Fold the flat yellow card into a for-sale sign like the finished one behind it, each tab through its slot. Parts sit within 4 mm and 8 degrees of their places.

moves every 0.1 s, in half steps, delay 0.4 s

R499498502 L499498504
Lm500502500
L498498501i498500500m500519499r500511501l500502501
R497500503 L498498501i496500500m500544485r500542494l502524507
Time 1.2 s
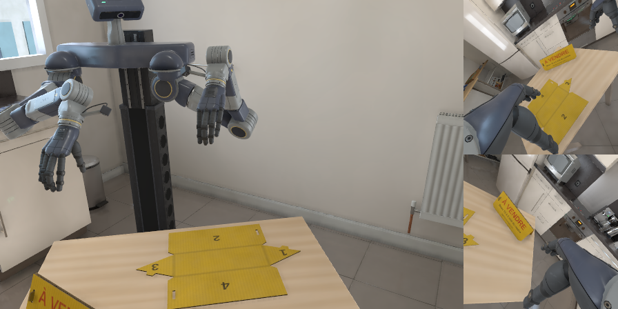C521 R387605483500600500479500402096t515488623i521606624m504606625r487607622l472604602e324580538 L480586513500600500521500598096t515512623i521394624m504394625r487393622l472396602e507597577

Li495500500m502555462r502564467l506554496
Lm502542456r503552448l507561468
Li498500500m502518468r502524456l504538454
Ll502512463
Lm500501494r500500495l500500483
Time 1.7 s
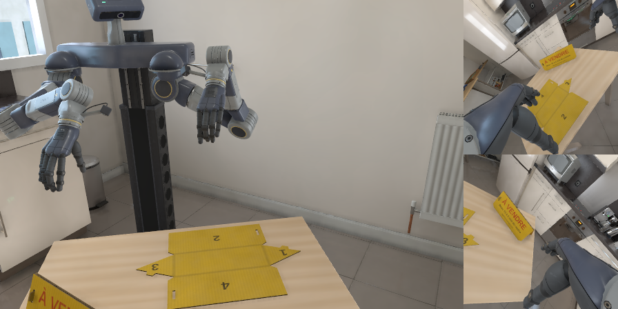C521 R387605483500600500479500402096t515488623i521606624m504606625r487607622l472604602e324580538 L480586513500600501521500598086t515512623i518395624m504427618r487422620l473410608e508597577

Lm500500496r500499495l501500494
Rm500498500 Lr500499496
Ri498500500m500481499r500489501l500498501
Ri496500500m500456485r500458494l502476507
Ri495500500m502445462r502436467l506446496
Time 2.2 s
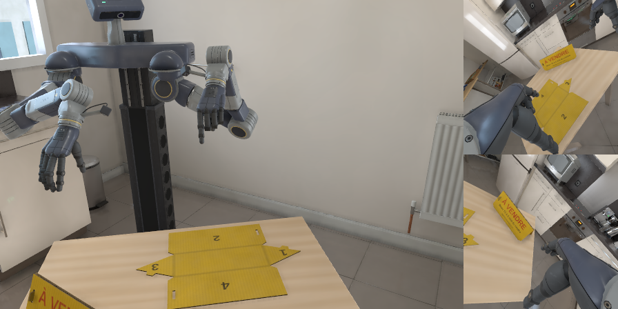C521 R387605483500600500479500402096t515488623i521606624m504606625r487607622l472604602e324580538 L480586513500600500521500598072t515512623i516395624m506456577r490460570l478461561e508597577

Rm502458456r503449447l507439468
Ri498500500m502482468r502476456l504462454
Rl502488463
Rm500499494l500500483
Rm500500496r500501495l501500494
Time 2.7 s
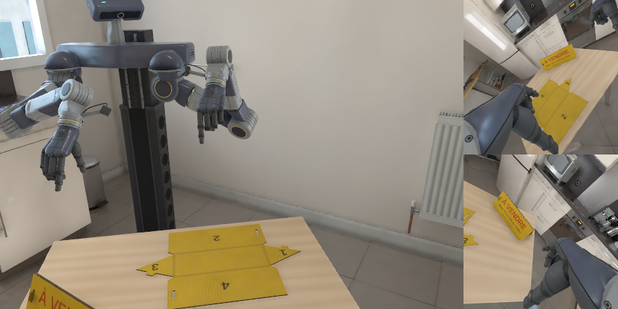C521 R387605483500600500479500402076t515488623i517605624m505553600r488551603l476564606e324580538 L480586513500600500521500598072t515512623i516394624m506456575r490460567l479461559e508597577

R499494502r500500498 L499494504
R499482502m500500498r500500498e500484500 L499482504e500484500
R499466504r500500498e500468500 L499466502e498468499
R497454503r500500498e500456500 L498454501e499456498
R497446503e502452499 L497446503e504448495
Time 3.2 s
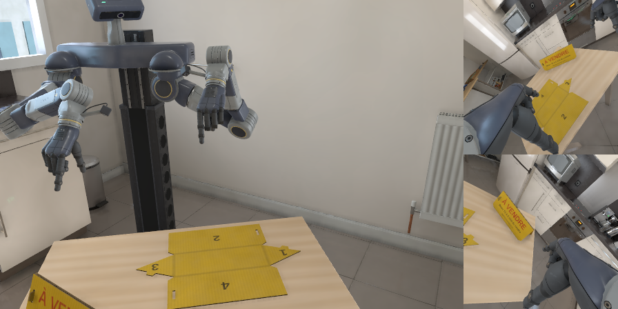C521 R387605483500600500479500402072t515488623i516605624m506544575r490540568l479539560e324580538 L480586513500600501521500598072t515512623i516394624m506456575r490460567l479461559e508597577

R498448501e502452499 L497448503e502452494
R499452502e502456499 L499452502e499456496
R499456504e500456500 L499456502e500458500
R499456504e500456500 L499456504e501458498
R497458503e500460500 L497458503e501460498
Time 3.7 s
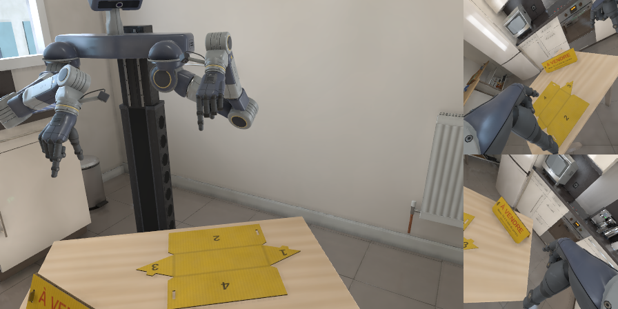C521 R387594483500600500479500402072t515488623i516605624m506544574r490540566l479539559e324571538 L480575513500600500521500598072t515512623i516394624m506456575r490460567l479461559e508587577

R498460501e502462501 L497460503e499460502
R498468501e499464502 L499468504e496468505
R499482504e499478502 L499482504e494482505
R499496504e502494501
hold
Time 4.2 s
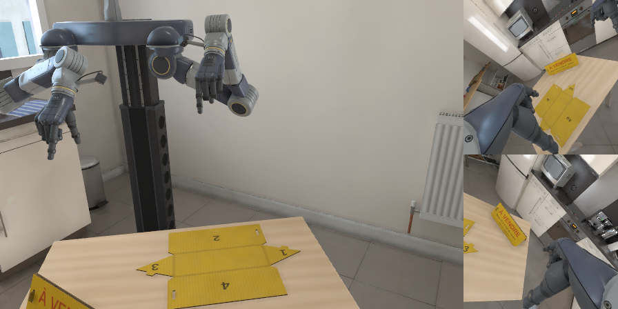C521 R387582483500600500479500402072t515488623i516605624m506544574r490540566l479539559e324559538 L480563513500600500521500598072t515512623i516394624m506456575r490460567l479461559e508576576

hold
hold
hold
B501503502
B504511508
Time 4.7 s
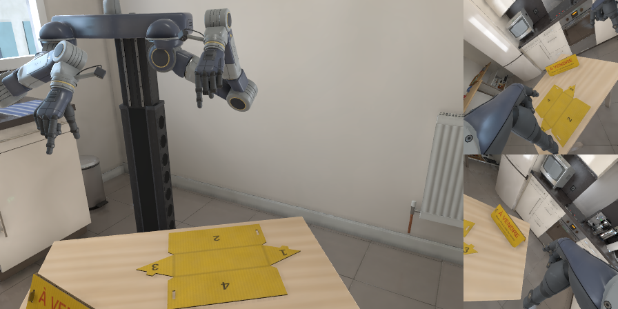C521 R387580483500600500479500402072t515488623i516605624m506544574r490540566l479539559e324554538 L480560513500600501521500598072t515512623i516394624m506456575r490460567l479461559e507571578

B509521515
B513530522
B515539528
B517546533
B519551537
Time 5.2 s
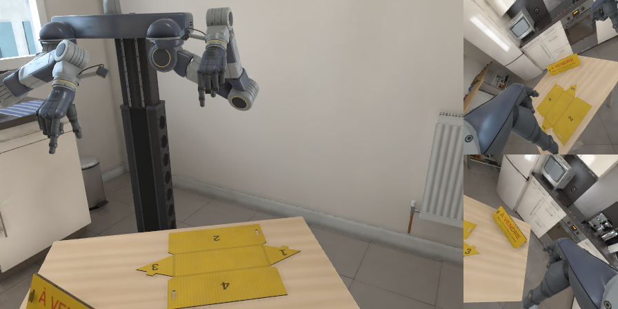C521 R391579482500600500481500402072t515488623i516605624m506544574r490540566l479539559e326554536 L483559514500600500520500598072t515512623i516394624m506456575r490460567l479461559e509571578

B521555540
B522557542
B522558542
B521556541
B520553538
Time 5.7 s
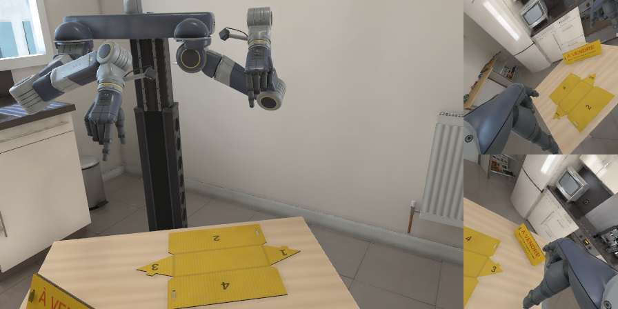C521 R430580468500600500493500400072t515488623i516605624m506544574r490540566l479539559e356554517 L518560511500600501508500600072t515512623i516394624m506456575r490460567l479461559e533571578

L494496505 B518549535
B516543531
B513535526
B511526519
B507516512
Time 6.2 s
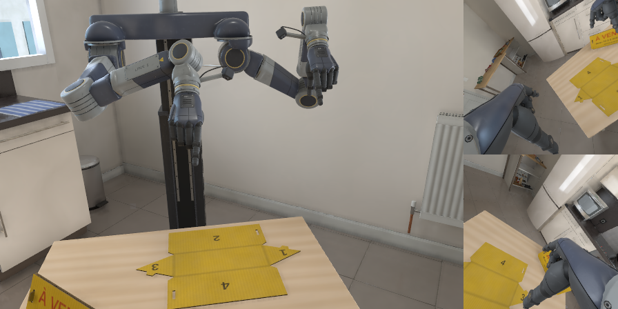C521 R481580459500600500508500400072t515488623i516605624m506544574r490540566l479539559e400554495 L562560515499600500492499600072t515512623i516394624m506456575r490460567l479461559e566571583

B503507505
hold
hold
hold
hold
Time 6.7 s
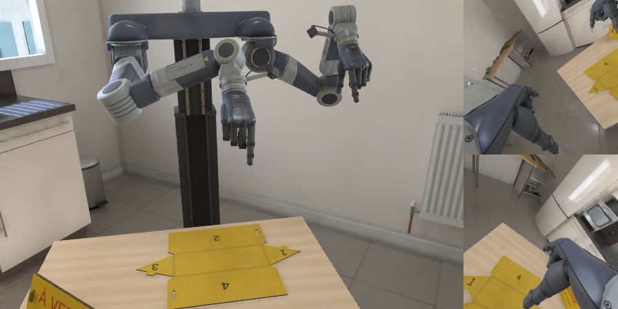C521 R507580458499600500515500401072t515488623i516605624m506544574r490540566l479539559e426554486 L583560519499600500485500599072t515512623i516394624m506456575r490460567l479461559e584571589

hold
hold
hold
hold
hold
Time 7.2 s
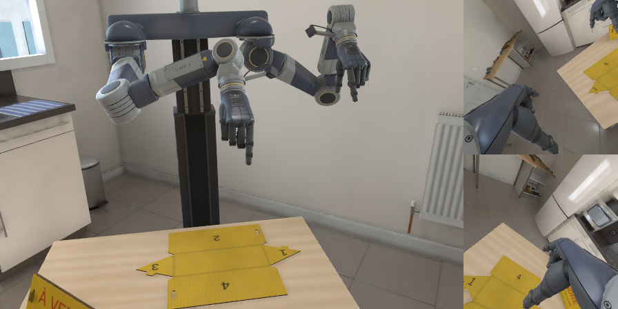C521 R506580458500600500515500401072t515488623i516605624m506544574r490540566l479539559e427554487 L582560519500600500485500599072t515512623i516394624m506456575r490460567l479461559e585571589

hold
R501498502
R506498508501496498500
R511498513502492494500e507520506
R518498518505488491500e510530509
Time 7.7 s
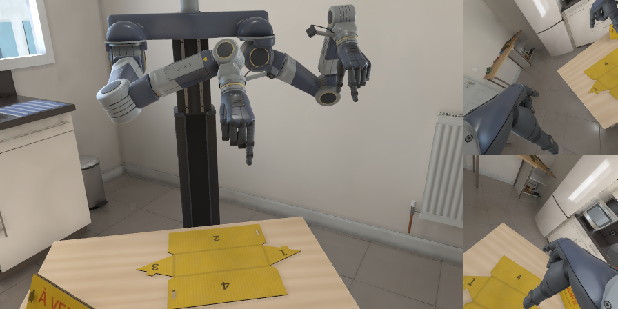C521 R506579458500600500515500401072t515488623i516605624m506544574r490540566l479539559e427554486 L582560519500600500485500599072t515512623i516394624m506456575r490460567l479461559e585571589

R524498524506486487500e513534512
R530496527506484485500e514542517
R530496527505482483500e517550521
R530496527506482481500e518554526
R524496524506482479500e520560533
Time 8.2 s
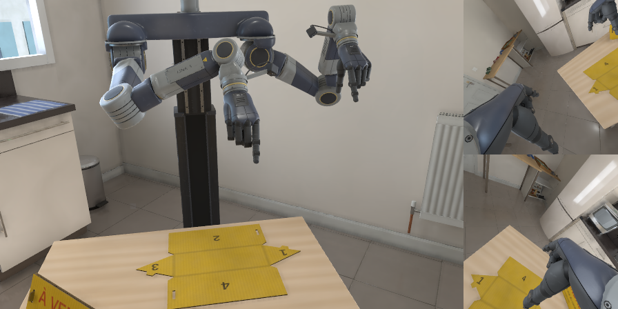C521 R510579461505600503522502402072t515488623i516605624m506544574r490540566l479539559e428557488 L582560519500600500485500599072t515512623i516394624m506456575r490460567l479461559e585571589

R518498518505482476500e518566540
R509502511505486476500e516568546
R499508502502490478500e516568552
R487516494502494480500e512568560
R473528486501498482500e508568567
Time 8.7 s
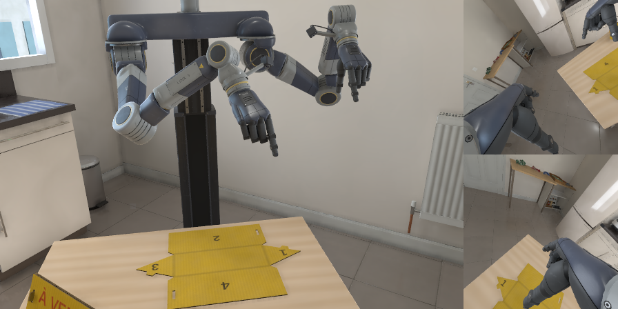C521 R519578467521597511539502408072t515488623i516605624m506544574r490540566l479539559e433571494 L582560519500600500485500599072t515512623i516394624m506456575r490460567l479461559e585571589

R459540478500502485500e503564570
R443554473499506489500e498560572
R428566469497512495500e495556576
R413580469498514501500e490550578
R399588473496516507500e484542577
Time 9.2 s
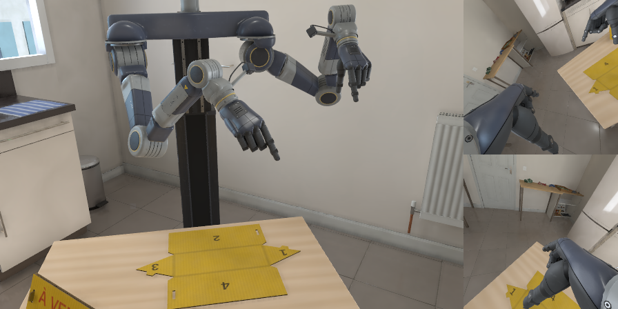C521 R517583466538591515544496410072t515488623i516605624m506544574r490540566l479539559e436590509 L582560519500600500485500599072t515512623i516394624m506456575r490460567l479461559e585571589

R387592480496518513500e481536574
R377592486497518518500e478530569
R371590492498516522500e477524564
R369584500497514524500e475520559
R371574507497514526500e474516555
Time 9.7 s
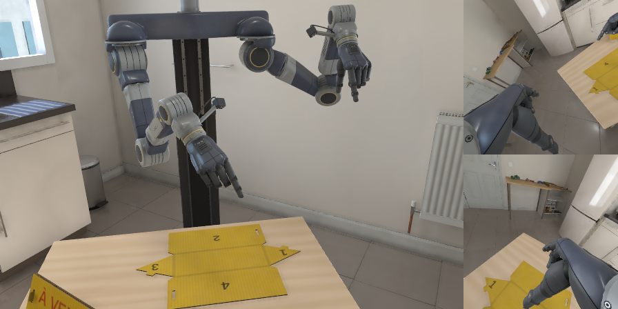C521 R494604457539592508533494406072t515488623i516605624m506544574r490540566l479539559e434604530 L582560519500600500485500599072t515512623i516394624m506456575r490460567l479461559e585571589

R378562513499512527500e476512547
R388552514499510525500e478508540
R400542515500508523500e480504534
R417530514501506519500e484502527
R436520513500504515500e488502519
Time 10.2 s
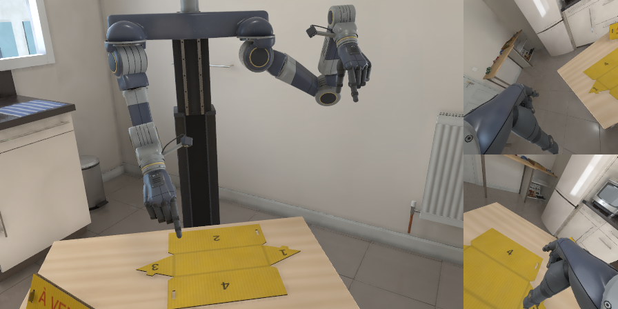C521 R459627456519598501521497402072t515488623i516605624m506544574r490540566l479539559e427611548 L582560519500600500485500599072t515512623i516394624m506456575r490460567l479461559e585571589

R457514511499504510500
R477506506500502506500
hold
hold
hold
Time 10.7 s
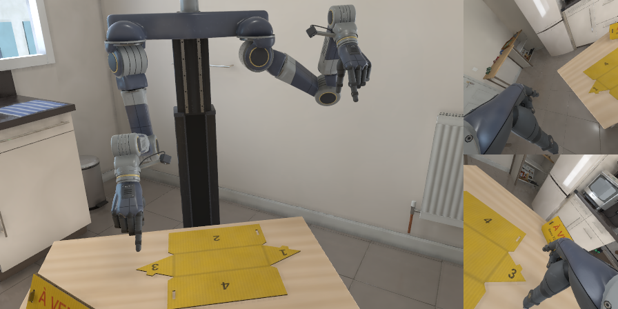C521 R436636459502600500515500401072t515488623i516605624m506544574r490540566l479539559e421612556 L582560519500600500485500599072t515512623i516394624m506456575r490460567l479461559e585571589

R499508502t500506502i500494502 L483532487t500494502i500506502e491508523
R498514501t500512501i500489501 L467568472t500488501i500511501e481518536
R498518501i500488501 L462582466i500512501e475534522
R498518501t500510499i500489496 L462580466t500490499i500511496
R498518501t500509495i500488489 L461580464t500491495i500512489
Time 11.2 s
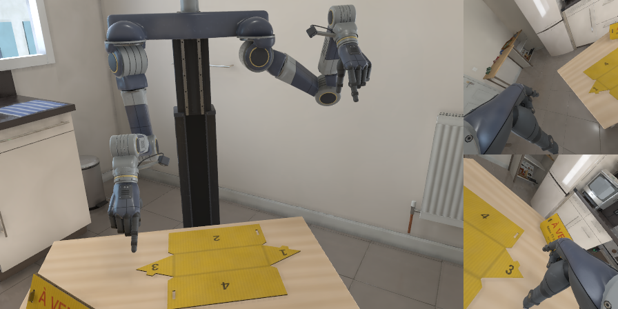C521 R434637459500600500515500401072t515488623i516605624m506544574r490540566l479539559e421612557 L582561519500600500485500599072t515512623i516395624m506456575r490460567l479461559e585571589

R498516501t500511489i500487483 L461580464t500489489i500513483
R498516501t501512484i501489486 L462580466t501488484i501511486e457554490
R497518503t501510487i501490493 L462578466t501490487i501510493e453554491
R497518503t501512492i500497498 L462578466t501488492i500503498e455548491
R498516501i500495500 L464580467i500505500e454544493
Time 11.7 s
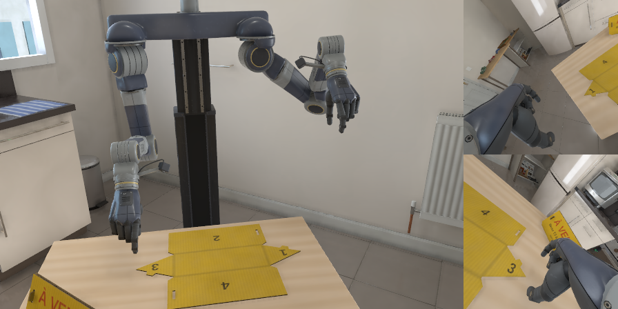C521 R434642459500600500515500401043t515506622i516584618m506544574r490540566l479539559e420613558 L572583509499600501485499599043t515494622i516416618m506456575r490460567l479461559e578581593

R498516501t500504498i501493498m500500499r500501499l500500499 L464580467t500496498i501507498m500500499r500500499l500500499
R498518501t500499500i501497500m501500500r500501500l500501500 L464580467t500501500i501503500l500499500
R498518501t500501500i500499500 L464580467t500499500i500501500l500500501
R498516501m500500501l500500501 L462578464l500500501
R499516502t500506498i501493498m500500499r500500499l500500499 L462578464t500495498i501506498m500500499r500500499l500500499
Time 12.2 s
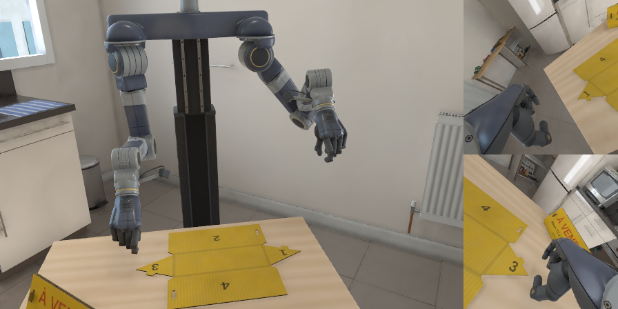C521 R434647459500600500515500401021t517522607i517572608m506544574r490540566l479539559e418612560 L563606499499600501485499599021t517478607i517428608m506456575r490460567l479461559e566594590

R499518502t500501500i500501500m499500500r500499500l500499500 L464580467t500499500i500499500m500500501r500500501l501500500
R498518501 L464580467r500500501
R498518501t500498501i499504501m500500501 L464580467498502499500i499497501m500500501l500500501
R498516501498500499500 L464580465
R499516502r500501500 L464578465t500501500
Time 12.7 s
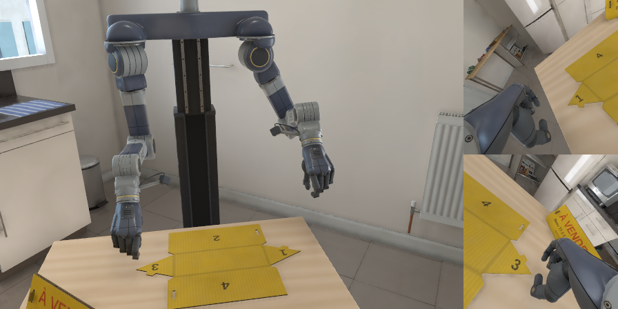C521 R434652459500600500515500401015t517525606i518566607m506544574r490540566l478539559e417612561 L553628489499600501485499599015t517475606i518433607m506456573r490460566l478461559e555602588

R499516502 L466574467r500500499
R498514501 L470566473
R498508501 L480542482
L490518493
R499500504 L496506499
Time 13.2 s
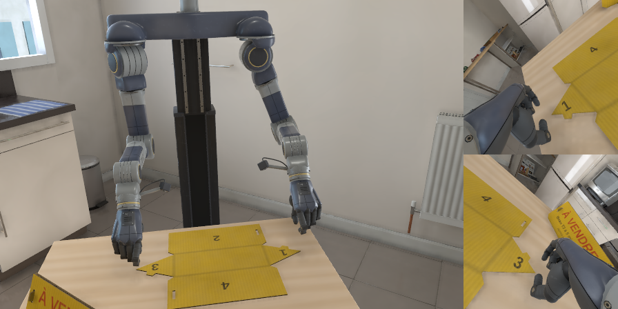C521 R433657459500600500515500401018t517524606i517570607m506544574r490540566l478539559e416612562 L543650479500600501486499599018t517476606i517430607m506456574r490460567l478461560e547607583

hold
hold
hold
hold
hold
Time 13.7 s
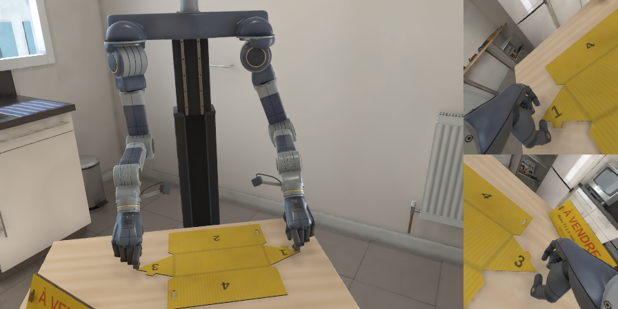C521 R433659460500600500515500401018t517524606i517570607m506544574r490540566l478539559e416612562 L540659475500600500486500599018t517476606i517430607m506456574r490460566l478461560e544608579

R499498502 L499496504
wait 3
R508518502 L507518504
R516534502 L513534506
R512534501 L510534503
R504524501500500500500 L504526501
R499516502 L499516502
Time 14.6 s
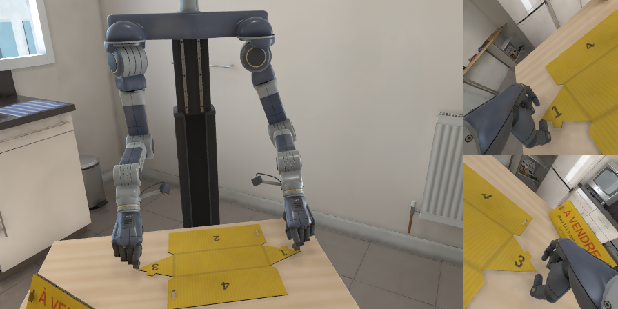C521 R433659460500600500515500401018t517524606i517570607m506544574r490540566l478539559e416612562 L540658475500600500486500599018t517476606i517430607m506456574r490460566l478461560e543608579

R499508502 L498508501
R499504502
L499502502
hold
Li500499501
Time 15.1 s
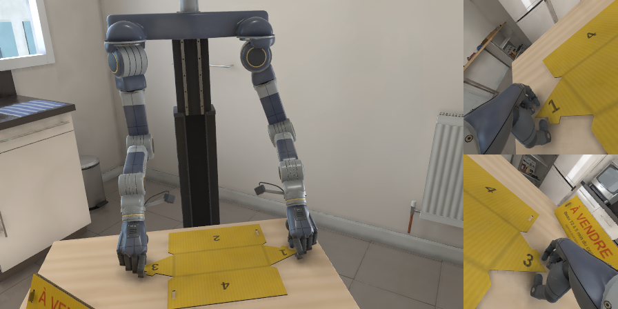C521 R435666460500600500515500401018t517524606i517570607m506544574r490540566l478539559e416612562 L542666476500600500486500599018t517476606i517430607m506456574r490460566l478461560e543608580

Rt500504500i500497501 L499502502501500498500t500496500i500503501
R499502502496500499500t501505500i501496501 L499502504497500497500t501495500i501504501
R499502504494500498500 L499500504494500498500
Ri501495500 Li501505500
Ri500495500 L499500502498500499500t500498500i500505500
Rt500501500i500495500 Li500505500
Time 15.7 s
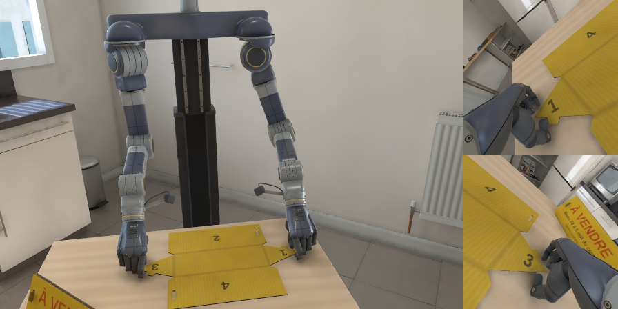C521 R435666459500600499514499401016t517525606i517569607m506544574r490540566l478539559e416612562 L541666476500600499486501599016t517475606i517431607m506456574r490460566l478461560e543608579

Rt500502500i500495500 Lt500498500i500505500
Rt500503501i500495501 Lt500497500i500505500
Rt500501500i500499500 Lt500501500i500501500
Rt501503499i501497498m500500498r500500498l501501499 L499502502t501498499i501503498m500500499r500500499l501500499
R499504502t501505497i501495496m500500497r500500497l501501497 Lt501495498i501505497m500500497r500500497l501500497
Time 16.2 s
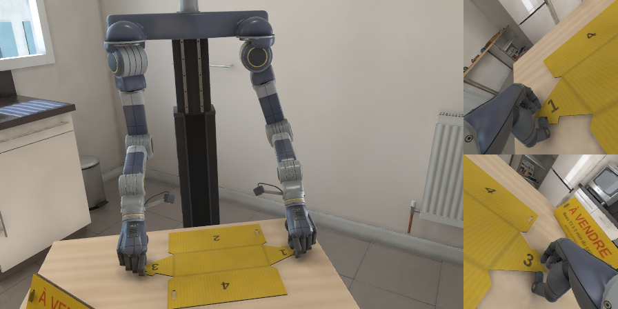C521 R435666460501600497514497401009t517529606i518562607m506544574r490540566l478539559e415612563 L542666476501600497485503599008t517471606i518438608m506456574r490460566l478461560e541609581

Rm500500497 Lt501494498i501506497
R502502501m500500497r500500497l501500497 L496502501m500500497r500500497l501500497
R504500501m500500497r500500497 L494500498m500500497r500500497l501500497
R504498501m500500497l500500498 L494498498m500500497
R504494501m500500497r500500497l500500498 L494494500m500500497r500500497l500500498
R506488502 L494488500m500500497r500499497l500500498
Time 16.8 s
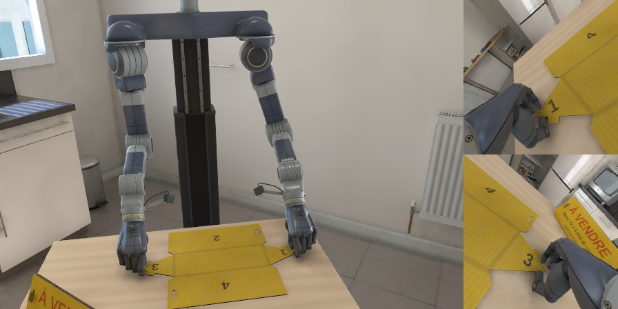C521 R435666460501600497515497401007t517530606i518562608m506544572r490540564l479540557e415612563 L542666476501600497486503599007t517470606i518438608m506456572r490460564l479461558e541609581

R506484502m500500497r500501497l500501498 L494484500
R505480504498498499500 L491480502m500500497r500499498l500499498
R508476502m500500497r500501498l500501498 L489476501
R512472503 L487472501m500500497r500499498
R516468502500500500500m500501498r500501498l500501499 L484468499
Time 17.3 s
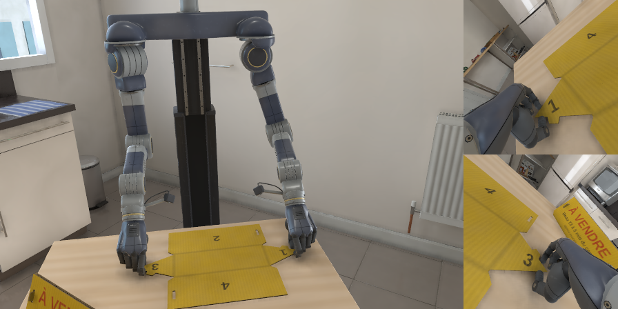C521 R435665460501600497514497401007t517531606i518562608m507544567r490540560l479540554e415612563 L542665476501600497485503599007t517469607i518438608m506456567r490460559l479461554e541609581

R520464504 L478464498m500499498l500499499
R524462505 L473464499r499499499
R527464506 L470466497
R529468506 L468468497
R533470507 L463470500
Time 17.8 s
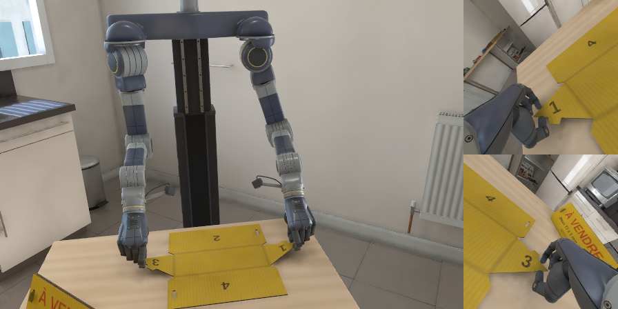C521 R437659460500600497515497401007t517531606i518562608m507544564r490541557l478541551e415612563 L540659475501600497485503599007t517469607i518438608m506456563r490458557l479460552e541609581

R534472512 L462472504
R532478518t501504499i501494499r499501499 L462476508t501495498i501506498r500499500
R527482522t500504500 L467482513i500503499l500499500
R516490523t500502502i500498503m500499511r500498510l501498508 L478490519t500500502i500500503m500501512r500502510l501502508
R504496524t500502502i500498502 L490496522t499499503i500502503
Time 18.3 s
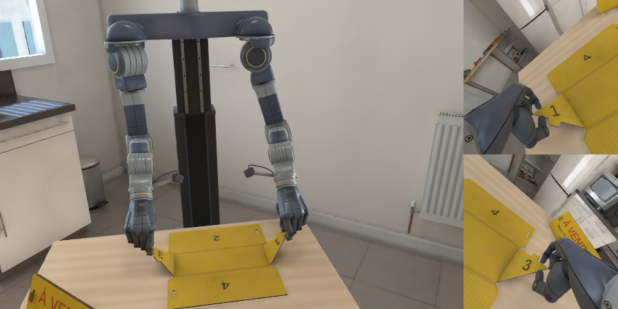C521 R443650461501600497515497401005t517532605i518560606m506545563r490542556l478541551e416612562 L534650475501600497485503599005t517468606i518441607m506455562r490458556l478459551e540609579

R491502523t500502502i500497502 L502502523t499498502r500502508
R490502514t499503500 L506504516t499496501i500504500
R494500505t499504500i500498500 Lt500495500l500500501
Rt500504500 L499498502t500495500
Rt500504500 Lt501499499i501502499
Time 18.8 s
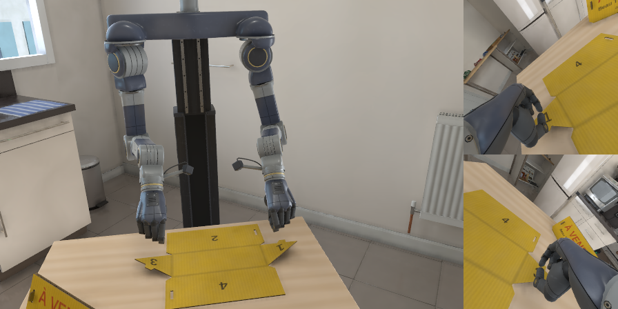C521 R449646466501600497515497401000t518537606i519554607m507543571r490540563l479539557e413612564 L526646478501600497486504599000t518464606i519446608m506457571r490460563l479461557e536610582

Rt501501499i501497499 Lt501498498i501504498m500500498r500500498l500500498
R492504498t500498499i500500499 L506504500t500501499i500501499
R484512491t500491500i499508500 L516512496t500507500i499491500m500500499r500500499l500500499
R477516487502500501500t499486500i497516500 L519516493502500501500t499512499i497483500m500500502r500500501l501500501
R475516486t500487501i498517499 L521516493t500514500i498483500m500500502r500500502
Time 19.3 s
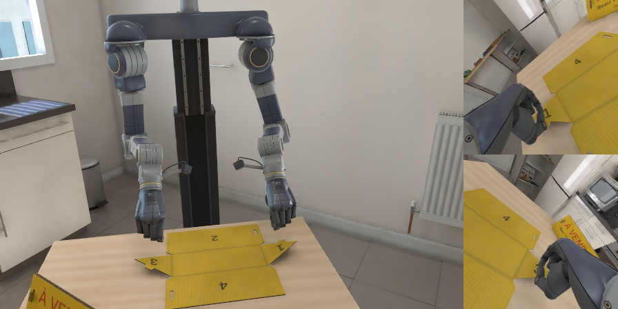C521 R448647468501600497515497401000t517540607i519552608m507544574r490540566l479539559e411612565 L527647480501600497486503599000t517460607i519448608m506456574r490460566l479461560e539609583

R475516486502500501500t500490501i499511499 L519514493502500501500
R477516487t500496500 L523514494l500500501
R477516485 L520516495502500501500t500502500
R477516487502500501500 L521516493
R477518487 L521516493
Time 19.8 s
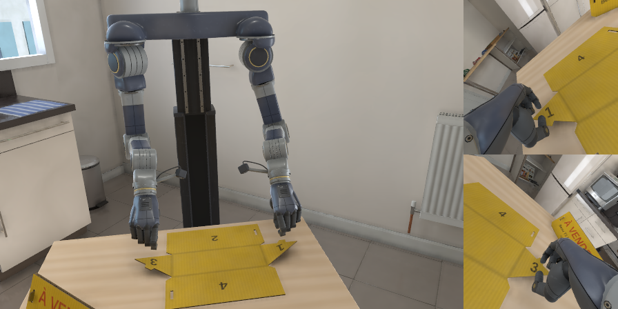C521 R443650465500600498515498401012t517528607i517566608m507544574r490540566l479539559e413612565 L531650478500600498486502599010t517471606i517434608m506456574r490460565l479461559e538610582

R475516486 L521514493502500501500
R482520491500500500500 L514518496
R492526498 L504524499
R499520502 L501522502
R499512504 L499512502
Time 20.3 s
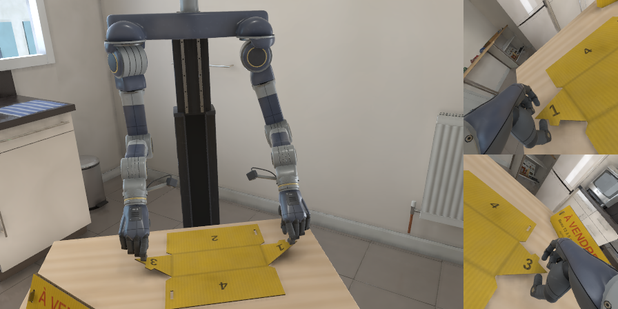C521 R437655461500600500515500401018t517524607i517570607m507544574r490540566l479539559e415612563 L537655476500600499486501599018t517476606i517430608m506456574r490460566l479461560e541609580

R499504502 L499504502
hold
hold
R499500502496500499500t500502499i500499500 L499500502496500499500t500499500i500502500
R499500502494500498500t500505499i500495500 L499498504492500498500t500495500i500505500
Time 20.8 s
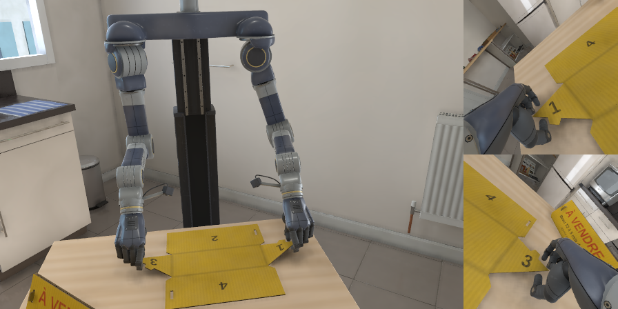C521 R435660460500600500515500401018t517524607i517570607m507544574r490540566l479539559e416612562 L539660475500600500486500599018t517476606i517430608m506456574r490460566l479461560e542609579

R499498504494500498500
Ri500495500 L499498502i501505500
Ri501495500 Lt500498500i501505500
Rt500501500 Li501505500
Rt501502500i501495500 Lt500498500i500505500
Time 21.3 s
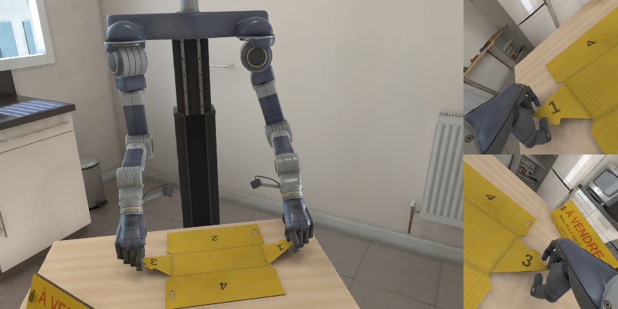C521 R435661460500600498515498401016t517526606i517569607m507544574r490540566l479539559e415612563 L539660475501600498486502599015t517475606i517432608m506456574r490460566l479461560e540609581

Rt500503500i500495500 Lt500501499i500501499
Ri499500500 Lt500499499i500501498m500500498r500500498l500500498
Rt500501500i500499499m500500499r500500499 Lm500500497r500500497
Rm500500497r500500497l500500498 Lt501497499i501503499m500500497l501500497
Rt501502499i501496499 Lm500500497r500500497
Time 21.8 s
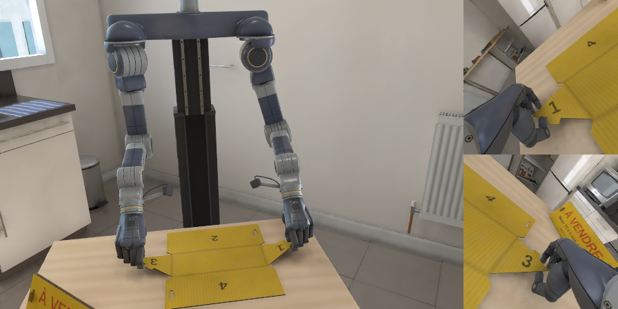C521 R435660460501600496515496401008t517530606i518562608m507544574r490540566l479539559e415612564 L539660475501600497486503599008t517471607i518439608m506456574r490460566l479461560e540609581

R503494503m500500497r500500497l500500497 L496494501i500503500m500500497r500499498l500499498
R507486504m500500497r500501498 L492490500r500499498
R512478508r500501498 L487480502l500499499
R517470513l500501499 L479470507
R522466519500500506500 L471466513500500494500
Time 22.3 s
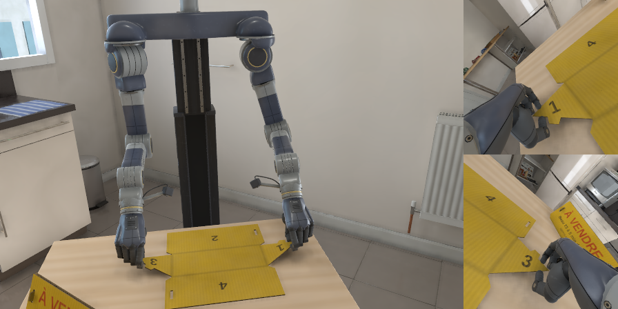C521 R435660460501600496515496401007t517531606i518561608m507544572r490540564l479540558e414612564 L539660475501600497486503599007t518470606i518439607m506456571r490460563l479461557e540609581

R526468524500500515500 L464466517501500488500
R531470530498500522500 L461470520504498480500
R532472532497502526500 L458474523505498474500
R533478530497502524500 L456478523503500474500
R531484530496500522500 L458484521502500478500
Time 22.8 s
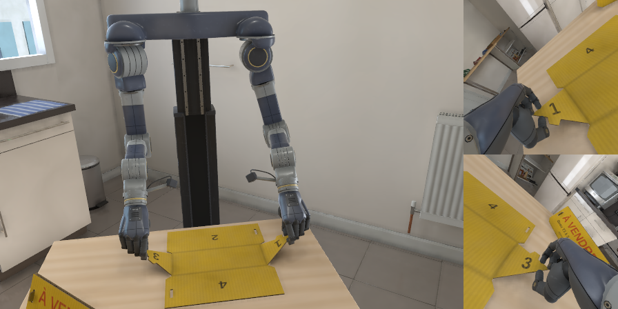C521 R438654462499600496515496401006t517532606i518561608m507544569r490541561l478540555e413612565 L536654476503600497486504599007t517470606i518439608m506456569r490459561l479460555e538610582

R522490525498500514500 L470490518502500486500e487502501
R510496522 L482496518e496500505
R495502517501500496500 L501502517499500504500e526494512
R480508513501500490500 L516506517499500512500e548488516
R473512507502500486500 L521510514498500516500e551484519
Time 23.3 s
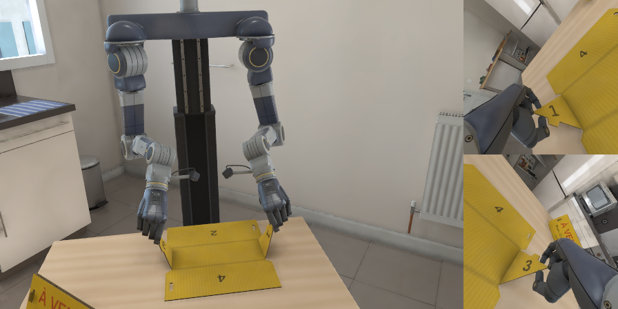C521 R445647469478597493515496401006t517531607i518560608m507544568r490541561l478540555e411612564 L527647482524597500486504599007t518469606i518438609m506456568r490459561l479460555e534611582

R474514505502500484500 L523512513498500516500e544482519
R476514504502500484500 L519514512498500516500
R480514503502498486500 L516512509498500514500
R485512502501500490500 L511508505499500510500
R491508502502500494500 L506506502500500506500i501504498
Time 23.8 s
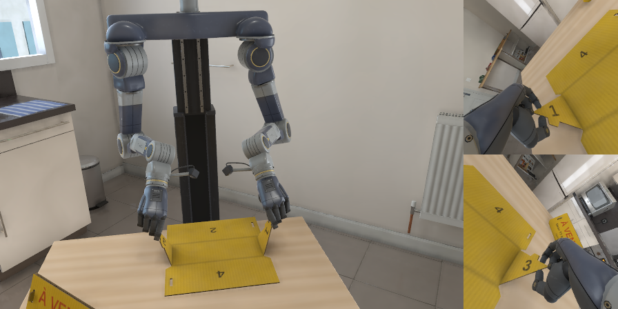C521 R443648473482598493515496401005t518532606i518560608m507544568r490541561l478540555e407612568 L528648485519598499485504599007t518469606i518438608m506456568r490459561l479460555e541608585

Lt500500501
R499502502501500498500
R499502502
L498500501
Ri500498499
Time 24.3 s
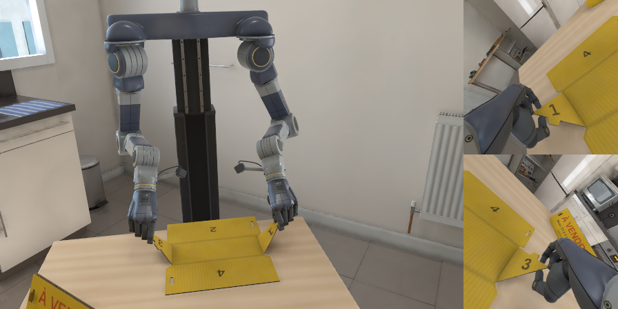C521 R439651473493600495515496401005t518532606i518560608m507544568r490541561l478540555e405611571 L531651487508600498485503599007t518469606i518438608m506456568r490459561l479460555e547605589

Ri500499500 Li500501500
Rt500499500i500501500 Lt500501500i500499500
Rt500498500i500502500 Lt500502500i500498500
Rt500496500i500503499 Lt500504500i500497500
Rt500495502i500504500 Lt500505500i500496499
Rt499490502i499511500m500500502r500500502l500500502 Lt500505500i499492499m500500502r500500502l500500501
Rt498488502i498514500m500500504l501499503 Li499494499m500500504l500501503
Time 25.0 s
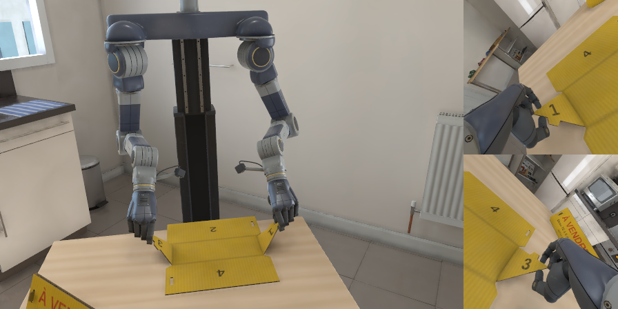C521 R439651473494600496515497401006t518531606i518561608m507544568r490541561l478540555e405611571 L531651487508600498485503599008t517470606i518437609m506456568r490459561l479460555e547605589

Rt497490501m500500504 Li499497500m500500504r500501503
Rt498495499m500500504r500500502l500499502 Lm500500503r500500502l500501503
Lt499500500m500500502r500500502
Rt501500499r500500502l500500501 Lr500500502
hold
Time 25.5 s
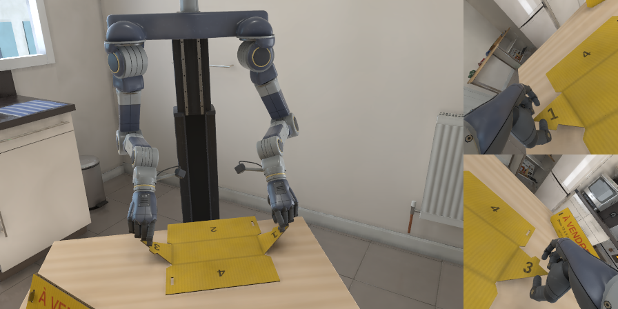C521 R439651473494600496515497401025t517519608i517574608m507544571r490541563l479540557e405611571 L531651487508600498485503599018t517476606i517430608m506456571r490459563l478460557e547605589

R499496502r500499501 L499496502
R499494502r500499501 L499494502
R499484502 L494476500499502502500
R499474502 L482460499499506502500
R499472510499498498500 L448470491501514504500e485510479
R503478520495494494500 L417492484503522511500e471516469
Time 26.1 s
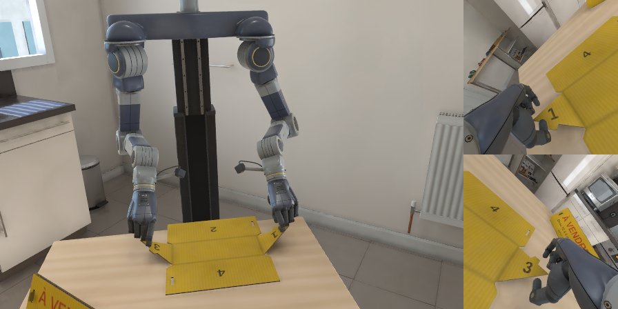C521 R439651473494600496515497401030t516516607i516578608m507544574r490541565l479539559e405611571 L531651487508600498485503599018t517476606i517430608m506456574r490460566l478461559e547605589

R504490528493490490500 L403506483504526514500e446522472
R507498535489488487500 L403510483503528511500e419526479
R507502540490488485500 L420510488503530511500e419520485
R509502542490488485500e443470540 L443512496504532509500e430512490
R509502540490488485500 L466512501504536507500e430508490
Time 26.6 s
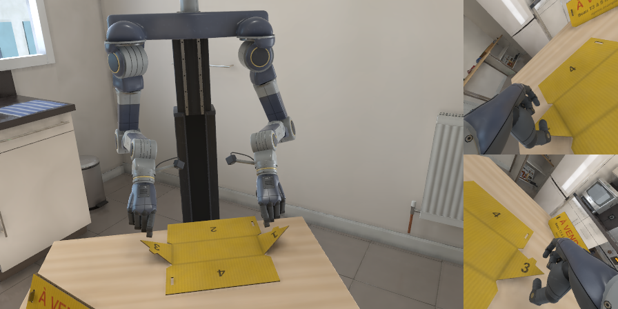C521 R440645476497600493517494402030t516516607i516578608m507544574r490540566l479539559e403610573 L518646484501600499497501600018t517476606i517430608m506456574r490460566l478461559e544608585

R509504540490488485500 L483512501505536506500e413504485
R509504540490488485500 L484512504505538506500e403498476
R509504540490488485500 L487510502503538505500e412494466
R512506539490488485500 L486510504503538505500
R514508537490488485500 L486510504505538504500
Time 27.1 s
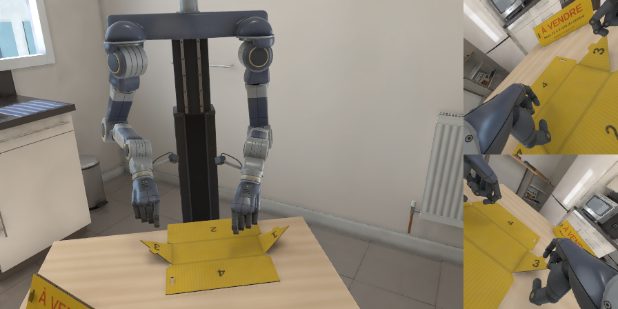C521 R443645486512598484527481405030t516516607i516578608m507544574r490540566l479539559e389603584 L501649482493600504528498596018t517476606i517430608m506456574r490460566l478461559e523612580

R521510537489488487500 L486512504505538504500
R526512541490490491500 L486512504503538505500
R530514542490492491500 L488512507503536505500
R532514540490492491500 L488512507505536506500
R535516539490492491500 L486512504505538506500
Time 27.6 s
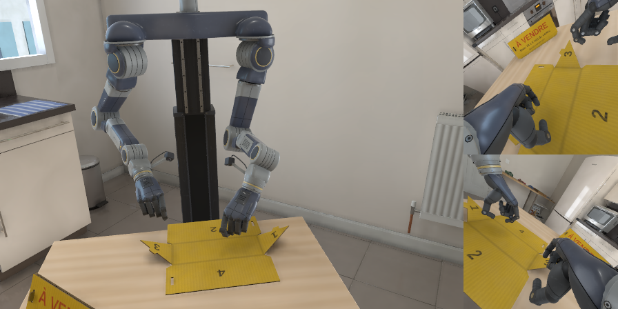C521 R446647496528593477533468411030t516516607i516578608m507544574r490540566l479539559e378594592 L497652483491599511559496580018t517476606i517430608m506456574r490460566l478461559e503611571

R535516537492490491500 L486512504505538506500
R533516537492490491500 L486512506505536504500
R533514537490492491500 L486512506505536504500
R531514536492492491500 L486512504503534505500
R528514533491492493500 L488510505503530505500
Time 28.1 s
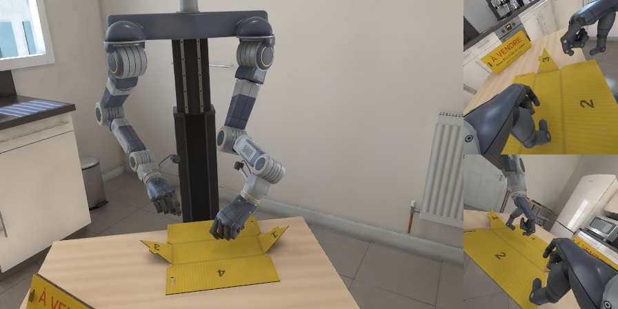C521 R455651506538588471537457418030t516516607i516578608m507544574r490540566l479539559e381591599 L493656484491598518584498555018t517476606i517430608m506456574r490460566l478461559e498608559

R521510523 L493508504503522503500
R511504512499498498500 L495502503501512502500
hold
L499500502
hold
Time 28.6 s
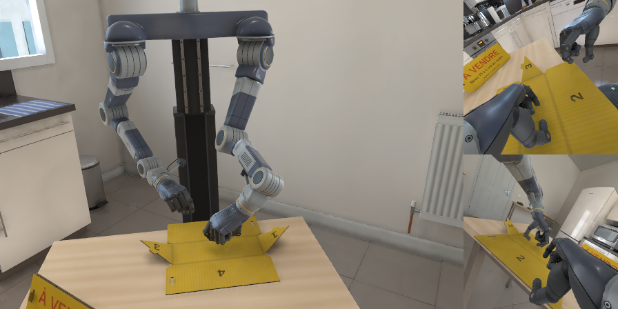C521 R464655515546583467540448424030t516516607i516578608m507544574r490540566l479539559e384591602 L490659485494597525597500526018t517476606i517430608m506456574r490460566l478461559e497604549

hold
R502526501498498499500 L502516501e495496496
R502550501 L502530501501498498500
R501550496 L500528500
R500538492 L502520501
R502520484 L501514502
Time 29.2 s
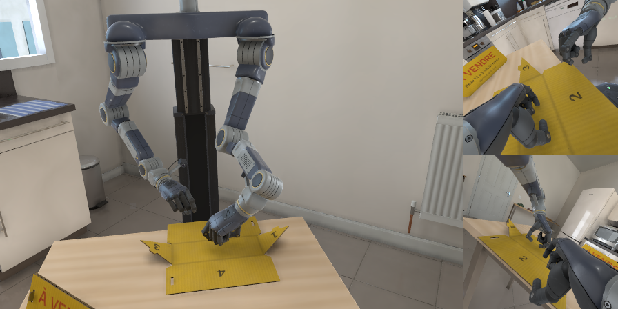C521 R464655515547582468540448425030t516516607i516578608m507544574r490540566l479539559e384591602 L489659485494597525597500523018t517476606i517430608m506456574r490460566l478461559e498604547

R505506476 L501512502
R505498476 L501512502
R503494482 L501514502t500500501
R501490488502502501500
R499486496504502501500
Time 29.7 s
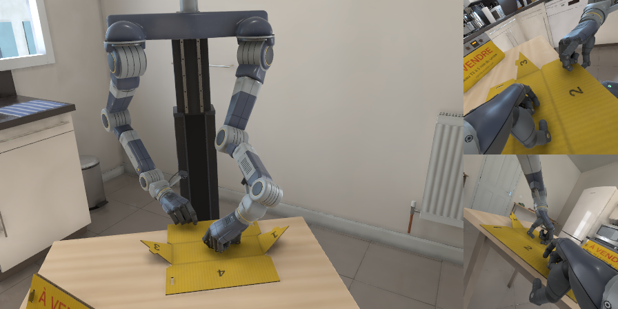C521 R465666513547582467540447425030t516516607i516578608m507544574r490540566l479539559e387596596 L489665485494597525597500524018t517476606i517430607m506456574r490460566l478461559e498603546

R499482498506504502500
R501476498508506502500 Lt498500502
R501470496512508503500 Li499499502
R500466492515508504500t500500499
R500460485517510505500
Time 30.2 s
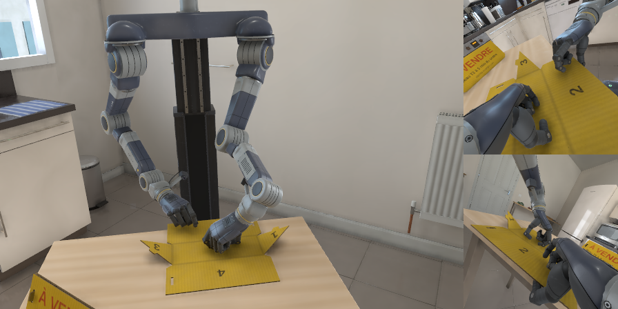C521 R465664509547583468540448424030t516516607i516578608m507544574r490540566l479539559e387597594 L489665485494597525597499524018t518476605i517430607m506456574r490460566l478461559e498603545

R502456480519512507500 Li499498502
R501454475521514508500t500501499 Lt497500502
R503456470521514506500
R502460463521512506500t500502498
R503462459521512508500 Li499497502
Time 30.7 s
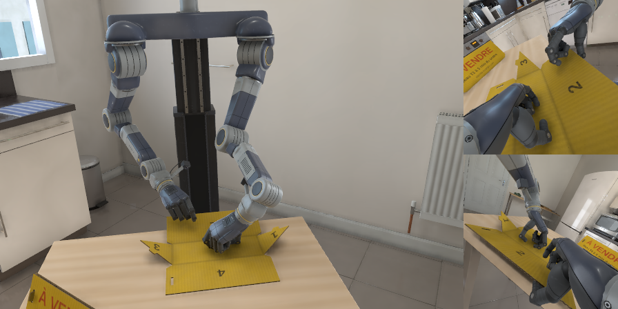C521 R465656507542587475536459416031t516515608i516578608m507544574r490540566l479539559e388596598 L489665485495597525597499524017t518476606i517431607m506456574r490460566l478461559e498603546

R504468457521514508500
R502474457521514506500t499501499 Lt496501502
R504480457519512506500t499500499 Li499497503
R503486459517510507500
R502492463515508506500
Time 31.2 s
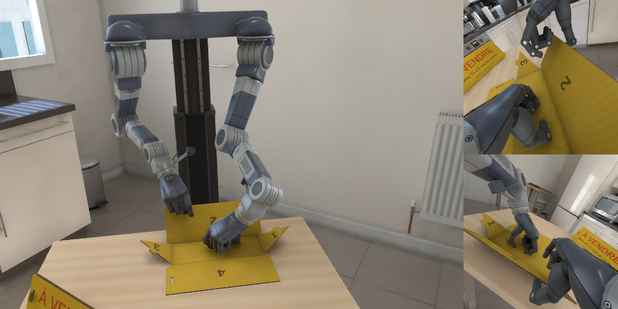C521 R465646499533594488527478406029t516516607i516578608m507544574r490540566l479539559e397601594 L489665485495597525597499524017t518476606i517431607m506456574r490460566l478461559e498603546

R503494470513506506500 Li499496503
R501496482508504502500
R501498490504502501500t500499499
Lt495501502
Li499495503
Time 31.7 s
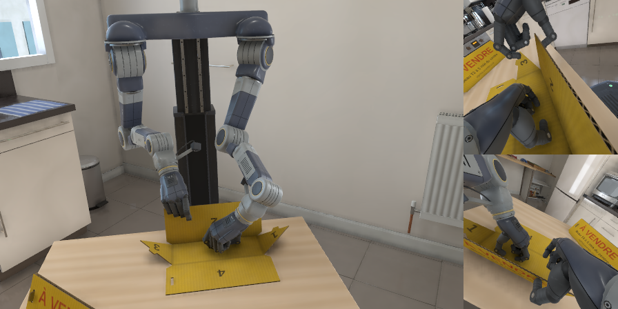C521 R466642489527596500517495402029t515517607i516578608m507544574r490540566l479539559e406609579 L489665485494597525597499524017t518476606i517431608m506456574r490460566l478461559e498603546

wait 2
Rt501500500i500495500
Li499495502
Ri500495500
Ri501495500
R500500500i501495500 Li499495502
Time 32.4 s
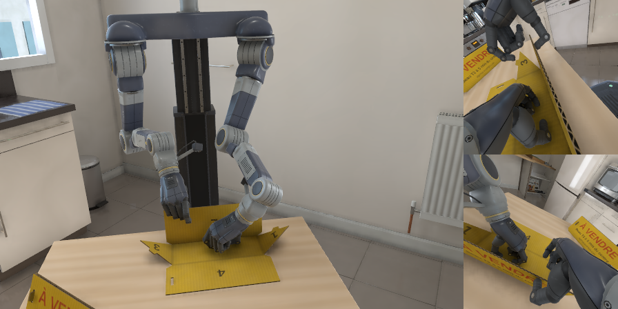C521 R466641487526597503515499401029t516516607i516578608m507544574r490540566l479539559e408610575 L489665485494597525597500524017t517476607i517431608m506456574r490460566l478461559e498603546

Ri501495500 Lt495502501
Ri501495500
Ri500495500
Ri500495500 L501514504t494502502i499495503
Ri500495500
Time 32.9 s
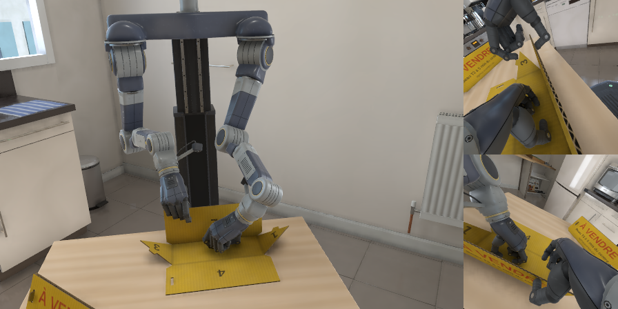C521 R466641487526597503515499401026t516516607i517570608m507544574r490540566l479539559e408610575 L489665485494597525597499524017t517476607i517430608m506456574r490460566l478461559e498603546

Ri501495500
Ri501495500
Ri501495500
Ri500495500
Ri500495500
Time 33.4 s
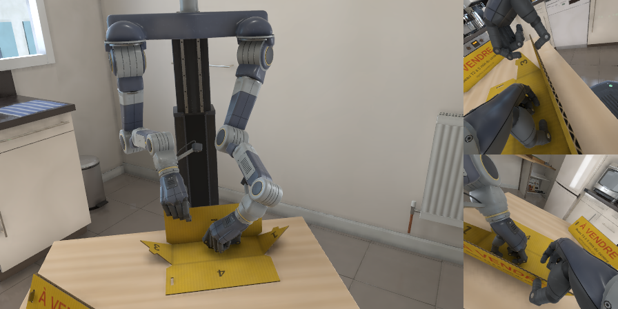C521 R466641487526597503515499401022t516516607i518562608m507544574r490540566l479539559e408610575 L489665485494597525597499524018t517476606i517430607m506456574r490460566l478461559e498603546

Ri500495500
Rt500503500i501499499 Lt495502502
Rt500508499i501496497m500500498r500500498l500500499
Rt501513497i502492493m500500497r500500497l500500497
Rt501515495i502489492m500500497l501500497
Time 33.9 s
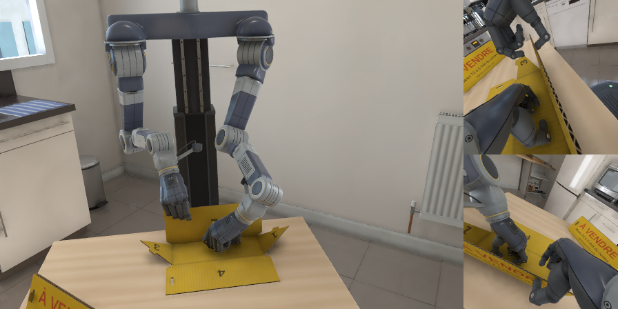C521 R466641487526597503515499401019t516516607i519555608m507544574r490540566l479539559e408610575 L489665485494597525597499524018t517476606i517430608m506456574r490460566l478461559e498603546

Rt501511496i502492495m500500497r500500497
Rt502514495i502490496m500500497r500500497l501501498
Rt502513494i502490496m500500497l500501498
Rt502513493m500500497r500500497l500500498
Ri503488493m500500497r500500497l500500498
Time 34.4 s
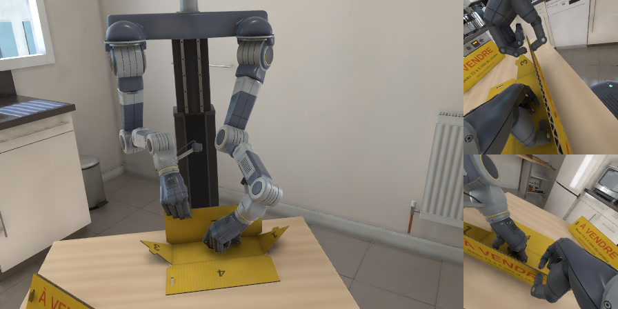C521 R466641487526597503515499401003t517527606i521545602m507544571r490540563l479539557e408610575 L489665485494597525597499524018t517476606i517430608m506456574r490460566l478461559e498603546

Rt502512491i503488492m500500497l500501498 Lt496502502
Ri503488491m500500497r499501498l500501498 Li499496503
hold
Rm500501498r500501499l500501499
hold
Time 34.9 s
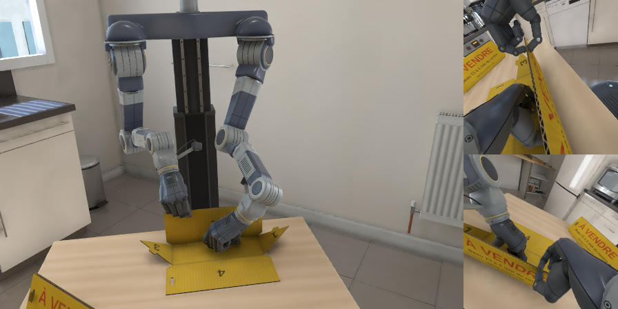C521 R466640487526596503515499401000t517532608i520546605m507544567r491540559l479540554e408610575 L489665485494597525597499524018t516476606i517430608m506456574r490460566l478461559e498603546

R502510501r500501499l500501499
L506498500501498502500
L512466493503492503500
R500510500r500501499 L528446489505484506500t499501500
L548450491508474509500t503499499i501502498
L566464496510466509500t504499498i501504497
R501510504 L573472498510464509500t503499499
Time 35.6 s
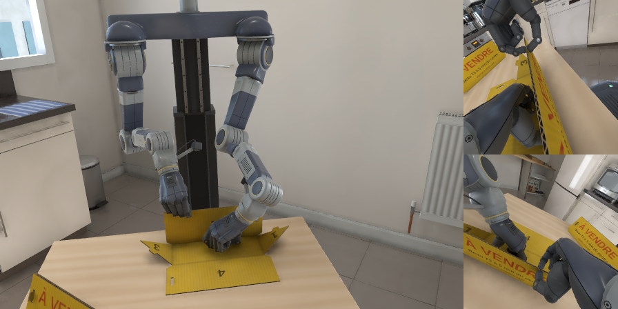C521 R466640486526596503515499401000t517532608i520546605m507545563r490541557l478542551e408610575 L490665485494597525597500525019t514477608i516428609m506456574r490460566l478461559e498603546

L575474499510466509500e515492475
L576474497509466511500
L574476496510464509500
L576478497512464510500
L573482498512466510500
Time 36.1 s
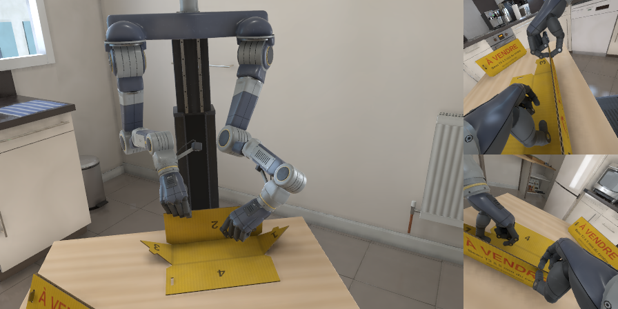C521 R466640486526596503515499401000t517532608i520546605m507545563r490542556l478542551e408610575 L503653483480594528587504548019t516477607i517429608m506456574r490460566l478461560e500603543

L569488499510466509500
R499510502502500501500 L564496502510464509500
R501510498506500502500 L562504503510464509500
R501512496508500502500 L559512504510466509500e523492484
R502512494510500503500 L555516505510466509500
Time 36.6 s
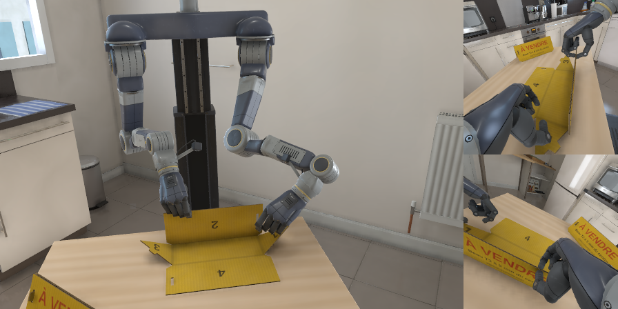C521 R466640486526596503515499401000t517532608i520546605m507545563r490542556l478542551e408610575 L523647482462588528566505575019t516477607i517430608m506456574r490460566l478461560e507600536

R502512494510500501500 L540526505508468509500
R502512494510500501500 L521542508507474506500
L492542506505482504500
R499510502504500501500 L461524497
L441508489500498500500
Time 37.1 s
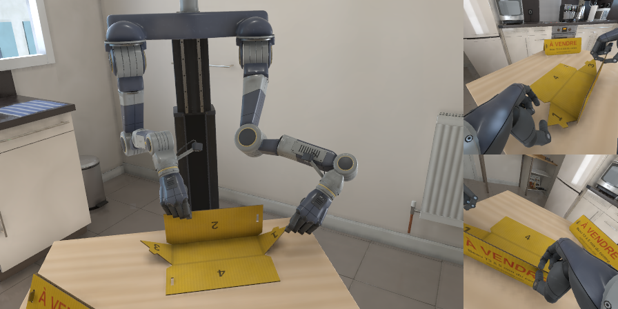C521 R466641485525596508515504401000t517532608i520546605m507545563r490542556l478542551e410611571 L539648482446581520537502593019t516477607i517430608m506456574r490460566l478461560e514599532

L433500487
Rt501511491i503487490r499501500 L433496487e452502522
L435494488e453500520
L443494488t501499500e462500518
L460498493
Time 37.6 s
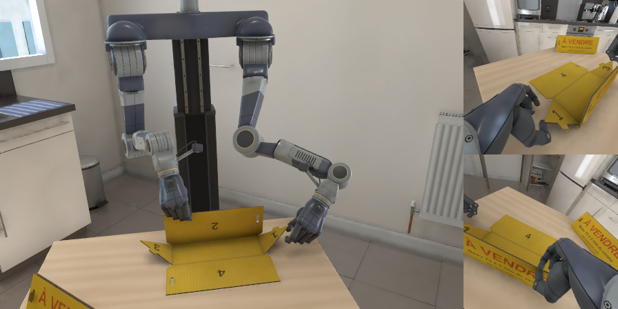C521 R467641484525596513515509402000t517532608i520546605m507545563r490542556l478542551e411612568 L534656482440579515524500597019t516477607i517430608m506456574r490460566l478461560e510601536

L478500498
L490500499
hold
hold
Lt501499499
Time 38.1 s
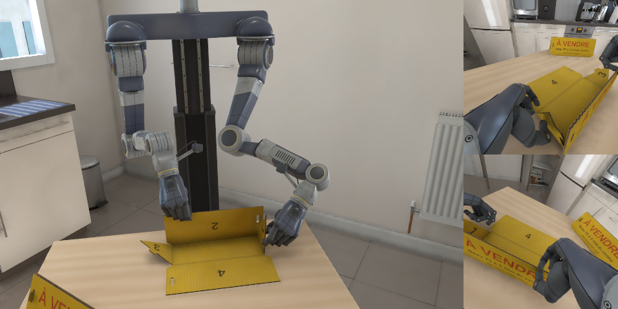C521 R467641484525596513515509402000t517532608i520546605m507545563r490543556l478542551e411612568 L519655478440579515524500597018t517477607i517430608m506456574r490460566l478461560e500602541

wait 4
R502510501504500501500
R503512497508500502500 Lt500500501
R502514492512500501500
R503514490514500502500
R503516490516500502500
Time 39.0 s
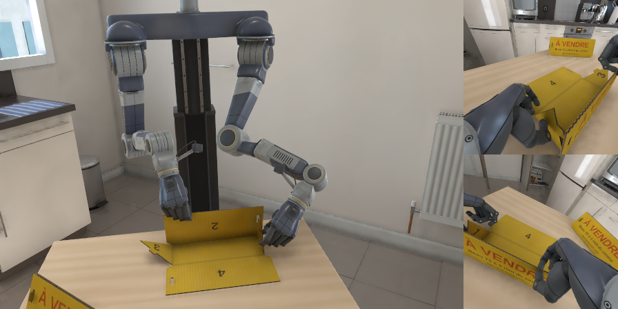C521 R467641484525596513515509402000t517532608i520546605m507545563r490543556l478542551e411612568 L518655478440579515524500597018t517476606i517430608m506456574r490460566l478461560e499602542

R503516490518500503500 L499500502
R503516488522500504500
R504518487524498505500
R504518487524498505500
R503518490520500504500 Lt500501500
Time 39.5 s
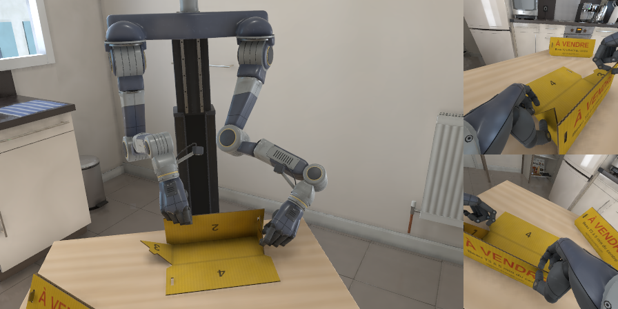C521 R467642481524595522514519403000t517532608i520547605m507545563r490543556l478542551e414613560 L518655478440579515524500597018t517476606i517430608m506456574r490460566l478461560e499602542

R502516494514500502500
R502514499508500502500t500510492i503486489
R502514501504500501500
hold
Rt502512491i502489493
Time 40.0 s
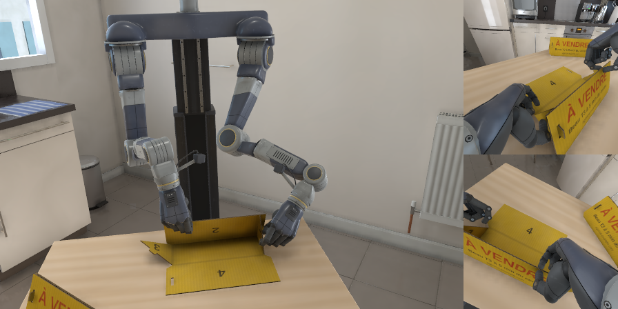C521 R468644477521589541514539409000t517532608i520546605m507545563r490543556l478542551e419611547 L518655478440579515524500597018t517476606i517430608m506456574r490460566l478461560e499602542

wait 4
L501502498t501500501
hold
Lt501499500
hold
hold
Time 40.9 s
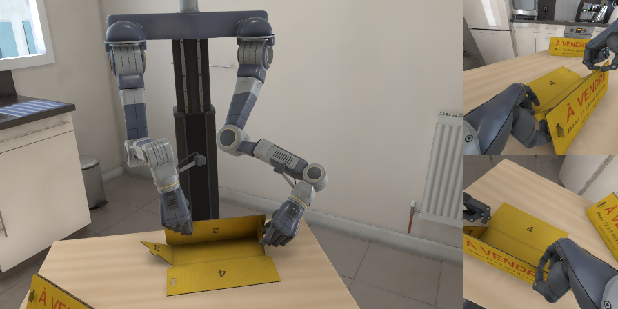C521 R468644477520588544514542410000t517532608i520546604m507545563r490543556l478542551e420611544 L518655478440579515524500597019t517477606i517430608m506456574r490460566l478461560e499602542

R502512501 L517494499
R502512499499498502500 L535486495502498499500
R502512501498498501500 L535474487510494493500
R500510506496500499500 L525462478518492487500t499500500
R498508514490500497500 L518454472524490482500
R496504520484500498500 L513450468524488480500
R496502530480500498500 L502452465526488482500
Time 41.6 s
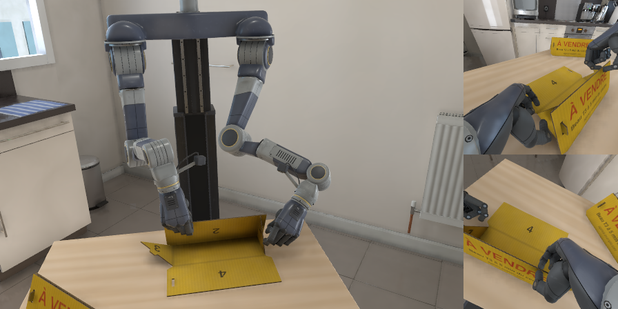C521 R468644476520588543514541410000t517532608i520546605m507545563r490543556l478542551e420611544 L521654478440579515523499597018t517476606i517430608m506456574r490460566l478461560e501601539

R494500536476500497500i503487491 L488458463526488482500
R495500538474500497500 L469462456526490481500e479464465
R494498534474500497500 L452466449526490481500
R496500528480498498500 L439470443524490480500
R496504522486498498500 L433474443524490480500
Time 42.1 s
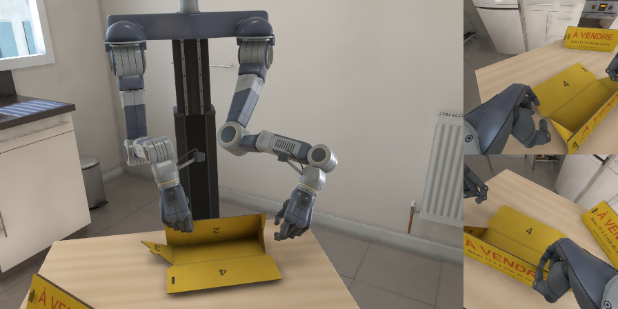C521 R468643478522592532515530406000t518533608i520547605m507545563r490543556l478542551e417612552 L526642470450582527512475596018t517476606i517430608m506456574r490460566l478461560e500596532

R498506514492500498500 L436476446524490482500
L445480453521490485500
L463486469513492489500
L481492486508496494500
L492496498
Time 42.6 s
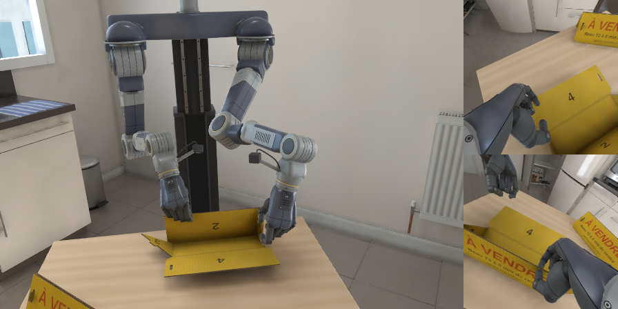C521 R467641484525596513516510402000t518533608i520547606m507545563r490543556l478542551e411612568 L514634456462582543496452587018t517476606i517430608m506456574r490460566l478461560e495586523

Rt500510492i503486490
hold
hold
hold
hold
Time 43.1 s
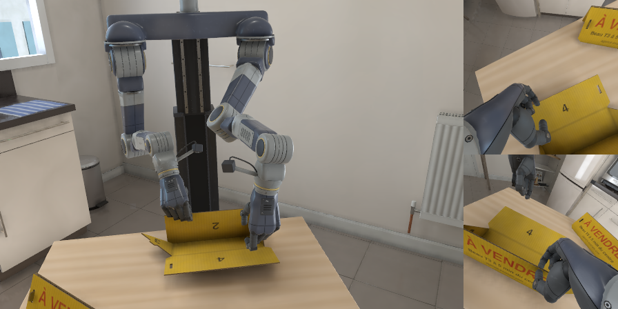C521 R467641484525596512515508402000t518533608i520547606m507545563r490543556l478542551e411612569 L505630449466579551487442580018t517476606i517430608m506456574r490460566l478461560e495578517

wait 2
Ri503486489 Lt500501501i500499502m500500501
Lt501506509i499492511m499499512r500501505l501501501
Lt501518516i501479517m498488533r499499525l502503513
R498508506 Lt501529516i503472514m498459547r497473550l499491538
Lt499529508i504478506m498446539r497444549l493458547
Lt498518500i504489500m500455517r499443529l491438530
Lt498508498i502494498m500472502r500462506l494446505
Lm500487499r500480498l498471493
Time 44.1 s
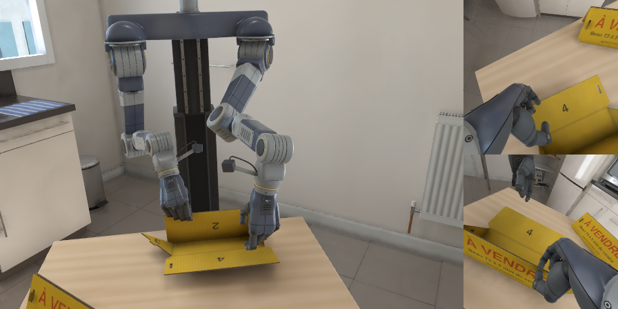C521 R467641484525596512515508402000t518533608i520547606m507545563r490543556l478542551e411612569 L505630449466579551487442580030t517483616i516420619m506456588r490462574l479463563e495579517

Ll501489495
L491510495t499494501i500502500m500505500r500503499l501504502
L476528483498502501500t499489501i500502500m500511500r500505500
Rt499510493i503486488 L467540476t500492501r500506500l500503501
L468546480498502499500t500495500r500505500l500501501
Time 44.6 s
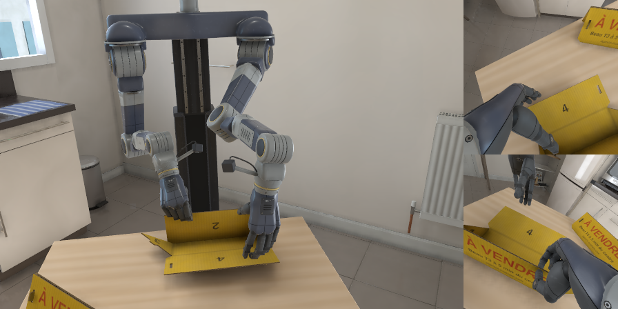C521 R467641484525596512516508402000t518533608i520547606m507545563r490543556l478542551e411612569 L505630449466579551487442580096t516512623i521399626m504396625r488399622l471400605e495579517

L474548495r500504500
L485544515i501494498
L494538527t500493501i500496499m500502500
L496528530t500501500i500494498m500500499
L496516528t500501500i500497499m500499500e484514518
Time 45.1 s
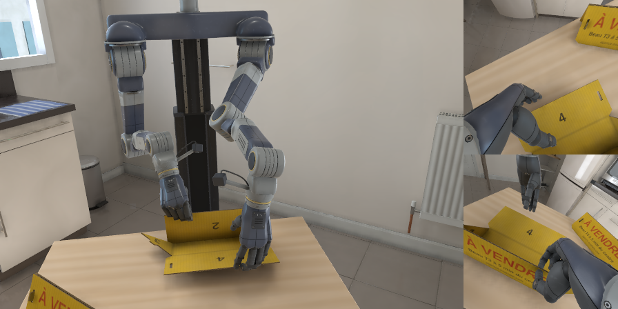C521 R467641484525596512515508402000t518533608i520547606m507545563r490543556l478542551e411612569 L499638445467579551488443581082t515502624i520405627m504405625r487402621l472402606e497578515

L498504522m500499500
R499510502504500501500 L500498515
R501512496510500503500 L500498508
R501516488515500504500t498509493i503485487 L499500504t500492501m500502500r500501500l500501501
R502520484520502504500 L499504502t500491501m500503500
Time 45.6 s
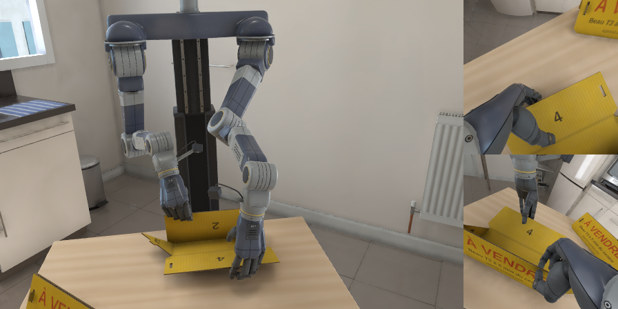C521 R467641484525596512515508402000t518533608i520547606m507545563r490543556l478542551e411612569 L497647450467579551488443581080t515500625i520403627m504405625r488404621l472403606e494583521

R502522484522502504500 L499504504t500494500m500502500
R502522484522502504500 L500500506t500496500i500499500m500502500r500502500l500501500
R502522484520502504500 L498496508t500508499i501501499m500498500r500499500l500498499
R501520488518502503500 L497492510i501504498r500499500
R502518492512500503500t501511491i503488491 L496484513i501504497m500498500
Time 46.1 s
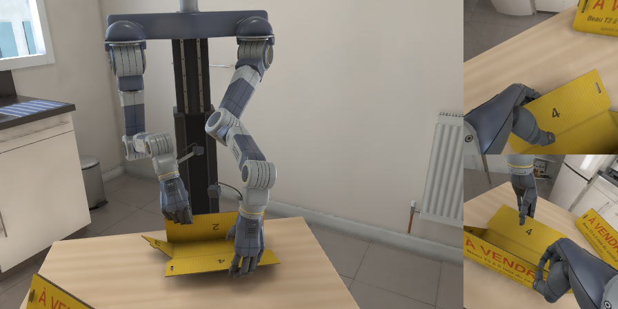C521 R467642482524595521515518403000t518533608i520547606m507545563r490543556l478542551e414612561 L497648452467580551488443581076t515495625i520402627m504406625r488405621l472405607e493584522

R501518496506500502500 L496474520l500498499
L495468524499502502500i501504499
L494468529498502501500
R500516500 L493472531494500500500i500505501
L494476536490500499500m500501500l499500500
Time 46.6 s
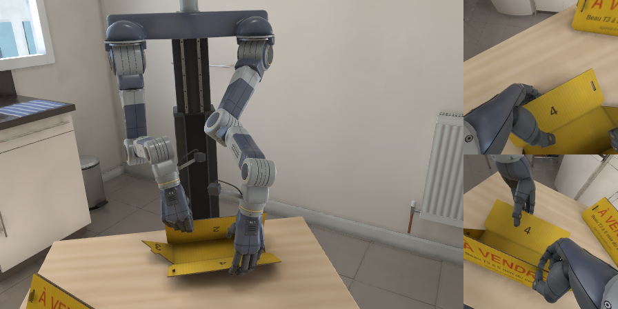C521 R468644478522591536513534407000t518532608i520546605m507545563r490543556l478542551e418612550 L497646454467580550488443582081t515500624i521402624m504405625r488405621l472404606e491585524

L493480540488500499500i500505502m500501500
L494484542485500500500i500505502
L496488544484500499500i500505502l498499500e484532562
L496490544482500497500
L492500541480500498500
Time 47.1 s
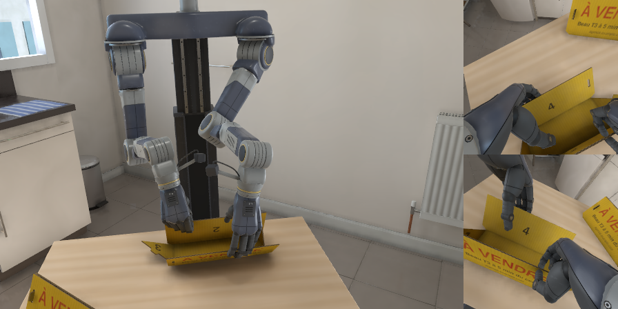C521 R468644478522590537513535407000t518532608i520546605m507545563r490543556l478542551e418612549 L496639461468583546488448585082t515501624i521404623m504404625r488405621l473403606e486589532

L492512535474500497500l500501500
L495520526470502496500i500504501l501501500
L498522516470502496500
L500518508471500498500l500499500
L499514504475500499500i499503501l500499500
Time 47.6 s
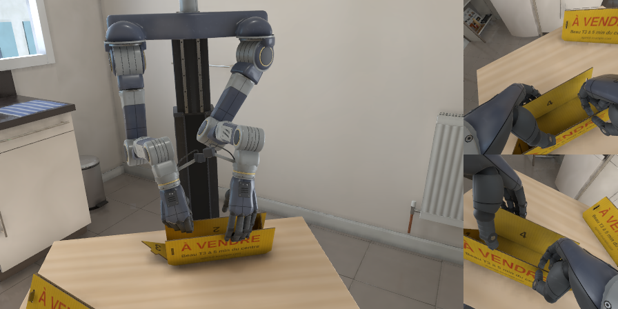C521 R468644478522590537513535407000t518532608i520546605m507545563r490543556l478542551e418612549 L494636471469590530487465593081t515501624i521405625m504404625r488405621l471403606e483599550

L499510502482500499500e544516544
L500506500490500499500l501504502
L501504498496498501500
Li500501500l500504502
L500504500500500500500l500504501
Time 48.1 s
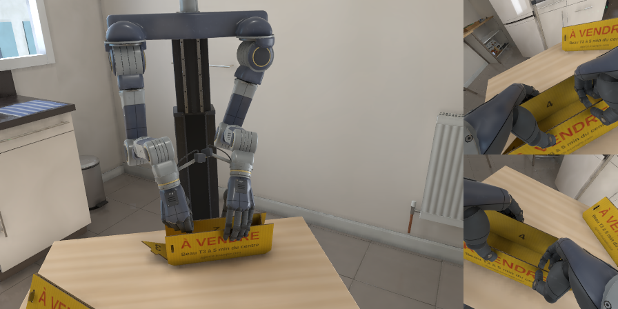C521 R468644478522590537513535407000t518532608i520546605m507545563r490543556l478542551e418612549 L493640474473596505487492599080t515501624i521407626m504405625r488405621l472401605e496609572

Ll500503501
Li500499499
R500514500t500506497i501493496 Ll500503502
R501508498t500499500i500499500 Li500499499
R501504498t500498500i500501501 Lt500499500i500498500
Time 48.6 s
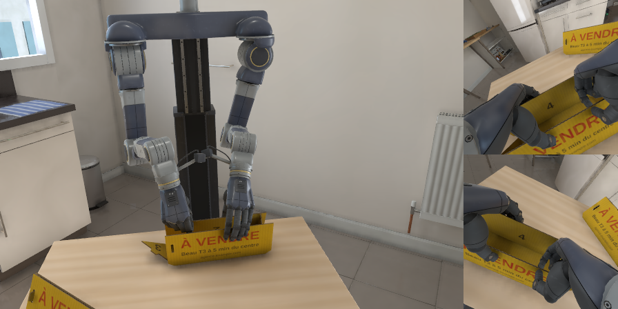C521 R468644478522590537513535407000t518532608i520546605m507545563r490543556l478542551e418612549 L493640474474597499487497599080t515502624i521408626m504405625r488405621l473404607e499610575

R500502500t500497500i499503501 L500502500l500503501
R499490502t500496499i499505501 Lt499498500
R498474499t499494499i498512501m500500502r500499502l500499501 Lt499497501
R498470499t499493499i498516501m500500504r500500504l501498505
Rt499498499m500499504r500499503l500499503 Lt499496501
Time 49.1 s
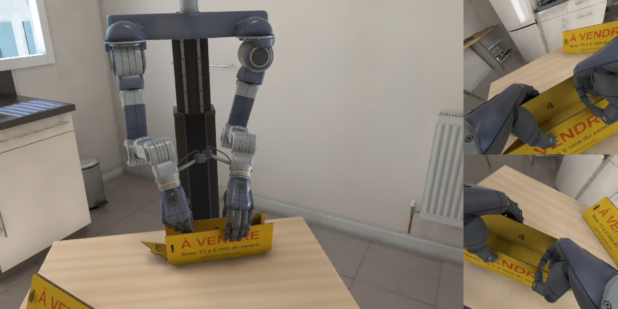C521 R468644477522590537513535407001t518530608i520547606m507545563r490543556l478542551e418612549 L493641474474597500487497599082t515503624i521406625m504405625r488405621l473406607e499610575

Rt500503500m499498508r500498506l501498506
R499500502t501506499m499499507 Ll500503501
Rt501504500r500500503 Lt499496500
R494490498t499492501i499510500r500500502l500500502 L501502504500496500500t499495500l500504501
R483472495t497485506i497518508m500500501r500500502 L502504507500492500500
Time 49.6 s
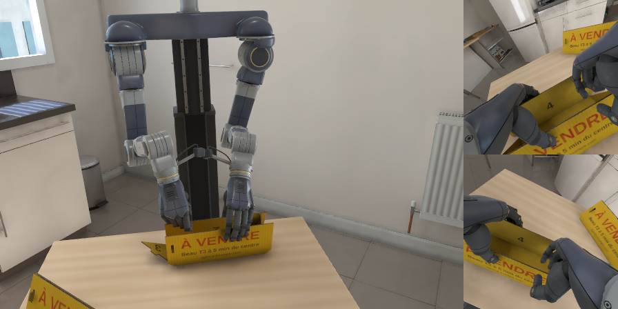C521 R468639477522590537513535407016t517524607i518564607m507544567r490542560l478541554e419612547 L493641474474597500487497599082t515503624i521405625m504405625r488405621l473406607e499610575

R465466490495500494500t497482513i497524518m500500501 L504506507498490499500l500504501
R445476488490498483500t499484516i499516516 L502510507499494498500
R431490488487496473500t500489511r500500501 L500516508500498494500t499496501l499504502
R423496486484496470500t502495505i501501501 L497520510501498490500l499505502e526506510
R424502482484498470500t500498501 L497520512499498487500e533506509
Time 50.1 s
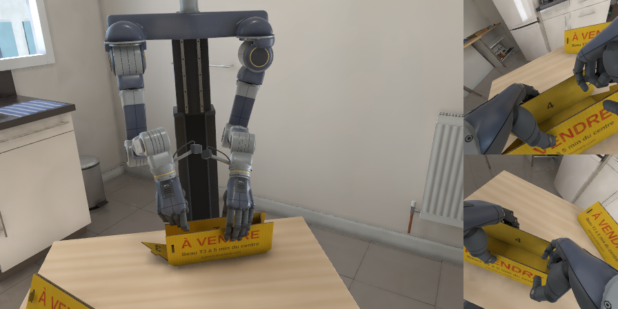C521 R465635476522590537513534407028t516517610i516578613m506543573r490541565l478539559e419611546 L493641474474597499484497599081t515501624i521405625m504405625r488405621l474408607e500610576

R425510478485498473500 L497520510499498487500l500504501e531504507
R429522471486498475500 L497520510499498487500e530504504
R431534464488498476500 L497522510501498490500e530504503
R435544458488496478500 L498520508500498492500e531504501
R439550458487496480500 L498516508500498494500
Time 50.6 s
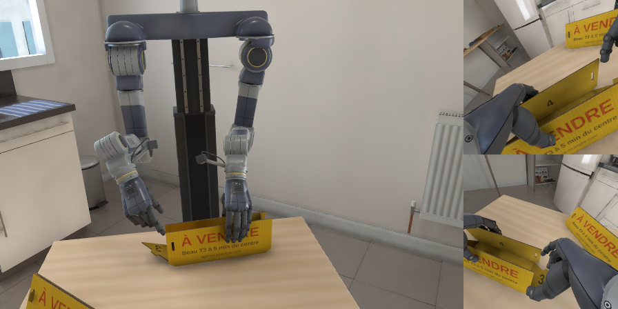C521 R447634471543586526522517404048t516504625i515591625m506543574r490540566l478539559e416612555 L493644476483598498482499598081t515501625i521405625m504405625r488405621l473412609e506611579

R457552469490498485500 L498512506l500501500
R485554487494500492500 L499510504498500499500
R502546499 Lt501497500l501500500
R506526502
R504510501 Ll501500500
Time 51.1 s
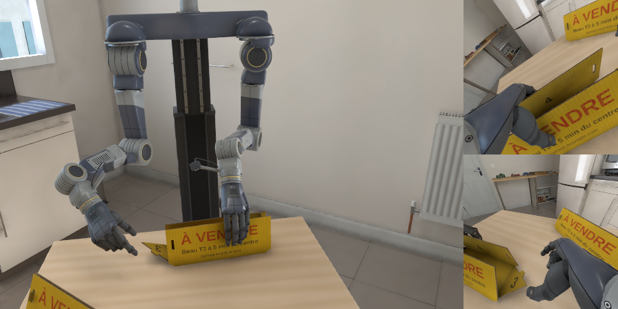C521 R430644460561577518527501404049t515503624i515591625m506543574r490540566l478539559e415612548 L493648478491600499480500598081t514501625i521405625m504405625r488405621l473413609e513612579

L499504502
hold
hold
R531496501502498501500
R561496499502494501500 Ll499500500
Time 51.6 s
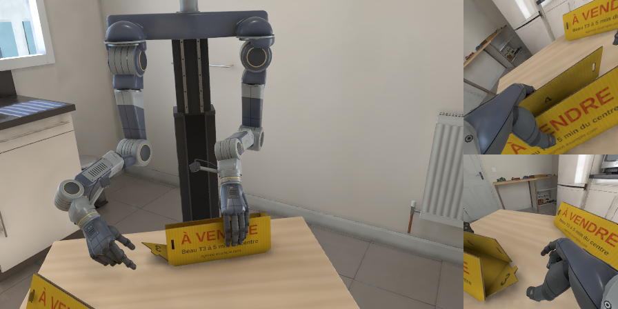C521 R429653459562576517527499404049t515503624i515591625m506543574r490540566l478539559e415612547 L493649478492600498481500598081t515501624i521405625m504405625r488405621l474412609e515612579

R572496504
R572496510
R571496514
R566496515
R551496512 Ll501501500
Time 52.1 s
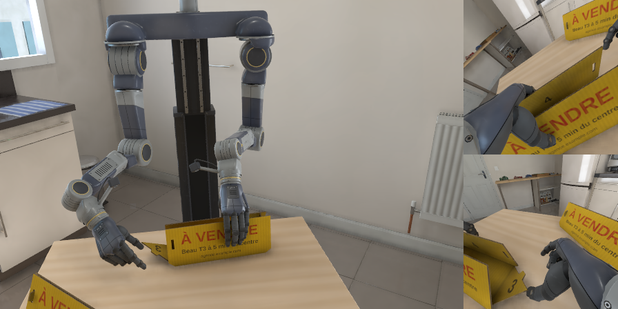C521 R438652458562576519529500404049t515503624i515591625m506543574r490540566l478539559e416612547 L493649478492600498480500598081t515501624i521405625m504405625r488405621l474412609e515612579

R533498509
R519500506 Lt501496501
R510500503t501500500
Ll500501501
Rt502500500
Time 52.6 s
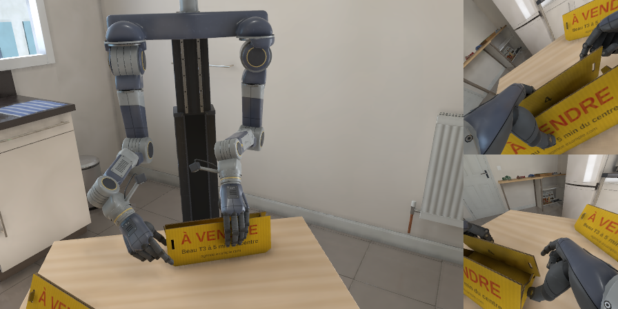C521 R454651462561577519529500404049t514503624i515591625m506543574r490540566l478539559e416612553 L493649478492600498481500598081t515501624i521405625m504405625r488405621l474412609e515612579

Rt503500500 Lt501497501
hold
hold
Rt504501501 Ll500499500
Li500502500m500501500r500506500l498498500
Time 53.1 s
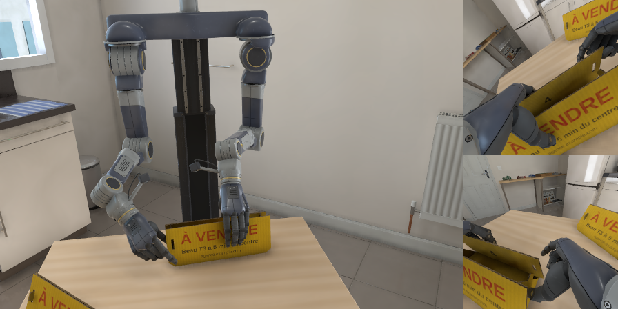C521 R455651462562576519529500404050t513502624i515591625m506543574r490540566l478539559e416612554 L493649479492600498481500598081t515501624i521405625m504405625r488405621l474412609e515612579

Rt504501501 Lt500493501i500504501m500502500l498497499
Lt500489501i500506501m500503500
Lt500490501
Ll500499500
Rt503500500 Lt500494501i500500499
Lt500497500i500498499m500499500l500498499
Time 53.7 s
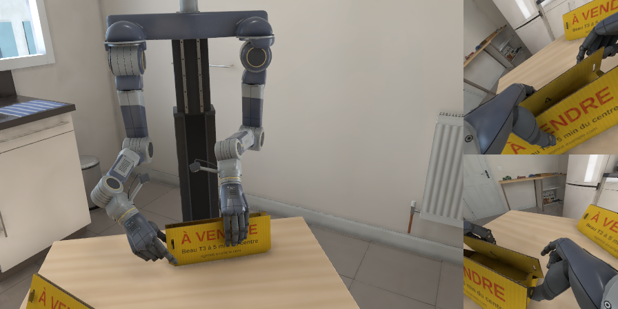C521 R455652462562576519529500404049t515503625i515591625m506543574r490540566l478539559e416612554 L493649479491600498480500598079t515501625i521408626m504406625r488410621l473411609e515612579

L500502500494500498500t500499500i500497500
R498500501 L499502502490500499500t500499500i500497500
L500504506484500498500t500499500i500498500m500499500e575498501
Rt502499499 L500504508480498496500t500499500
Rt501499499 L499506512476498495500t500499500i500499500m500499500
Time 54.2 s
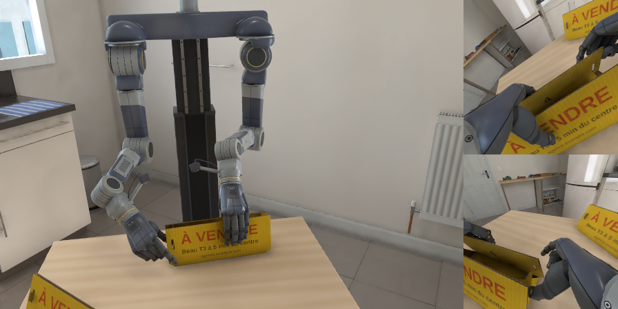C521 R455652462562576519529500404049t516503625i515591625m506543574r490540566l478539559e416612554 L493649479491600498480500598076t515500625i521410625m504408625r488410621l473410609e515612579

Rt500499499 L496506515473500494500i500499500e576484505
L495508517470500496500e557484510
Rt499500500 L495510517472500496500e540488514
L496508513478500496500e524492511
R500498500t499501500 L497508510484500498500t500497501e512496508
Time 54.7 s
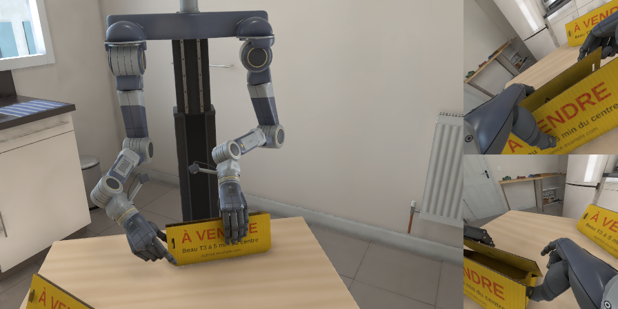C521 R455652462562576519529500404050t517503624i515591625m506543574r490540566l478539559e416612554 L493650480495598482480517597082t515504624i521407626m504406625r488410621l473409608e532611580

L498506508e507498506
L498504506494500498500t500496501
Rt499501501 L499502502496500499500t501493501i500502500m500501500
Lt501491501i500503500
hold
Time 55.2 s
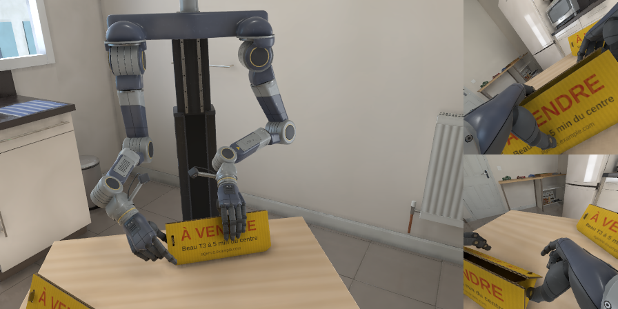C521 R455652462562576519529500404050t516502624i515591625m506543574r490540566l478539559e416612554 L492651482498593464481535592082t515504624i521407626m504406625r488410621l473409608e542608583

Li500502500m500502500r500501500
Lt500493500
Li500501500
Lr500501500
L499504502t500492500i500503500m500502500r500503500l500504501
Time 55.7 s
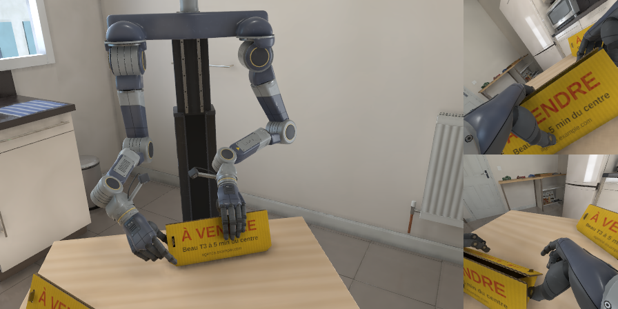C521 R455651462562576519529500404049t515503625i515591625m506543574r490540566l478539559e416612554 L492651483499593463482536591077t515500625i521409626m504407625r488410621l473409608e543608583

hold
Lm500502500
Lt499491500i500502500m500503500r500503500l500503501
L498504499i500502500m500503500
Li500502500
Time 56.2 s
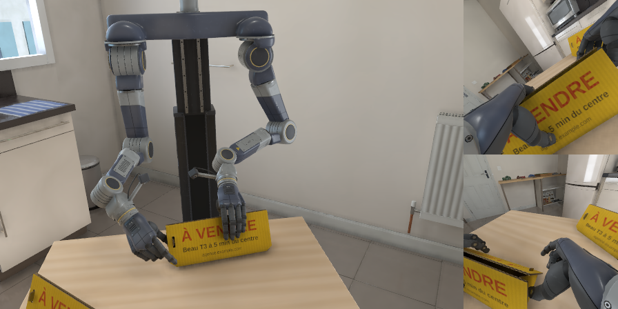C521 R455651462562576519529500404049t515503625i515591625m506543574r490540566l478539559e416612554 L492651483499593463482537591073t516499624i521412626m504410625r488413621l473410608e543608583

L500506500t500492500i500503500m500502500r500502500
Rt501499500 L500510500
L499512502i500502500
L499514502
L500514500
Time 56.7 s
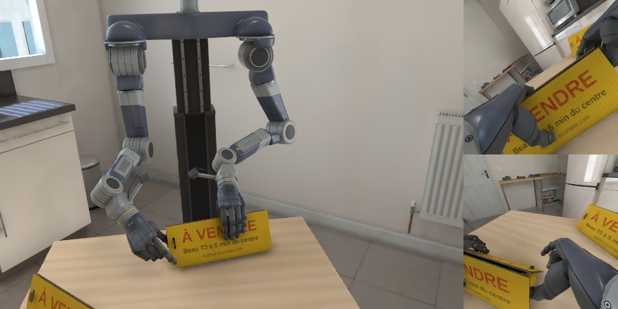C521 R455651462562576519529500404049t514503625i515591625m506543574r490540566l478539559e416612554 L492652483499593463482536591068t516496624i521414626m504413625r488416621l472412609e543608583

L500516500t499494501i500503500
hold
Rt501499499 Li500502500
hold
hold
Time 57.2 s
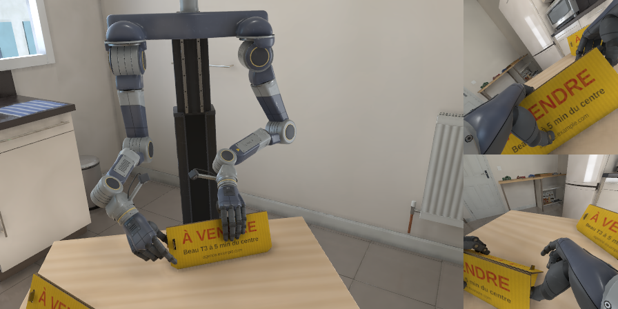C521 R455651462562576519529500404049t515503625i515591625m506543574r490540566l478539559e416612553 L492652483499593463482536592066t516495624i521414626m504414625r488416621l472412609e543608583

R492500500 L500510500t500495500i500502500r500501500l500501500
R482498497 L500504500t500498500i500501500
R468492495 L500494500t500501500i500499500m500499500r500499500l500499500
R456486494 L500482500t500502500i500498500m500497500r500498500l500497500
R447472497 L500456500t500503500i500496500m500496500r500496500l500496499
R441456504 L499432502t500507500i500492500m500491500r500488500l500492497
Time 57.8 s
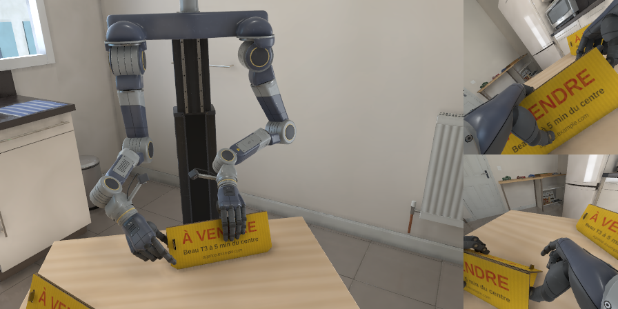C521 R454652462562576519529500404050t515503624i515591625m506543574r490540566l478539559e416612553 L492652483498593464482536592066t516495624i521414625m504414625r488416621l472412609e543608583

R445440509 L500412506t500514499i500486500m500485500r500481500l501491496
R454432516 L503400511t499511499i500490500e499500498
R465430521 L507400525i500493500l500492496e509496496
R473434521 L510410538r500498500e516494501
R485450516 L510436538
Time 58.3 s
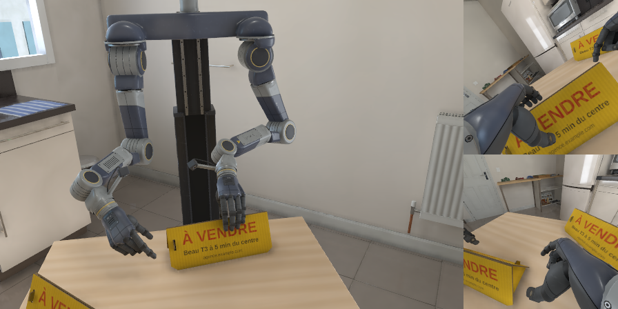C521 R441644461562576519529500404050t515502624i515591625m506543574r490540566l478539559e416612551 L492641482499593462482537591078t516501624i521407626m504407625r488408622l472407608e543608583

R490470512 L505464533i500499500
R496486507 L503484518
L500496506
hold
L499500502
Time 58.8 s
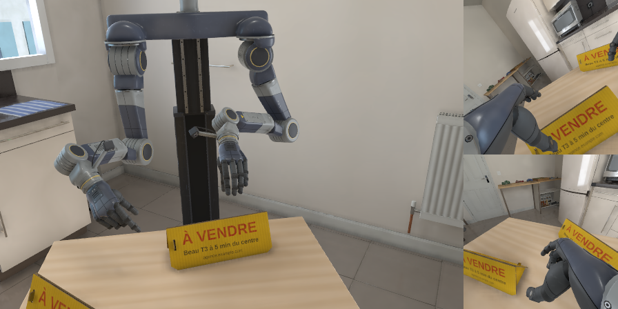C521 R433628465562577519529500404050t515502624i515591625m506543574r490540566l478539559e416612550 L494619490499593462482537591096t515510623i521398625m504397625r487396622l472397603e546607584

hold
hold
hold
hold
hold
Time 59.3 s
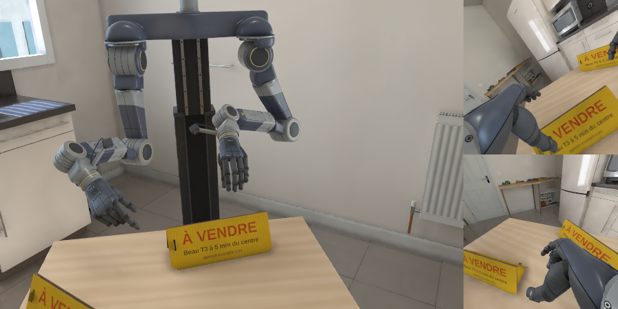C521 R433627465562576519529500404050t515502624i515591625m506543574r490540566l478539559e416612550 L494618491499593462482537591096t515510623i521396625m504397625r487396622l472397603e547607584

hold
hold
hold
hold
hold
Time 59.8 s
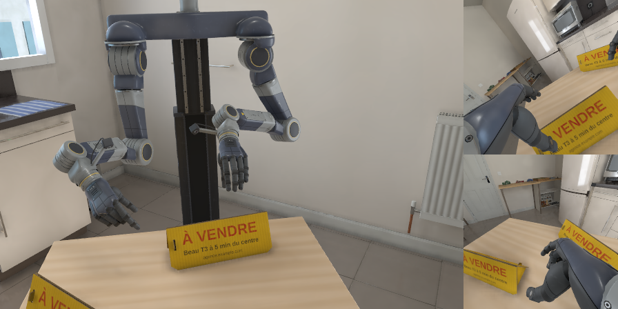C521 R433627466562576519529500404050t515502624i515591625m506543574r490540566l478539559e416612550 L494618491499593462482537591096t515510623i521396625m504397625r487396622l472397603e547607584

done
